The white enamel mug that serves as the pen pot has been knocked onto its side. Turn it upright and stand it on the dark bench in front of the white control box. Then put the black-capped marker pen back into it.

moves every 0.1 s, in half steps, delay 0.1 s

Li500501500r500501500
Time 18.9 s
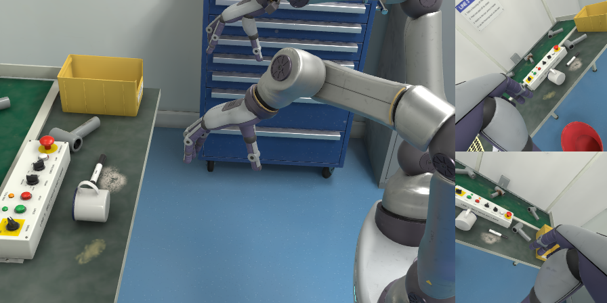C536 R517674594500600500405500531105t516488636i528615637m506616638r482616634 L511676486499600500595501468106t517512636i528385637m506384638r482384634

L493506506499504502500t500499500r500504500
L485514513497508503500t500488503i500507502m500504500
L472526525493514506500t500498501i500503501m500503500r500502500
L459538537492520509500t500499500m500503500r500501500
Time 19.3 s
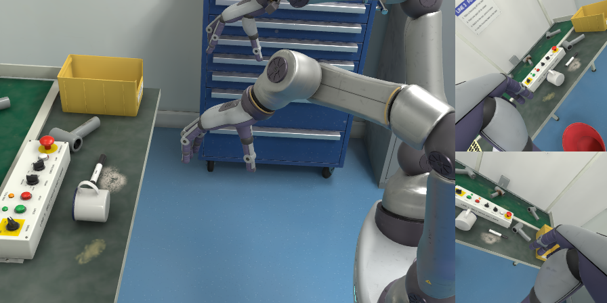C536 R517674594500600500405500532105t516488636i528615637m505616638r482616634 L509678488498600499593502464102t517506637i528389638m506386638r483388634

L448548549491524511500t500503499
L443552552491528513500
L439556556492532515500
L439556554492532515500
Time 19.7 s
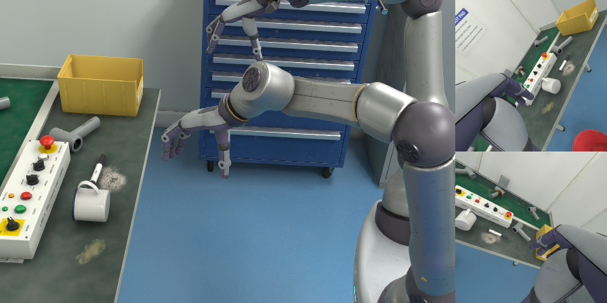C536 R517674594500600500405500532105t516488636i528615637m506616638r482616634 L495690499487599492583507444103t517508637i528389638m506388638r483388634

L439556554494534514500
L439558554494536514500
L439558554494536516500
L439556554494536516500
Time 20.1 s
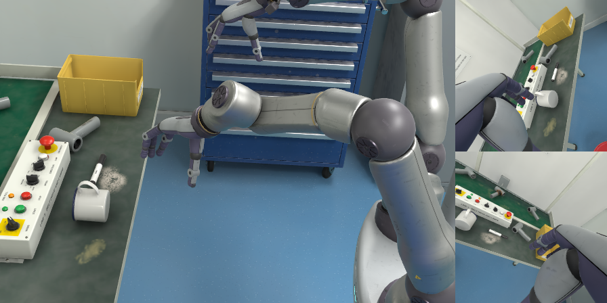C536 R517674594500600500405500532105t516488636i528615637m506616638r482616634 L482703511475596492565510424103t517508637i528389638m505388638r483388634

L437556554495536518500
L437556554495534518500
L438556552495534518500
L436554552496534520500
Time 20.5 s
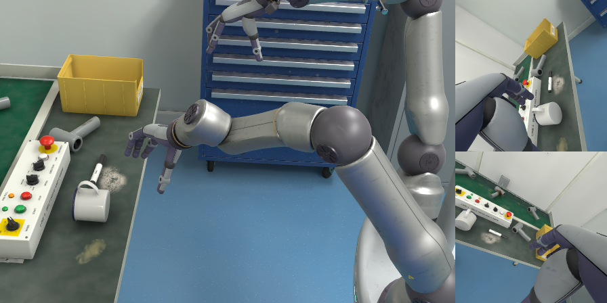C536 R517674594500600500405500532105t516488636i528615637m505616638r482616634 L468716523461592495541513410103t517508637i528389638m505388638r483388634

L436552552496532520500
L434556553496532522500
L439554547496528522500
L441554540496524520500
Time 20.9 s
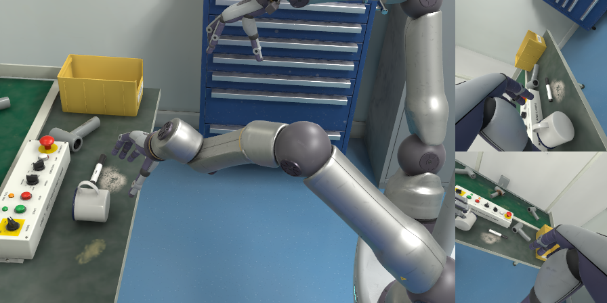C536 R517674594500600500405500532105t516488636i528615637m506616638r482616634 L455728534447585502517513402103t517508637i528389638m506388638r483388634

L444552537497522520500
L450548527497520518500
L460538520498516515500
L469528513500510513500
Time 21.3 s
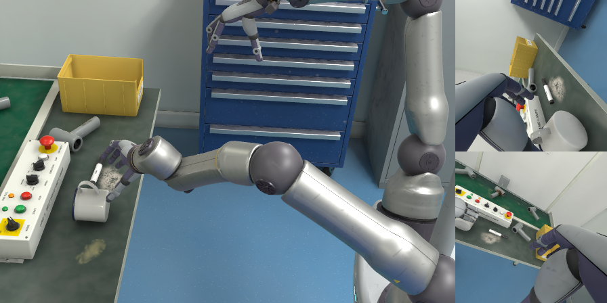C536 R517674594500600500405500532105t516488636i528615637m506616638r482616634 L444738541438578508501512401103t517508637i528389638m505388638r483388634

L480514510500506508500
hold
hold
hold
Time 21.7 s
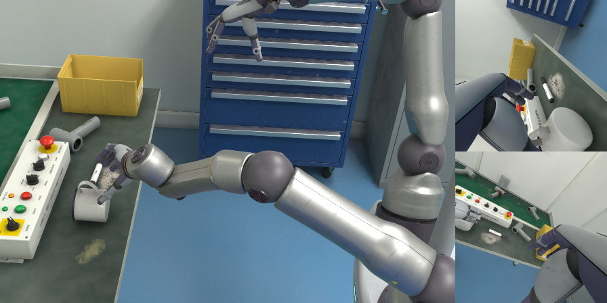C536 R517674594500600500405500532105t516488636i528615637m505616638r482616634 L441740542435575510498512401103t517508637i528389638m505388638r483388634

L500500500i500499500
L496508501t500498501i500501500r500503500
L492520500t500490502i500504501m500503500
L484538503t500497500i500501500m500502500r500502500
L476548503t500497500i500501500r500501500
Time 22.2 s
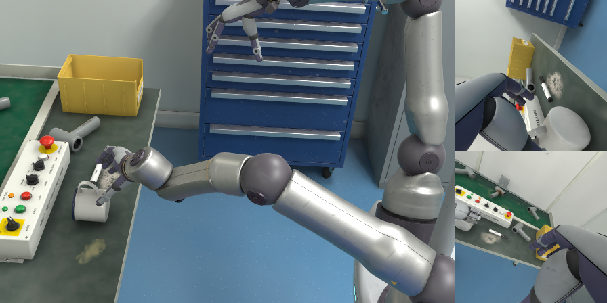C536 R517674594500600500405500532105t516488636i528615637m505616638r482616634 L440744542435576510498512401095t517502638i528391639m505390638r483391634

L474554504t500487501i500508501m500505500
L474548504t500502500i500501500m500501500
L475542505t500492501i500503501m500504501
L476536503t500509498i500497499m500499500
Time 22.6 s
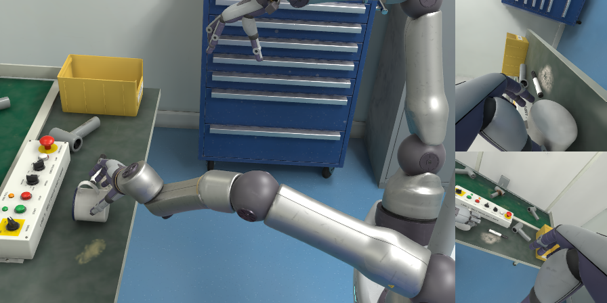C536 R517674594500600500405500532105t516488636i528615637m505616638r482616634 L434755543435576510498512401090t517499638i527394639m505392638r483391634

L482526503i500498499
L490516501
L496506501
hold
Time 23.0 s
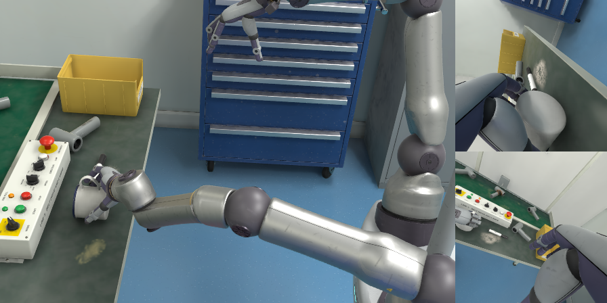C536 R517674594500600500405500532105t516488636i528615637m505616638r482616634 L432759543435576510498512401097t517505637i528392638m505392638r483391634

L498500501
hold
hold
Lt500496500i500502500m500503500r500503500
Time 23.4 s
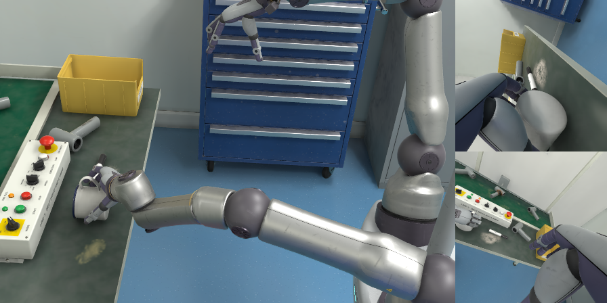C536 R517674594500600500405500532105t516488636i528615637m505616638r482616634 L432759543435576510498512401097t517505637i528392638m505392638r483391634

Lt500491500i499507500m500508500r501508500
Lt500487500i499511500m500512500r501512500
Lt500488500i499510500m500512500r501512500
Lt500499500i500499500m500499500r500503500
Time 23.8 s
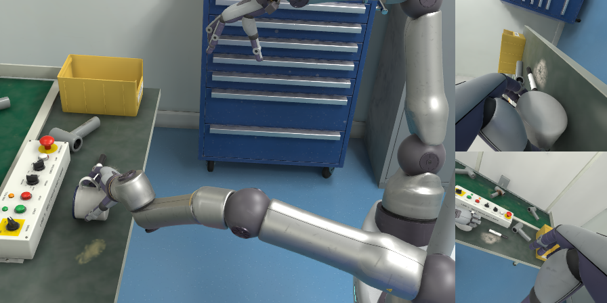C536 R517674594500600500405500532105t516488636i528615637m506616638r482616634 L432759543435576510498512401078t517495637i527401638m505402638r484403634

Lt500491501i500501501m500499500
Lt501481500i500507501m500502500r500498500
Lt501477499i499513500m500507499
Lt501480499m500508499
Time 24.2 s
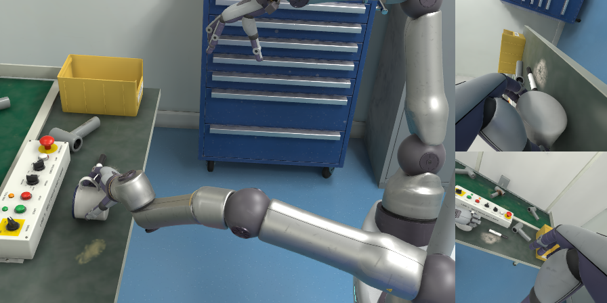C536 R517674594500600500405500532105t516488636i528615637m506616638r482616634 L432759543435576510498512401077t516492637i527399639m506399638r484402634

L502498499499496498500t502478498i499516500m500510499r500502500
L503494497498490499500i499515500r500503500
L502490493495484497500
L503486491494480495500
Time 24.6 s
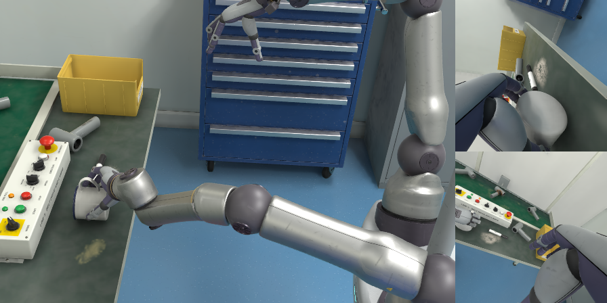C536 R517674594500600500405500532105t516488636i528615637m506616638r482616634 L432758542436577504505510401076t517492637i527400638m505401638r484405634

L504488484494472493500
L504488480496466493500
L507490481496464495500
L506492479495464497500
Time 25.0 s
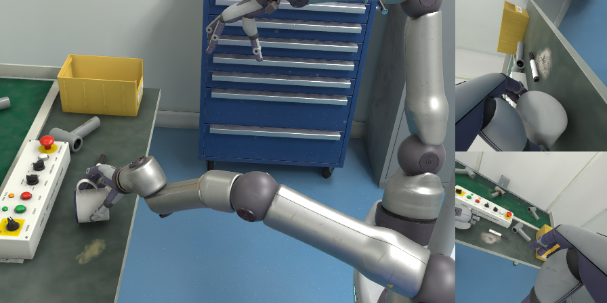C536 R517674594500600500405500532105t516488636i528615637m505616638r482616634 L433756538441579487529506404076t517492637i527400638m506401638r484405634

L507496481496464499500
L507498481496464501500
L507498481499462502500
L508498483499462502500
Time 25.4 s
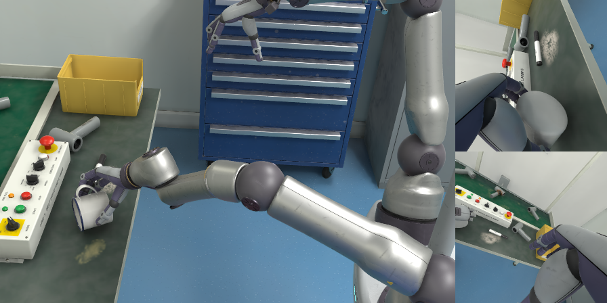C536 R517674594500600500405500532105t516488636i528615637m505616638r482616634 L435755533446579470554504416076t517492637i527400638m505401638r484405634

L507500481497464505500
L507500481497464505500
L506504479500464506500
L508506479500464506500
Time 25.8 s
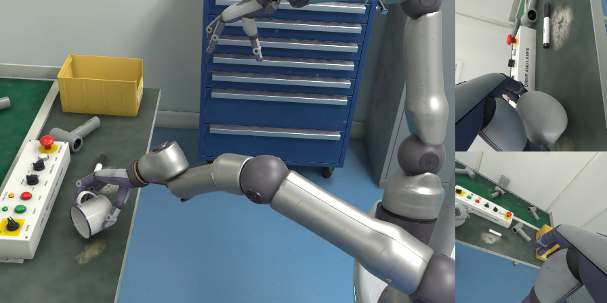C536 R517674594500600500405500532105t516488636i528615637m505616638r482616634 L436755528453577457573506431076t517492637i527400638m505401638r484405634

L507510475500464506500
L506510477502466506500
L505510482501472504500
L505508488499480504500
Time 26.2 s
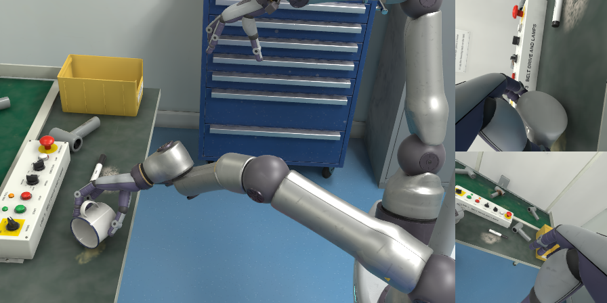C536 R517674594500600500405500532105t516488636i528615637m506616638r482616634 L438757522464576446589510455076t517492637i527400638m505401638r484405634

L503508495499488504500
L501506498501492502500
hold
hold
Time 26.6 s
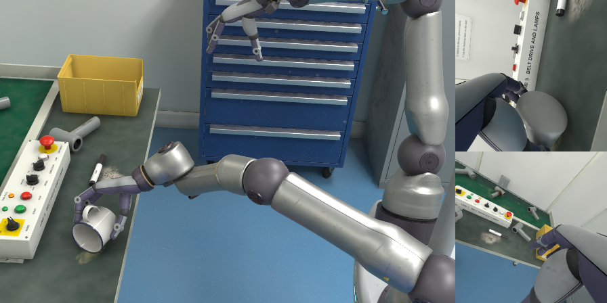C536 R517674594500600500405500532105t516488636i528615637m505616638r482616634 L439759522466576444591512461076t517492637i527400638m506401638r484405634

hold
Lt500488500i500507501m500504500
Lt500499500i500499500m500499500
Lt500501500r500499500
Lt500502500i500499500m500499500r500498500
Lt500502500i500499500m500498500r500497500
Lt500502500i500498500m500497500r500496500
Lt500509500i501493500m500493500r499489500
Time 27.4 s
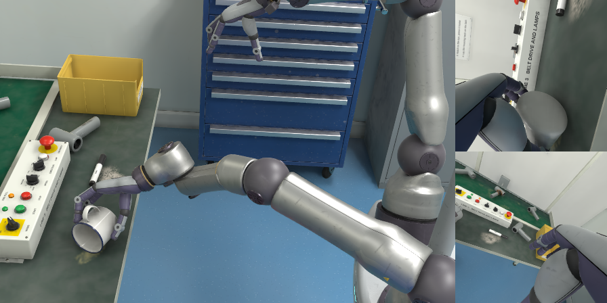C536 R517674594500600500405500532105t516488636i528615637m505616638r482616634 L439759522466576444591512461081t517495637i527397638m505398638r484403634

Lm500495500
Li500496500
Li500501500
L500500500501500498500
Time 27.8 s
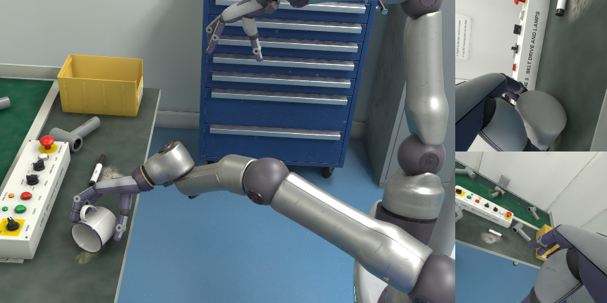C536 R517674594500600500405500532105t516488636i528615637m505616638r482616634 L439759522466576444591512461096t516504637i528391638m505393638r483393634

L498498499507500494500i500502500
L498496499511500488500
L497498497516498483500
L497498497522500481500
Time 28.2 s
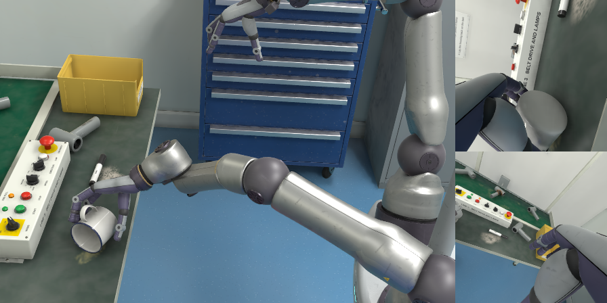C536 R517674594500600500405500532105t516488636i528615637m505616638r482616634 L439758521471581448592508461095t516504637i528393638m506393638r483392634

L494498495525500480500
L496496495529500479500
L496496495531502478500
L496496493532502480500
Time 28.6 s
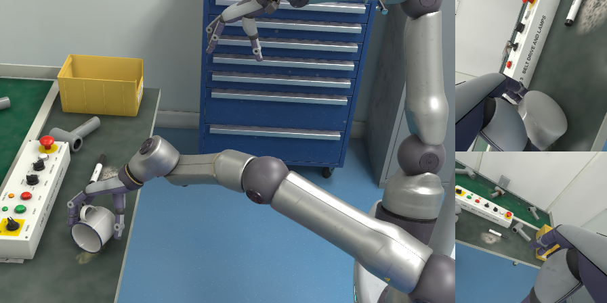C536 R517674594500600500405500532105t516488636i528615637m506616638r482616634 L438759521485593466593501462095t517504637i528393638m506393638r483392634

L496498495532502482500
L498498492533502486500
L498500492531500487500
L498500494528500490500
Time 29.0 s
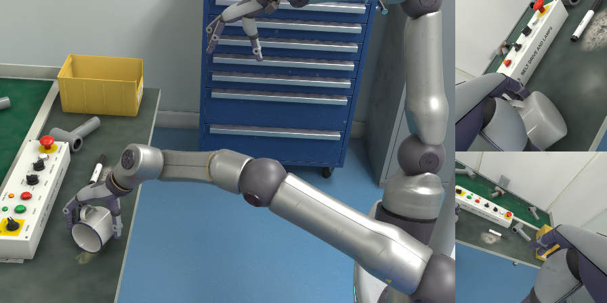C536 R517674594500600500405500531105t516488636i528615637m506616638r482616634 L438758521496599490592500460095t517504637i528393638m505393638r483392634

L499500496527500492500
L499500496523500493500
L499502496517500495500
L501500498512500497500
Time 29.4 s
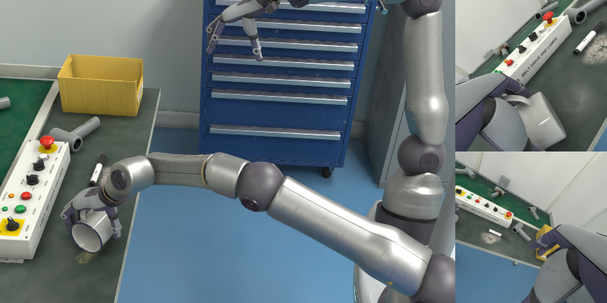C536 R517674594500600500405500532105t516488636i528615637m506616638r482616634 L438758521502600508592502460095t517504637i528393638m506393638r483392634

hold
L499500498
hold
hold
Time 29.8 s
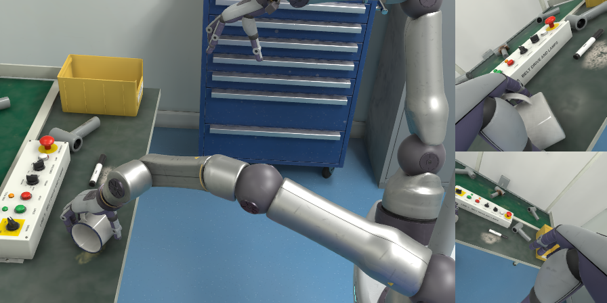C536 R517674594500600500405500532105t516488636i528615637m505616638r482616634 L438758520502599511592502460095t517504637i528393638m506393638r483392634

Lt500496500i500505500m500506500r500505500
Lt500490500i499510500m500511500r501511500
Lt500490500i499511500m500512500r501512500
Lt500490500i499510500m500511500r501511500
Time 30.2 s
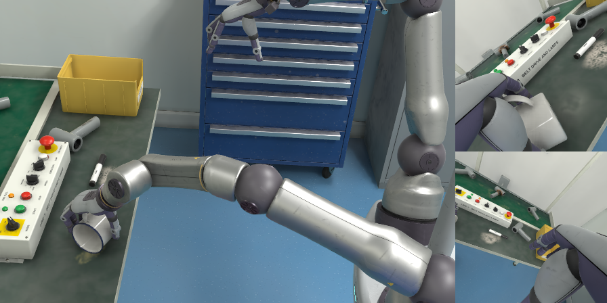C536 R517674594500600500405500532105t516488636i528615637m506616638r482616634 L438758520502599511592502460079t517497637i527402638m506402638r484402634

Lt500501500i500499500m500499500r500499500
Lt500493500i501500500m500499499r500500499
Lt500486500i500503500m500501499
Lt500483500i500507500m500504499r500503500
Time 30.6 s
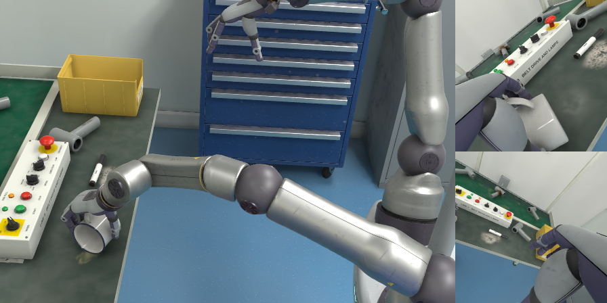C536 R517674594500600500405500532105t516488636i528615637m505616638r482616634 L438758520503599511592502460077t517496637i527402638m506402637r484402633

L501498502498500501500t500486500m500505500r500504501
L501492504493502504500t500484500i499510500m500507500
L500486508488506508500
L500480513484508511500r500503500
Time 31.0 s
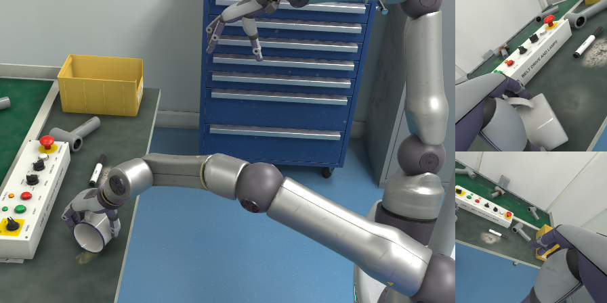C536 R517674594500600500405500532105t516488636i528615637m506616638r482616634 L438757521500600506591503458076t517495637i527403638m505403638r484403634

L501482516481508512500
L501480518477510515500
L502482520474510516500
L502486520472510517500
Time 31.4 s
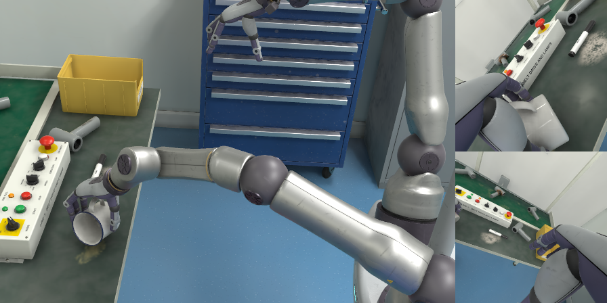C536 R517674594500600500405500532105t516488636i528615637m506616638r482616634 L438753524489599490587505452075t517495637i527403638m505403638r484403634

L504494520472512517500
L504494520472512519500
L503496518473510521500
L502498520471512523500
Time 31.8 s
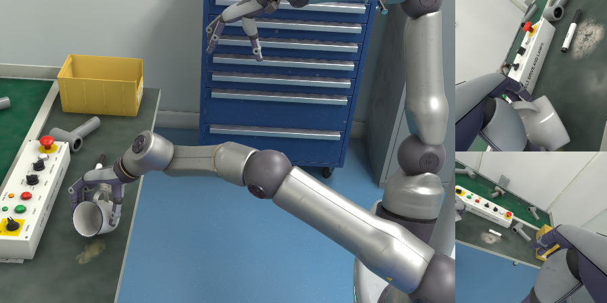C536 R517674594500600500405500532105t516488636i528615637m505616638r482616634 L438752527474592470583505444075t517495637i527404638m505403638r484403634

L501500518471512523500
L503502518471510523500
L503506518471510523500
L503506518472512525500
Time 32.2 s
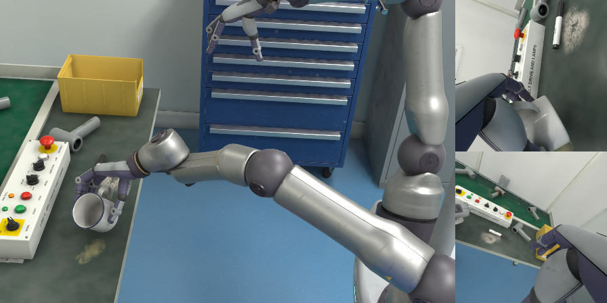C536 R517674594500600500405500532105t516488636i528615637m506616638r482616634 L438752531457578454577506436075t517495637i527404638m506403638r484403634

L503508518474512524500
L503510518473514527500
L503510516474514526500
L502510514476514526500
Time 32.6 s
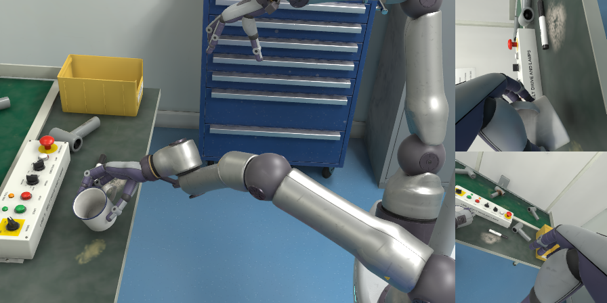C536 R517674594500600500405500532105t516488636i528615637m505616638r482616634 L438753534438557446569506428075t517495637i527404638m505403638r484403634

L502512514474514524500
L502518514474512524500
L502520514478512523500
L502522514480512518500
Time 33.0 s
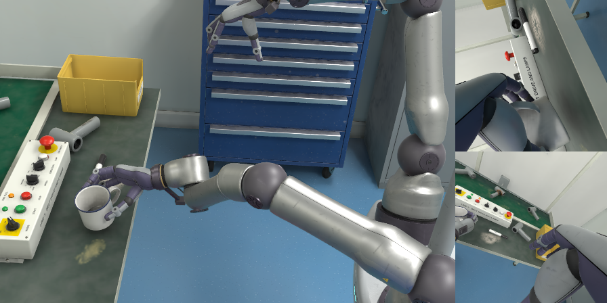C536 R517674594500600500405500532105t516488636i528615637m506616638r482616634 L438755537425534444561504421075t517495637i527404638m505403638r484403634

L503520510482510516500
L502522508484508515500
L502518506487508512500
L501512504490506509500
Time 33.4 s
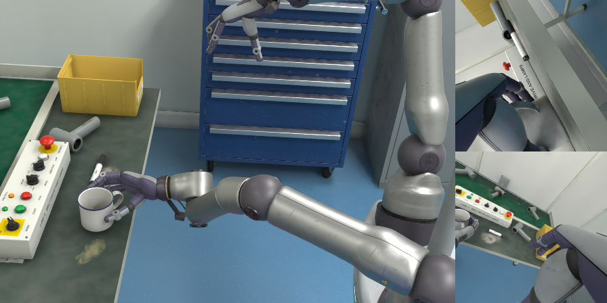C536 R517674594500600500405500532105t516488636i528615637m506616638r482616634 L438759539418519446555501417075t517495637i527403638m506403638r484403634

L499506502493502506500
hold
L500500500
hold
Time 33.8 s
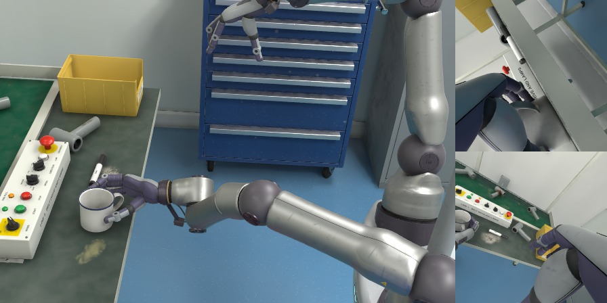C536 R517674594500600500405500532105t516488636i528615637m506616638r482616634 L438760540417515446554500416075t517495637i527403638m506403638r484403634

hold
L499502498
L500506500
L500510500
L500500500
hold
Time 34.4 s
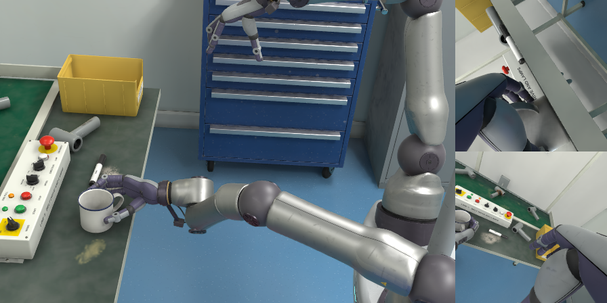C536 R517674594500600500405500532105t516488636i528615637m506616638r482616634 L437761539417515446554500416075t516495637i527404638m506403638r484403634

hold
hold
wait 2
Rt500501500i500499500m500499500r500499500 Lt500485500i500507500
Rt500506501i499494501m500493500r501493500 Lt500493500i500503500m500502500r500501500
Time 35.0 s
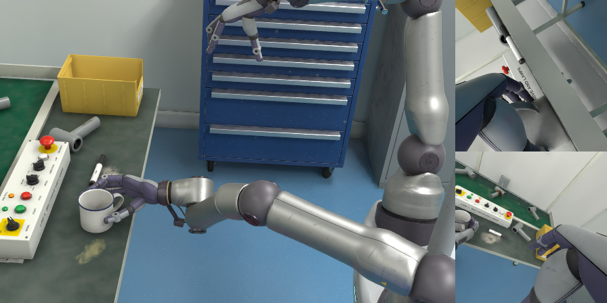C536 R517674594500600500405500532105t516488636i528614637m505616638r482616634 L438760539417515446554500416075t516495637i527404638m506403638r484403634

Rt500512501i499488501m500488500r501488500 Lt500501500i500499500m500499500r500499500
Rt500515501i499487500m500488500r501489500 Lm500499500
Rt500512500i499489500m500488500r501489500 Lt500502500i500498500m500498500r500498500
Ri500495500m500495500r500495500 Lt500502500i500498500m500498500r500497500
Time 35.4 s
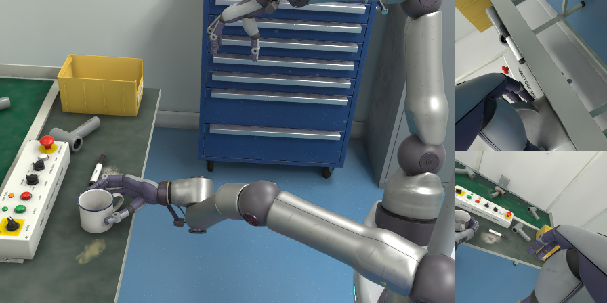C536 R517674594500600500405500532081t517504637i527600638m506602638r484602634 L438760539417515446554500416079t516497637i527402638m506402638r484402634

Rt500511500i500494500m500495500r501493500 Lt500504500i500496500m500496500r500496500
Rt500503500i500498500r500498500 Lt500509500i501491500m500490500r499490500
Ri500501500m500499500r500496500 Lt500510500i501489500m500488500r499489500
Rt501513499i499493500m500495499 Lr499491500
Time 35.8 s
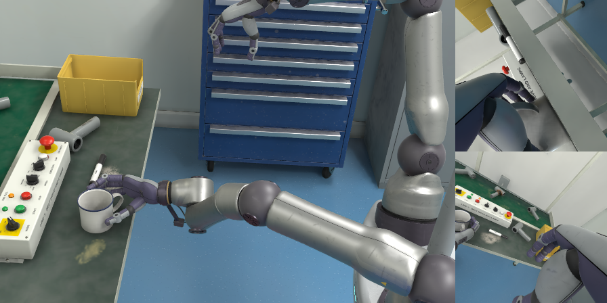C536 R517674594500600500405500532070t517510637i527596638m505597638r484597634 L438760539417515446554500416097t516506637i528393638m506392638r483392634

Rt500498500i500498500m500497500
Rm500498500
hold
Rt500497500
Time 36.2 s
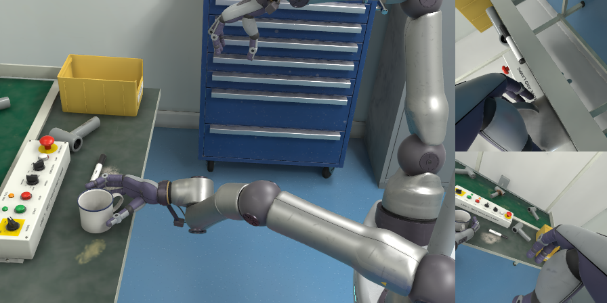C536 R517674594500600500405500532069t517509637i526594638m505594638r484595634 L438760539417515446554500416104t516509637i528389638m505388638r483388634

hold
R493506498 L502492501
R482516495502498501500 L506482505502500499500
R462534492505496503500 L511464507505498496500
R444548487507494504500 L518448511508496493500
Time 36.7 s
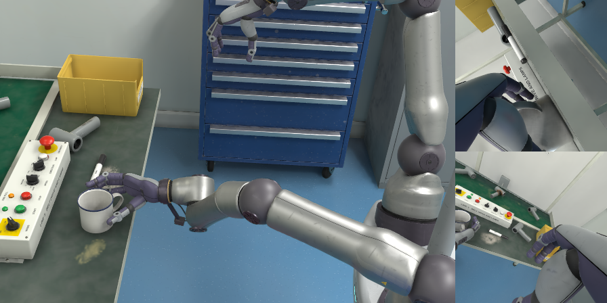C536 R514677593500600501405499531069t517508637i526594638m506594638r484595634 L438758540417516446554500416104t516509637i528389638m505388638r483388634

R430560483509492503500 L522436512510496493500
R426564482510490505500 L525432507510494493500
R424566483510490505500 L530436487510494491500
R424570483512490505500 L537442462512494490500
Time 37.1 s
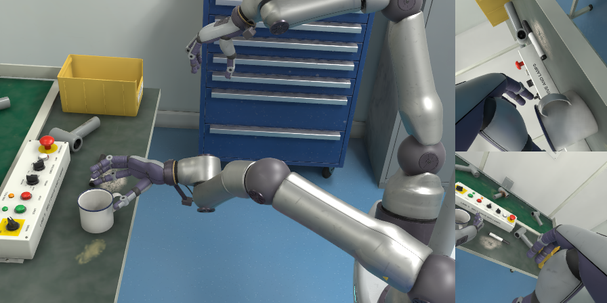C536 R499690590497600508403495524069t517508637i526594638m505594638r484595634 L444744542420525445557504418104t516509637i528389638m506388638r483388634

R423570481512492505500 L541452436515492487500
R422568482510492505500 L548458421517490487500
R424564483511490507500 L547462413515490487500
R422568483511490507500 L549462411515490487500
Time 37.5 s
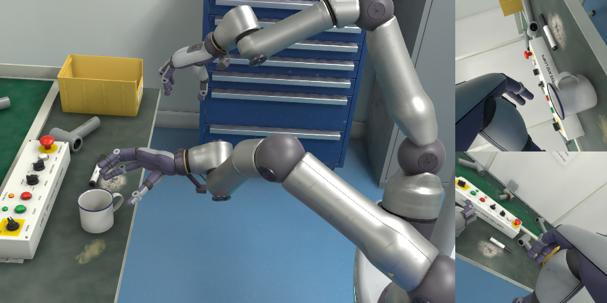C536 R482705586493599515402491517069t517508637i526594638m505594638r484595634 L453735528425537445562508422104t516509637i528389638m505388638r483388634

R422568483511490507500 L550462410515492487500
R422566483510492505500 L549462412515492487500
R422564483510492505500 L549462411515490487500
R420568482511490507500 L548462409517490487500
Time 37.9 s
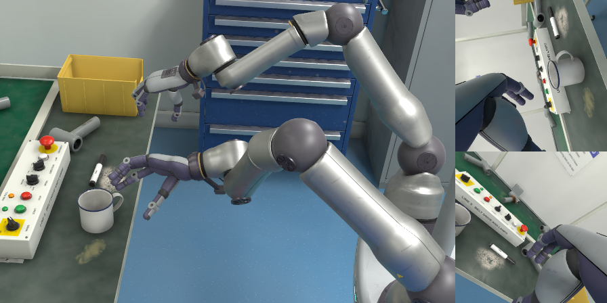C536 R466720583489597522401486510069t517508637i526594638m506594638r484595634 L465727509432550446567511426104t516509637i528389638m506388638r483388634

R422566483511490507500 L547462413516490485500
R422566483510492505500 L549462411514490485500
R423564485511492507500 L549462411515492487500
R423566485512490507500 L548462409517490487500
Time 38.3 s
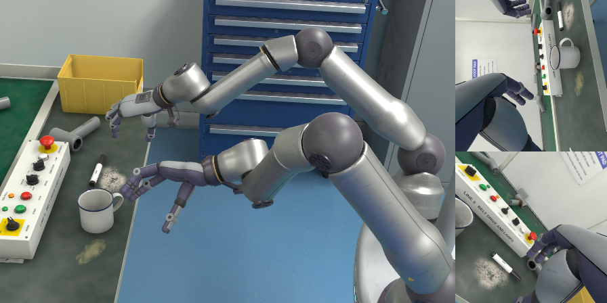C536 R449735579484594528402483502069t517508637i526594638m506594638r484595634 L476719490441562449572512432104t516509637i528389638m506388638r483388634

R429566492510492505500 L548464415515490487500
R436564494510492505500 L545466420513492488500
R441562499510492505500 L535472435512494490500
R449558503508494506500 L522480456508496493500
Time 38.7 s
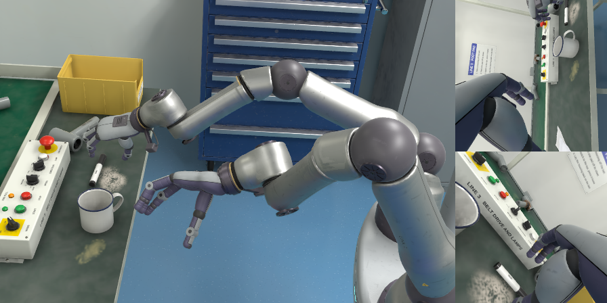C536 R436748577480592533402480495069t517508637i526594638m505594638r484595634 L485712474448572453576513437104t516509637i528389638m505388638r483388634

R460546506506496505500 L512492478
R474528504506496505500 L503496491501498498500
R484514503 L499500498
hold
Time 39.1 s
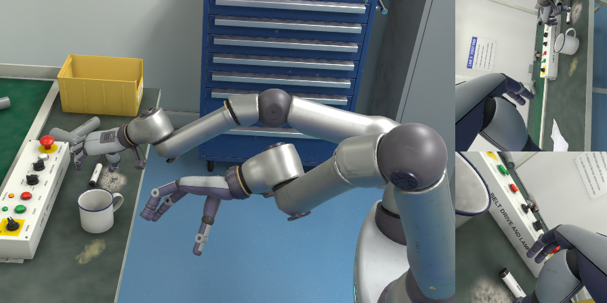C536 R427758577475590537403478489069t517508637i526594638m505594638r484595634 L489710468452575455578513439104t516509637i528389638m505388638r483388634

hold
hold
R500500500m500499500r500499500
R500504500t500506500i499494500m500493500r501494500
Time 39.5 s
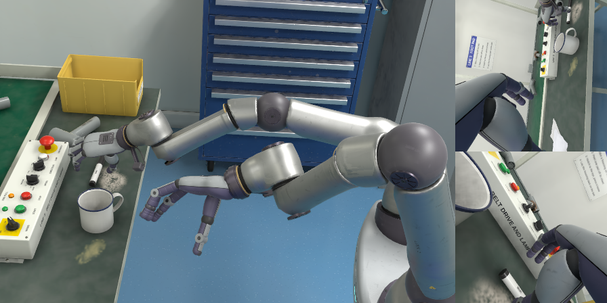C536 R427758578475589537403477489069t517508637i526594638m505594638r484595634 L489710468452575455578513439104t516509637i528389638m505388638r483388634

R500508500t500511500i499489500m500488500r501488500
R501510498t500511500i499489500m500488500r501488500
R501510498t500510500i500495500m500495500r500495500
R502510499t500503500i500495500m500496500r500496500
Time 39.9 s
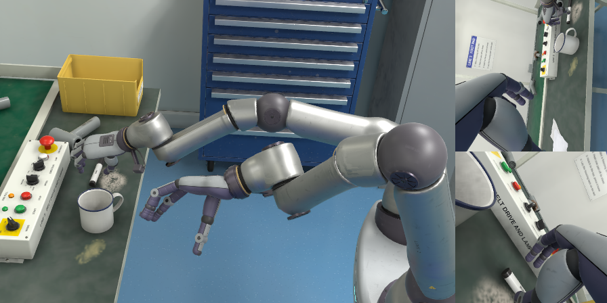C536 R427760577475589537403477489046t517520637i525583638m505582638r485583634 L489710468452575455578513439104t516509637i528389638m506388638r483388634

R502512499t500503500r500497500
R502512499t500503499i500495499
R499512498t500500499i500499500
R500510500t500501500
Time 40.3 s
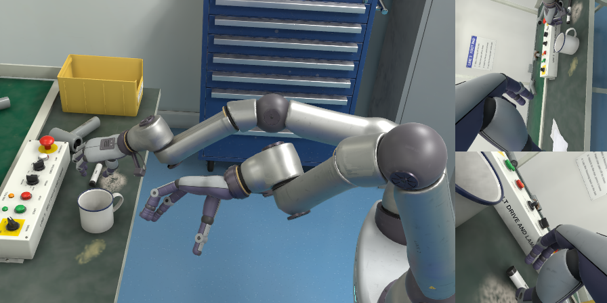C536 R427762577475589537403477489040t517523637i525579638m506580638r486580634 L489710468452575455578513439104t516509637i528389638m506388638r483388634

R500512500
R500512500
R500512500
R501510502
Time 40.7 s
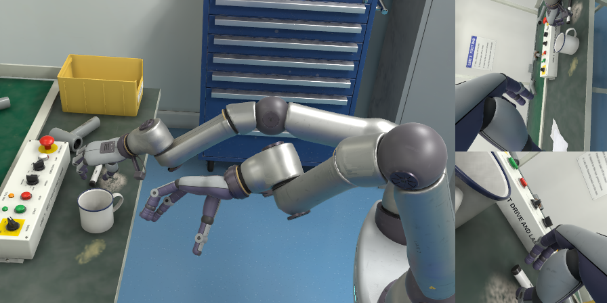C536 R427765577475589537403477489040t517523637i525580638m506580638r486580634 L489710468452575455578513439104t516509637i528389638m505388638r483388634

R500510500
R499510498
R500512500
R501516502
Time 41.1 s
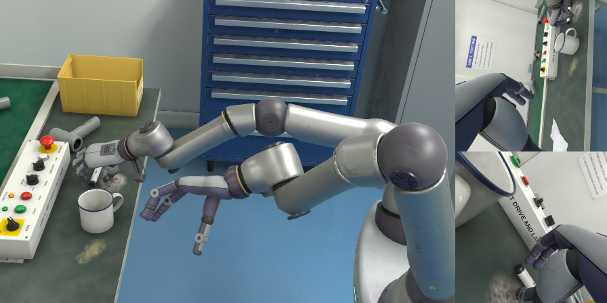C536 R427766577475589537403477489040t516523637i525580638m505580638r486580634 L489710468452575455578513439104t516509637i528389638m506388638r483388634

R501500502
hold
Rt501498500
Rt500499500
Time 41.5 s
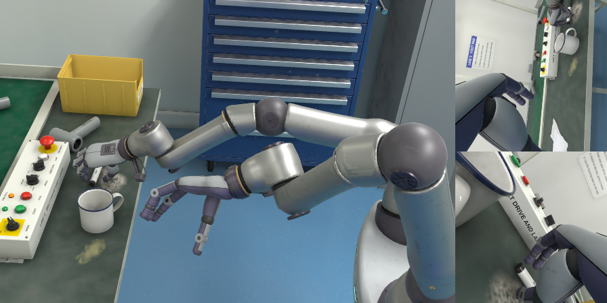C536 R427766577475589537403477489040t517523637i525580638m505580638r486580634 L489710468452575455578513439104t516509637i528389638m505388638r483388634

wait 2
Rt500505500i499493500m500495500r501494500
Rt500511500i499487500m500489500r501488500
Rt500512500i499486500m500488500r501487500
Rt500511500i499493499m500488500r501488500
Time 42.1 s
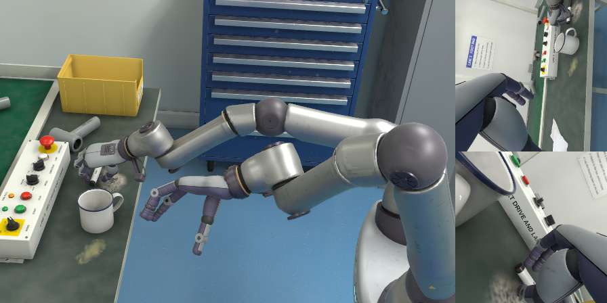C536 R427766577475589537403477489021t517532637i524568639m506570638r487570634 L489710468452575455578513439104t516509637i528389638m506388638r483388634

Rt500509500i499494499m500495500r501494500
Rt500504500m500495500r500497500
Rt500501500i500499500m500499500r500497500
Rt501505497i500496498m500498499r500496500
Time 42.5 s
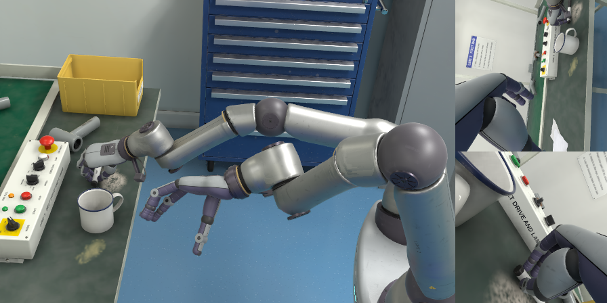C536 R427766577475589537403477489010t516538637i524565638m505563638r487563634 L489710468452575455578513439104t516509637i528389638m506388638r483388634

Rt501511495i499493497m500498498
Rt501513495i499492497m500497498
R500498500t501507498i500494498m500499499
R500494500498502501500t501499501i500496499m500501501
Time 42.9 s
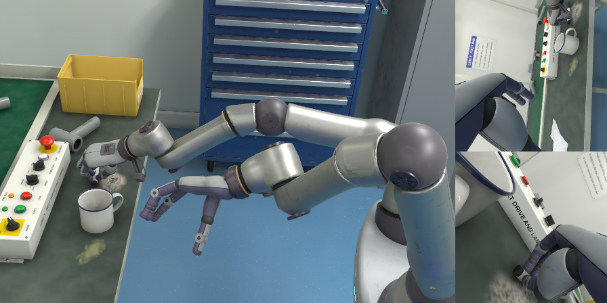C536 R427766577475589537403477489001t516544634i524563637m505561636r487560634 L489710468452575455578513439104t516509637i528389638m506388638r483388634

R499484498494504502500t501498501i500498500
R500468494488506503500t500499501
R500452487481510506500t500501500i500499500m500499500r500503500
R501444483475514507500t500503500
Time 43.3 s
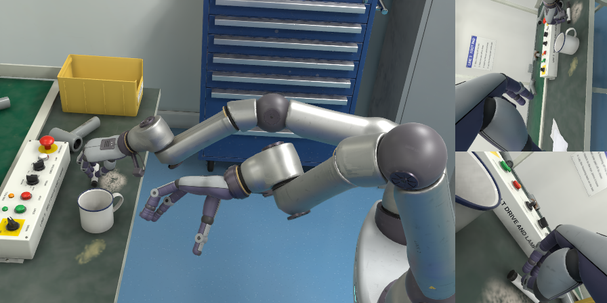C536 R427760575474592531403474496002t517543635i523561637m506562637r487560634 L489710468452575455578513439104t516509637i528389638m506388638r483388634

R501450483479514506500t500497502i500502501m500501501
R502474491t500502500i500499500m500499500
Rt500496501i500502501m500501501r500501500
R500500500500500500500t500498501i500501501
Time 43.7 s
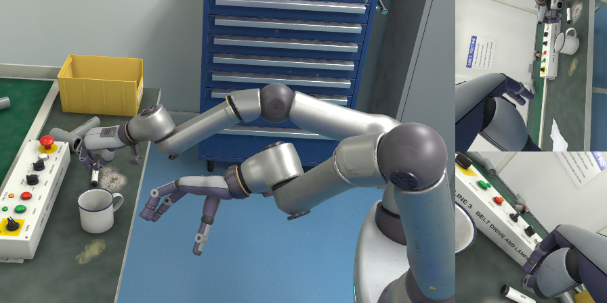C536 R427754573473594524404472505001t517544636i523561637m505561637r487563634 L489710468452575455578513439104t516509637i528389638m506388638r483388634

R500500500
hold
R500500500
R500502500t500494500i501506500m500506500r499506500
R501506502502498499500t500488500i501511500m500512500r499509499
R500516506503496497500t500488500i501512500m500512500r499509499
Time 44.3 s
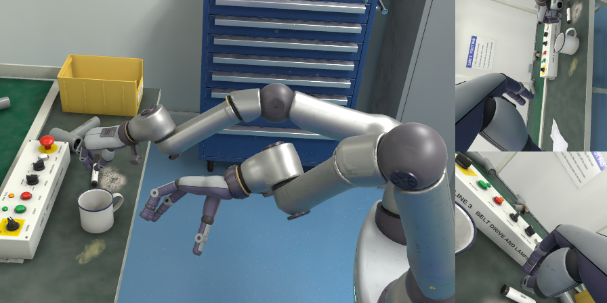C536 R427754573473593524404472505011t517538637i524566638m506565638r487567634 L489710468452575455578513439104t516509637i528389638m505388638r483388634

R501524510507494494500r499508500
R501526512507494494500
R501526512507494494500
R501522510507494496500
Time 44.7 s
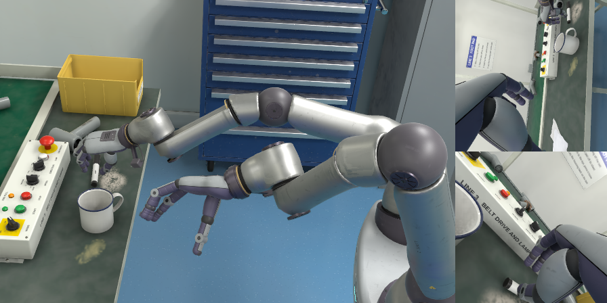C536 R428759575476593526403475500031t517528637i525576638m506575638r486576634 L489710468452575455578513439104t516509637i528389638m506388638r483388634

R502514506505496496500
R501508504
hold
hold
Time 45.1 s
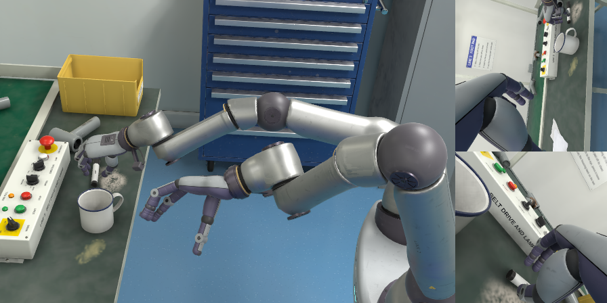C536 R428761577477593529403477496031t517528637i525576638m506575638r486576634 L489710468452575455578513439104t516509637i528389638m506388638r483388634

hold
R500502500
R500506500
R500510500
R500510500
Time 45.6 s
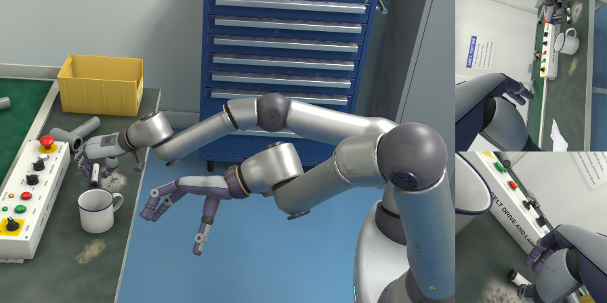C536 R428763577477593529403477497031t517528637i525576638m505575638r486576634 L489710468452575455578513439104t516509637i528389638m506388638r483388634

R500510500
R500512500
R500512500
R500512500
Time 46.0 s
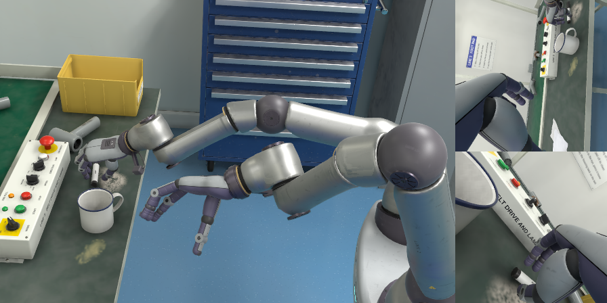C536 R428765576477593529403477496031t517528637i525576638m506575638r486576634 L489710468452575455578513439104t516509637i528389638m505388638r483388634

R500512500
R501510502
R501508502
R501510502t500499500
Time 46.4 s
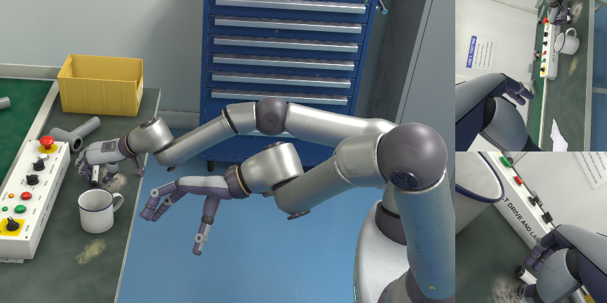C536 R428767576477593529403477497031t517528637i525576638m506575638r486576634 L489710468452575455578513439104t516509637i528389638m505388638r483388634

R500500500
hold
Rt500498500
Rt500499500
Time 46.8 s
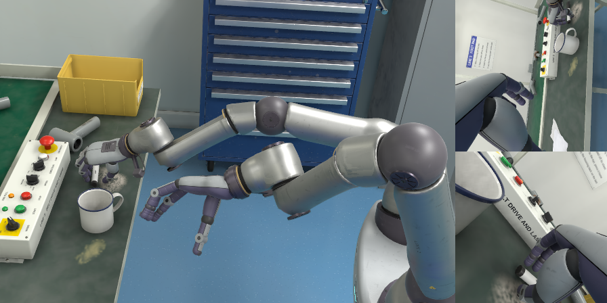C536 R428767576477593529403477497032t516527637i525576638m506575638r486576634 L489710468452575455578513439104t516509637i528389638m505388638r483388634

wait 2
R500502500t500503500i500496500m500497500r500497500
Rt500509500i499490500m500491500r501491500
R501504502t500513500i499487500m500487500r501488500
Ri499493500m500494500r500494500
R498502501t500505500i500495500m500495500r500495500
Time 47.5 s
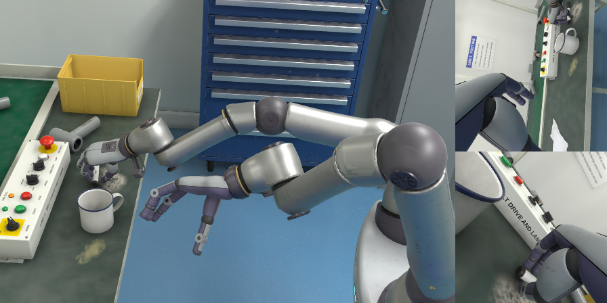C536 R428767577477593529403477497012t516536637i524565639m506565638r487566634 L489710468452575455578513439104t516509637i528389638m505388638r483388634

Rt501503499i500496499m500499499r501493500
Rt501506497i499494497m500497498
Ri500495498
R500502500t501510497i499492498m500496499r500496500
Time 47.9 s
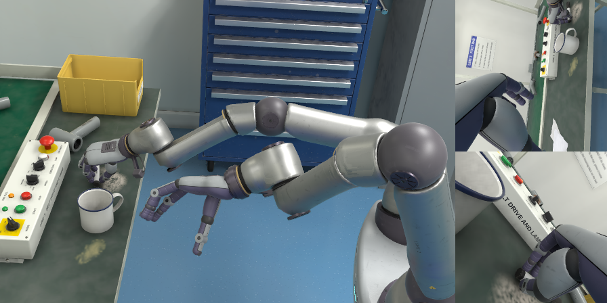C536 R428767577477593529403477497010t516537637i524564638m506564637r487559634 L489710468452575455578513439104t516509637i528389638m505388638r483388634

hold
hold
hold
R502498499498500499500
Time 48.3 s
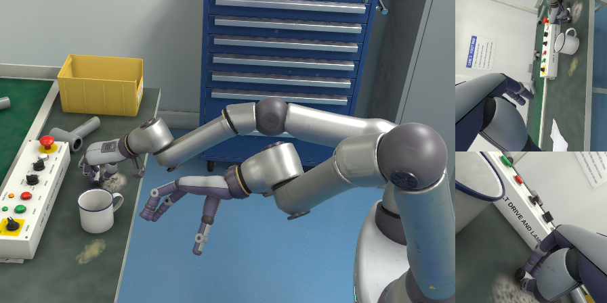C536 R428767577477593529403477497009t516537637i523563639m505563638r488556634 L489710468452575455578513439104t516509637i528389638m505388638r483388634

R502490499494502500500
R501478498490504501500
R502462493486504502500
R504448484480504504500t502510498
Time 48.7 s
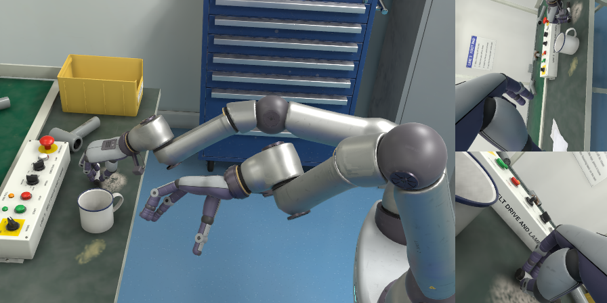C536 R428764576478595524403477500006t516539636i523562638m506562637r488556634 L489710468452575455578513439104t516509637i528389638m506388638r483388634

R503434476476506505500t500498502i500503501m500501501r499506500
R504428470472508504500
R505438474476506503500
R504468486488504501500t500499500i500502500r500502500
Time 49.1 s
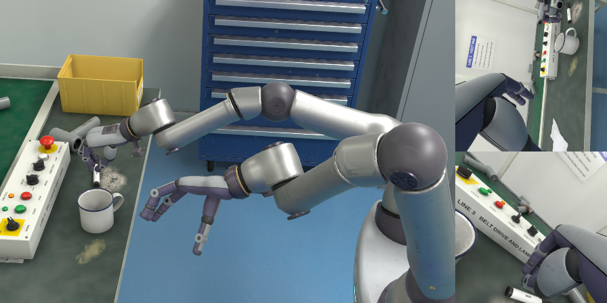C536 R429752571475596509404475508002t517542637i523560638m506561638r487561634 L489710468452575455578513439104t516509637i528389638m505388638r483388634

hold
hold
R501504502502498499500t500499500m500501500r500501500
R500512506506496500500t500494500i501506500m500506500r499506500
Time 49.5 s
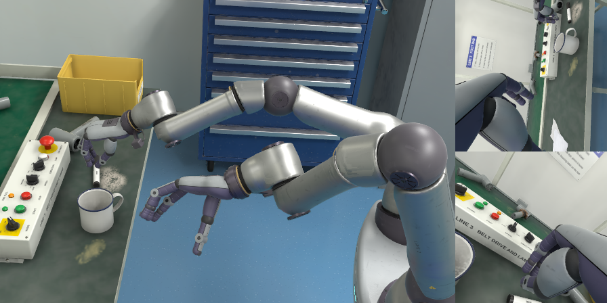C536 R429748569475597505404474510004t517541637i523562638m505562638r487563634 L489710468452575455578513439104t516509637i528389638m505388638r483388634

R500522513512492499500t500489500i501510500m500511500r499509500
R501530516518490497500r499509500
R499536519522488498500
R500538521522486498500
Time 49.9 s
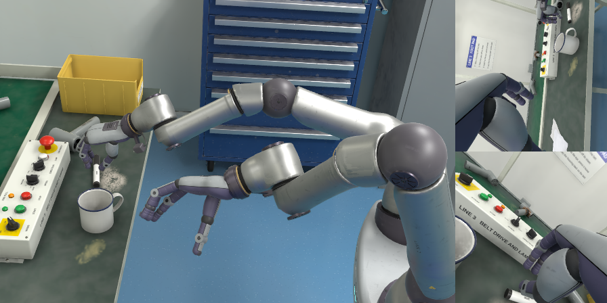C536 R429753572476596513403475502024t516531637i524571638m505572638r486572634 L489710468452575455578513439104t516509637i528389638m506388638r483388634

R499536519520486498500
R499536517518488499500
R500532513512492499500
R500528506506496500500
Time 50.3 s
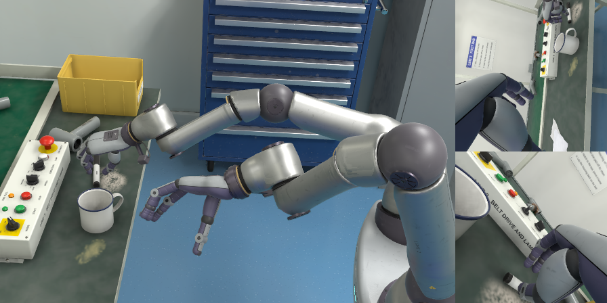C536 R429761577475594525403477489026t516530637i524572638m505573638r486573634 L489710468452575455578513439104t516509637i528389638m505388638r483388634

R501522502
R500520500
R498514501
R499508502
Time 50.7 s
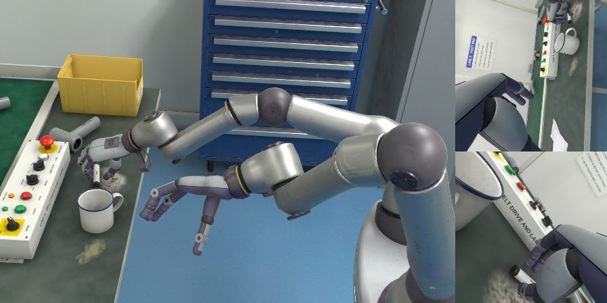C536 R429766577475593526403477488026t516530637i524572638m505573638r486573634 L489710468452575455578513439104t516509637i528389638m505388638r483388634

R501504502
hold
hold
hold
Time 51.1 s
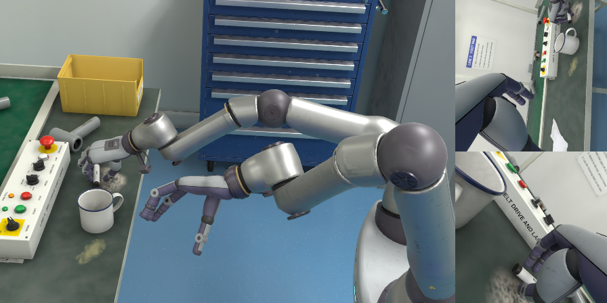C536 R429766577475593526403477488026t516530637i524572638m506573638r486573634 L489710468452575455578513439104t516509637i528389638m505388638r483388634

R502502499t500505500i500495500m500495500r500495500
R504504501499502498500t500505499i500497499m500498499
R509504502500504494500t500502500i500498500m500498500r500498500
R515500502500506492500t500501500i500498500m500499500r500496500
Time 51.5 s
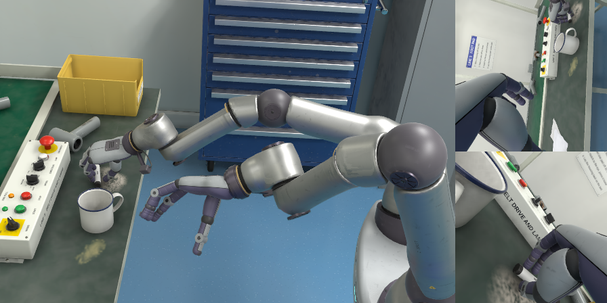C536 R430767578477594526403479489019t517534636i524569638m505570638r487569634 L489710468452575455578513439104t516509637i528389638m506388638r483388634

R520500504499508490500t500506498i500495499m500497499r500495500
R525502505500508487500t501512497i499492498m500496499
R530502504500510487500m500496499
R533504507499512488500t500501500i500498499m500499499
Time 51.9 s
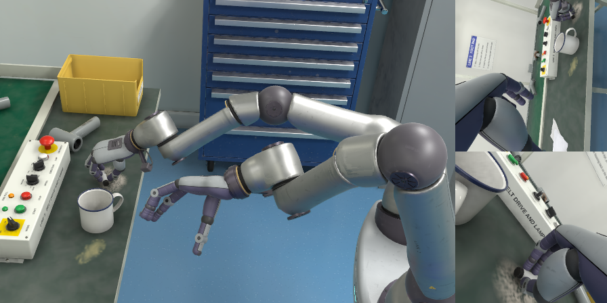C536 R436766579486595527401487495007t517543634i524565637m506567637r487564634 L489710468452575455578513439104t516509637i528389638m505388638r483388634

R535508506498512492500t500497501i500499500m500499500r500499500
R537512506498510494500t499492503i500503501m500501501r500504500
R537516506497510497500i500503501
R531518505497508497500i500501501
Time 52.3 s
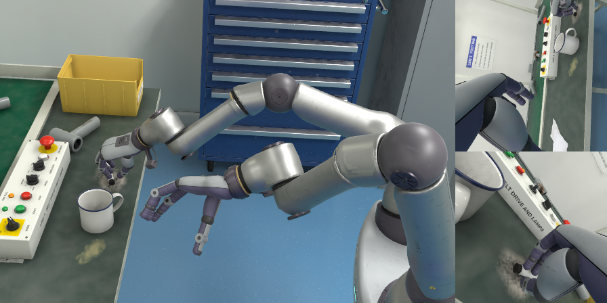C536 R442765580490596527401489503016t516537637i524571638m506568638r487567634 L489710468452575455578513439104t516509637i528389638m505388638r483388634

R520520504499504496500i500497500
Ri499494499
Ri499491498
R500500500500500500500i499490498
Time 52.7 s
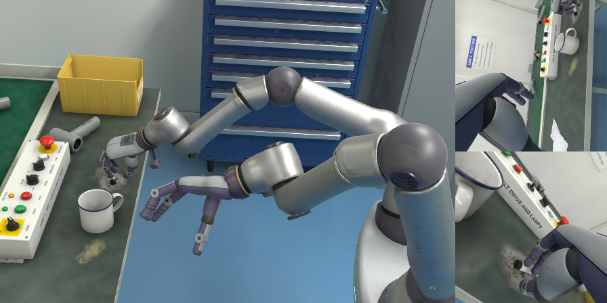C536 R444765580490596527401488505019t516536637i524574639m505568638r487568634 L489710468452575455578513439104t516509637i528389638m505388638r483388634

Ri499489498
Ri499492498
Ri500500499
R500502500i500502500
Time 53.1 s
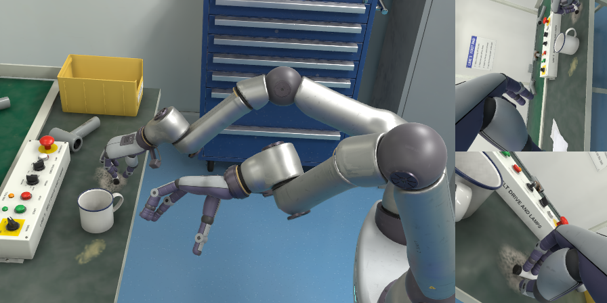C536 R444764580490596527401488505014t516536637i524564637m505568638r487568634 L489710468452575455578513439104t516509637i528389638m505388638r483388634

Ri500503501
Ri500502501
hold
Ri500501500
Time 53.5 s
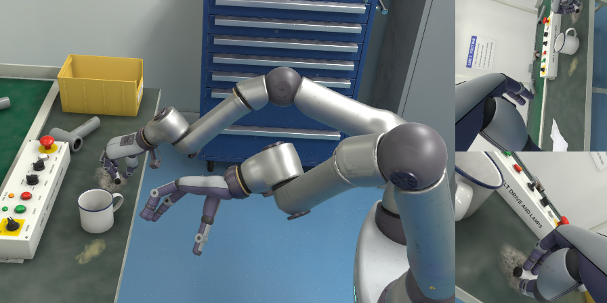C536 R444765580490596527401488505015t516536637i524567638m506568638r487568634 L489710468452575455578513439104t516509637i528389638m506388638r483388634

hold
hold
hold
hold
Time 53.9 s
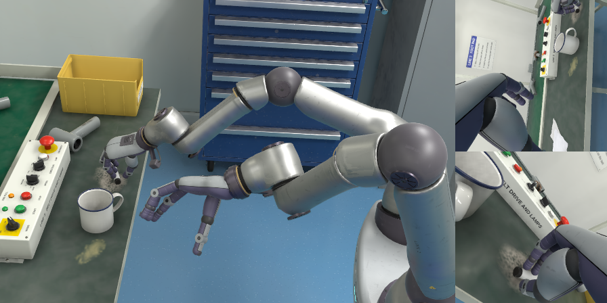C536 R444765580490596527401488505016t516536637i524568638m505568638r487568634 L489710468452575455578513439104t516509637i528389638m506388638r483388634

hold
hold
R495498504500498494500t500496500i500504500m500504500r500504500
R493498504501496489500t500491500i501509500m500509500r499509500
R494498502498490486500
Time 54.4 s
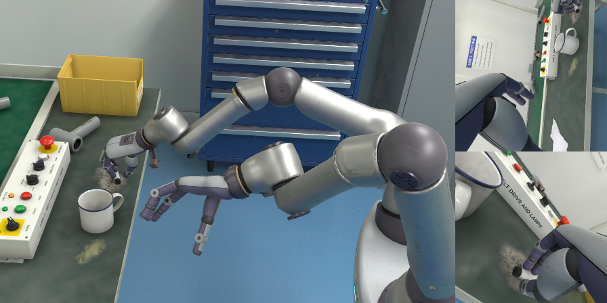C536 R443764581493596527400491504020t516534637i524570638m505570638r487570634 L489710468452575455578513439104t516509637i528389638m506388638r483388634

R495498506494486487500
R499498502489480491500
R499498504484474494500
R499498502484472501500
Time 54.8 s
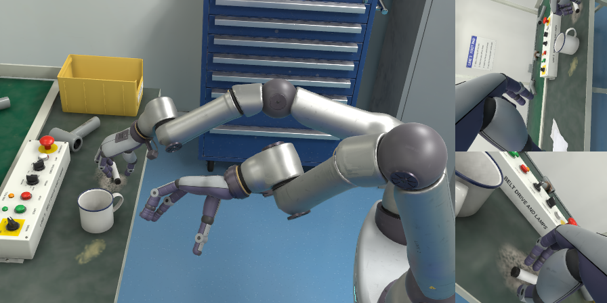C536 R443764581497598520400499492033t516527637i525577638m506577638r486577634 L489710468452575455578513439104t516509637i528389638m505388638r483388634

R500500500485474506500
R501498502489484505500
hold
hold
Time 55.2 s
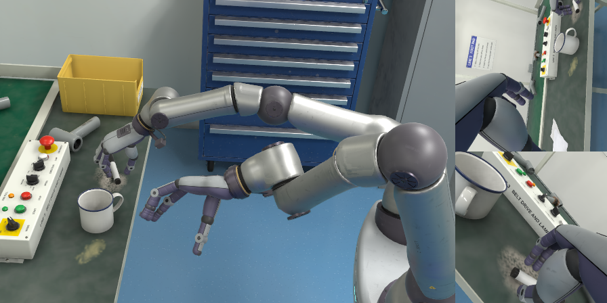C536 R442764581492599510403494477033t516527637i525577638m506577638r486577634 L489710468452575455578513439104t516509637i528389638m505388638r483388634

R500500500500500500500
R500500500
hold
R500504500
R500508500
R500510500
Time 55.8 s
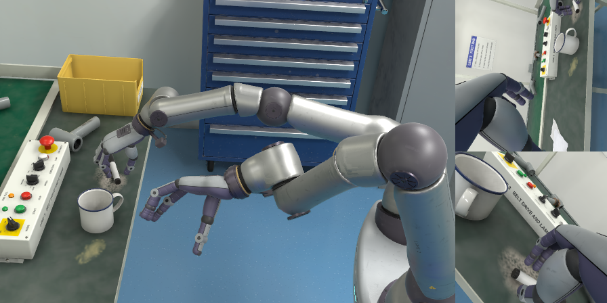C536 R442764581492599510403494477033t516527637i525577638m505577638r486577634 L489710468452575455578513439104t516509637i528389638m506388638r483388634

R501510502
R501510502
R500510500
R499512498
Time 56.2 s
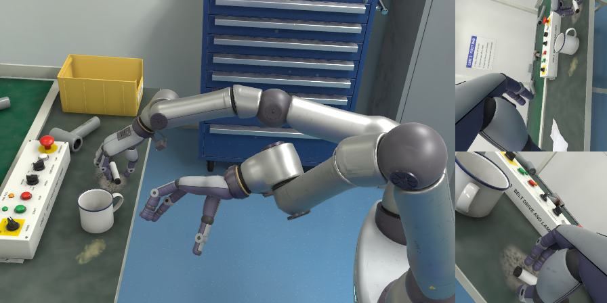C536 R442766581492599510403494477033t516527637i525577638m506577638r486577634 L489710468452575455578513439104t516509637i528389638m506388638r483388634

R500512500
R500510500
R500500500
Rt500499500
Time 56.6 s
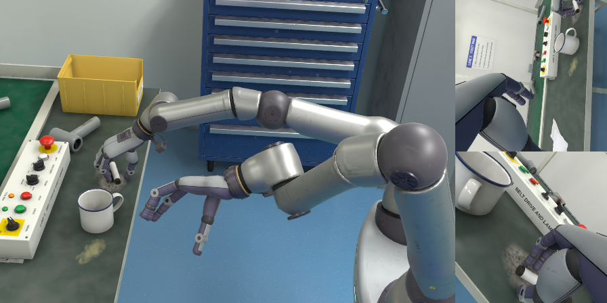C536 R442768581492599510403494477033t516527637i525577638m506577638r486577634 L489710468452575455578513439104t516509637i528389638m506388638r483388634

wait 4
R500502500t500504500i500497500m500497500r500496500
Rt500510500i499491500m500491500r501490500
R500504500t500513500i499488500m500488500r501487500
Rt500510500r500495500
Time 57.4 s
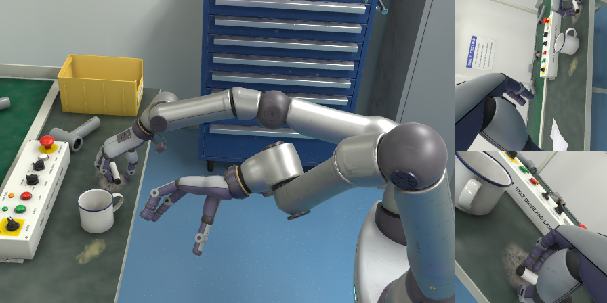C536 R442768581492599510403494477024t516531637i524571638m505571638r486570634 L489710468452575455578513439104t516509637i528389638m506388638r483388634

Rt501506498i500497499m500498499r500496499
Rt501511496i500496498m500498498r500496500
Rt502516495i499493498m500496498
Ri499492498r500498499
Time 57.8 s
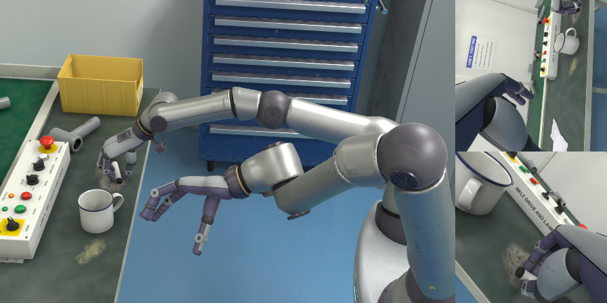C536 R442768581492599510403494477012t516537636i524566637m506567637r487564634 L489710468452575455578513439104t516509637i528389638m505388638r483388634

Rr500496498
Rt501513496
Rr500498499
hold
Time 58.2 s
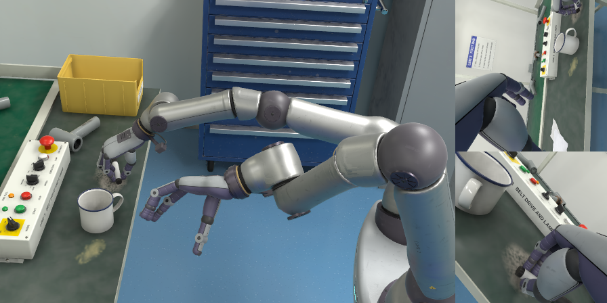C536 R442768581492599510403494477012t516537637i524565638m506566637r487564634 L489710468452575455578513439104t516509637i528389638m506388638r483388634

hold
R500498500498500501500
R500492500494502500500
R502482499492504500500
R500470494488506501500
R499442482478508502500
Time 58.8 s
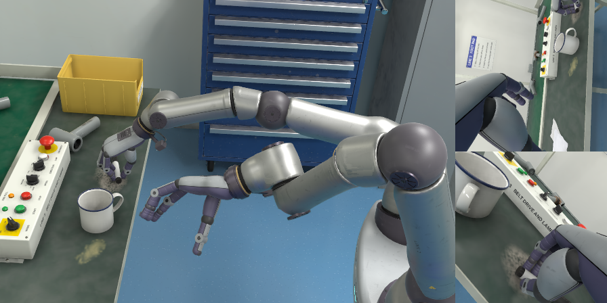C536 R442765581492600505402493479012t516538636i524565638m506566638r487563633 L489710468452575455578513439104t516509637i528389638m505388638r483388634

R497424470472508504500
R498418465468508505500
R501424460465508502500
R501430456465506502500
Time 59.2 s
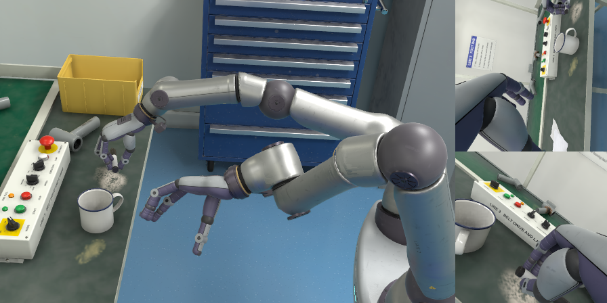C536 R442750573489598485402487488011t516538636i524565638m506566638r487563633 L489710468452575455578513439104t516509637i528389638m505388638r483388634

R499432448463506503500
R499440442463504503500
R499442434463502503500
R498444430465502500500
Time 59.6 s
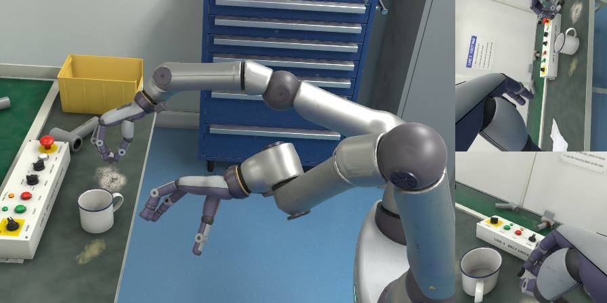C536 R441735560486590459402483496011t516538636i524565638m505566638r487563633 L489710468452575455578513439104t516509637i528389638m505388638r483388634

R495450426465502500500
R495460418465502500500
R496474416464500498500
R497484411465500496500
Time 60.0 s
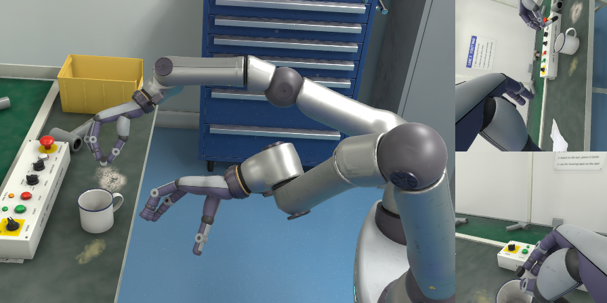C536 R440724542485576437402483502011t516538636i524565638m505566638r487563633 L489710468452575455578513439104t516509637i528389638m505388638r483388634

R496492409469500495500
R497498434477500494500
R498500465487502498500
R500498485494502500500
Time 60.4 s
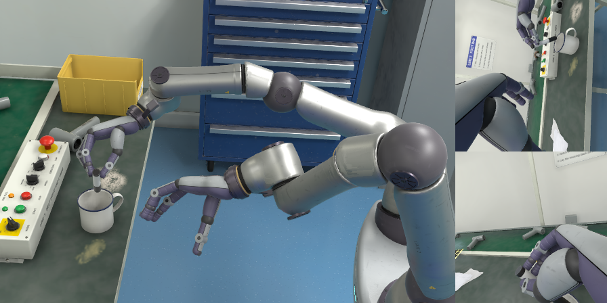C536 R440722526488563423401487505011t516538636i524565638m505566638r487563633 L489710468452575455578513439104t516509637i528389638m506388638r483388634

hold
R499500502
hold
hold
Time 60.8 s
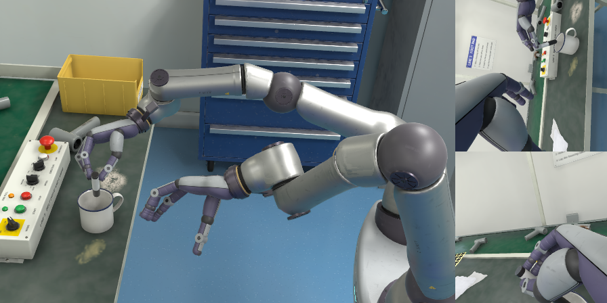C536 R440722524487562422401487506011t516538636i524565638m506566638r487563633 L489710468452575455578513439104t516509637i528389638m506388638r483388634

R501508502
R499518504
R496532507
R495544510
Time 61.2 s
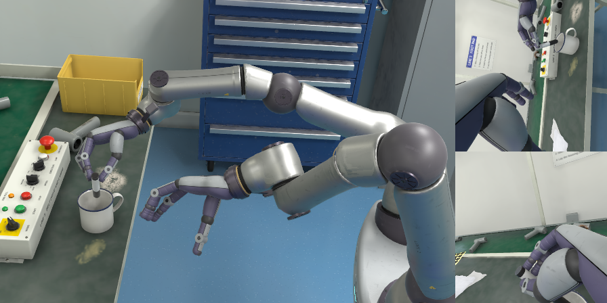C536 R440725525487562422401487506011t516538636i524565638m506566638r487563633 L489710468452575455578513439104t516509637i528389638m506388638r483388634

R495556512502500499500t500512497i499491497m500495498
R493556512
R493552512502500501500
R497546509
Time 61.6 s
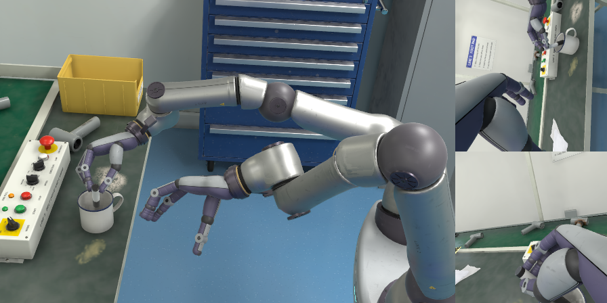C536 R438736528487562423401487506011t516537637i524565638m506566638r487563633 L489710468452575455578513439104t516509637i528389638m505388638r483388634

R498532507
R498524507
R499512504
R499508502
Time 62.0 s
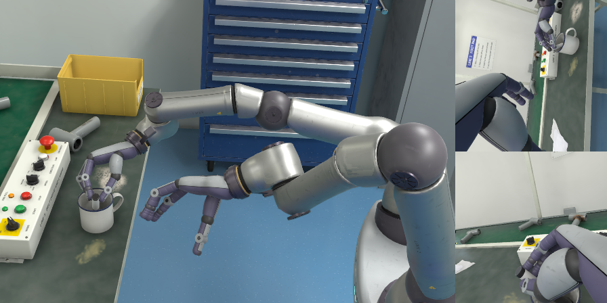C536 R438743529487563423401487506011t516537637i524565638m506566637r487563633 L489710468452575455578513439104t516509637i528389638m505388638r483388634

hold
hold
hold
Rt501506498i500496498m500498499r500501500
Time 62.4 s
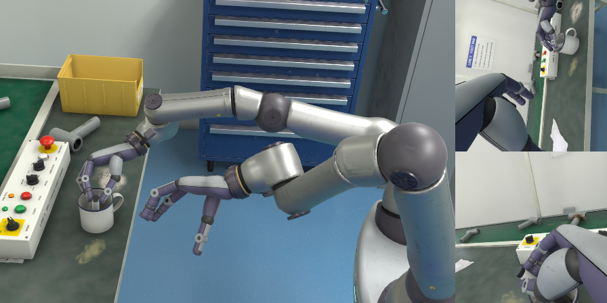C536 R438743529487563423401487506011t516537637i524565638m506566637r487563633 L489710468452575455578513439104t516509637i528389638m506388638r483388634

Rt499500500i500501500m500501500r500501500
Rt500499500
Rt500499500i500502500m500502500r500502500
Rt500498500i500502500m500502500r500502500
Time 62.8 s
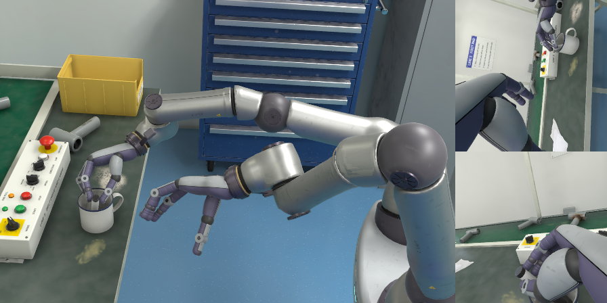C536 R438743529487563423401487506015t515535637i524567638m506567638r487564633 L489710468452575455578513439104t516509637i528389638m505388638r483388634

Rt500497500i500503500m500503500r500503500
Rt501492500i501508500m500508500r499510500
Rt501488500i501513500m500513500r499511500
Rt501487500i501513500m500513500r499515501
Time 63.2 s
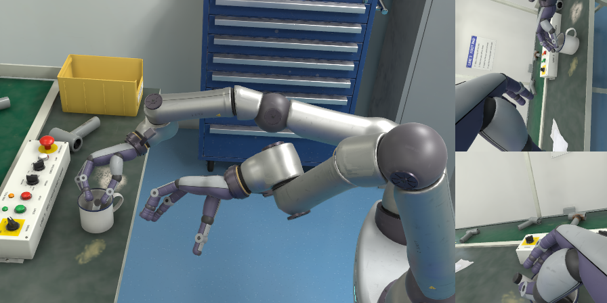C536 R438743529487563423401487506031t516528637i525575638m506576638r486573633 L489710468452575455578513439104t516509637i528389638m505388638r483388634

Rm500508500r499511501
hold
hold
hold
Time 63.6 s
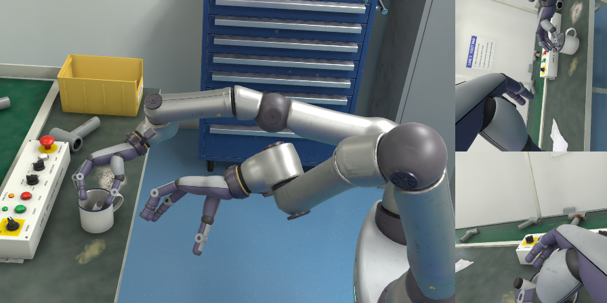C536 R438743529487563423401487506047t516519637i525583638m506584638r485584634 L489710468452575455578513439104t516509637i528389638m506388638r483388634

hold
R501496502
R502488506
R503474512
R504458520
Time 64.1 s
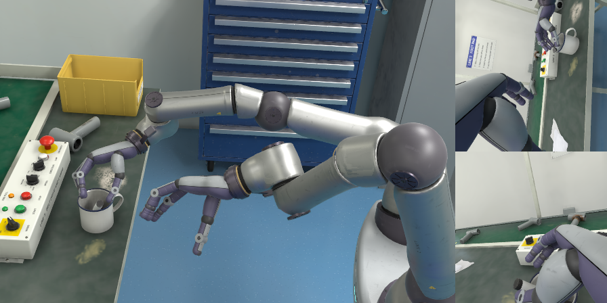C536 R438741531487563423401487506047t516519637i525583638m506584638r485584634 L489710468452575455578513439104t516509637i528389638m506388638r483388634

R510448528
R523444537
R542446542
R560452547
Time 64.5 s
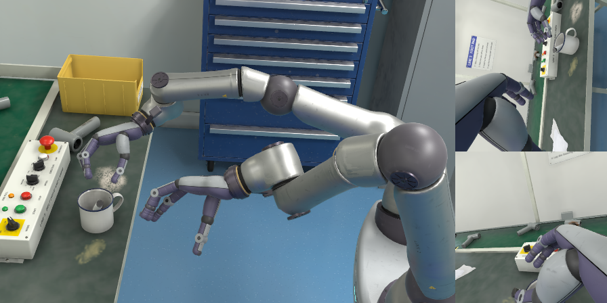C536 R443729538487563423401487506048t516519637i525583638m505584638r485584634 L489710468452575455578513439104t516509637i528389638m505388638r483388634

R572456552
R571460550
R561466543
R541478527
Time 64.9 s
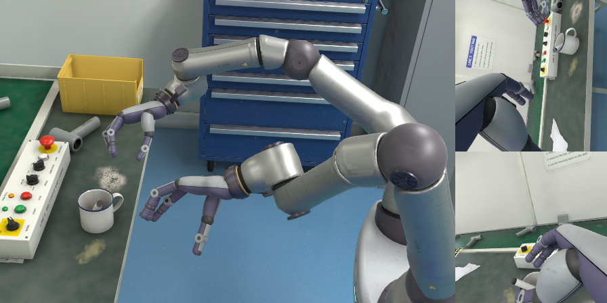C536 R457720548486563423401486506048t516519637i525583638m505584638r485584634 L489710468452575455578513439104t516509637i528389638m506388638r483388634

R521490515
R508494506
hold
hold
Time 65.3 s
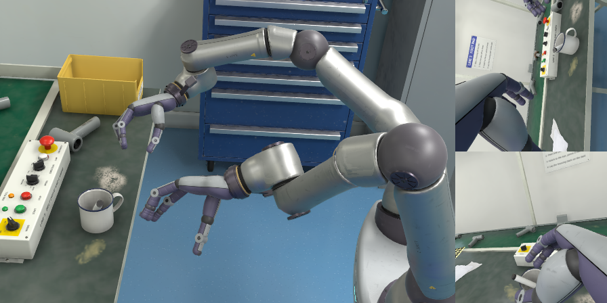C536 R460718550487563423401487506048t516519637i525583638m506584638r485584634 L489710468452575455578513439104t516509637i528389638m505388638r483388634

hold
hold
hold
hold
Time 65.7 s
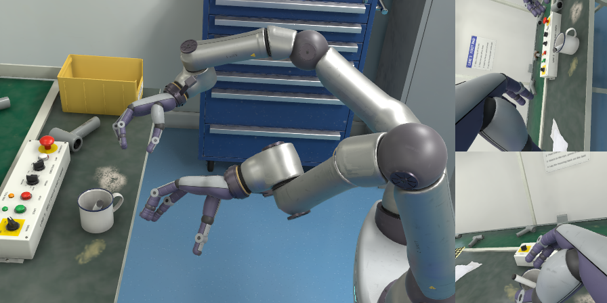C536 R460719550487563423401487506048t516519637i525583638m505584638r485584634 L489710468452575455578513439104t516509637i528389638m505388638r483388634

hold
hold
hold
hold
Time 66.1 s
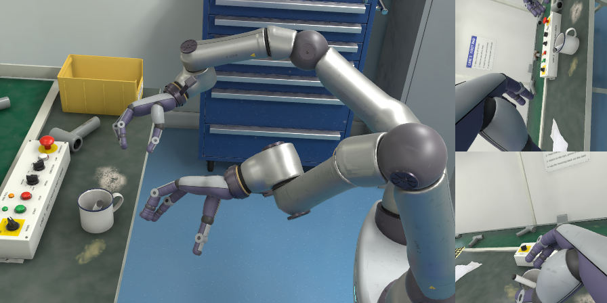C536 R460719550487563423401487506048t516519637i525583638m505584638r485584634 L489710468452575455578513439104t516509637i528389638m506388638r483388634

done
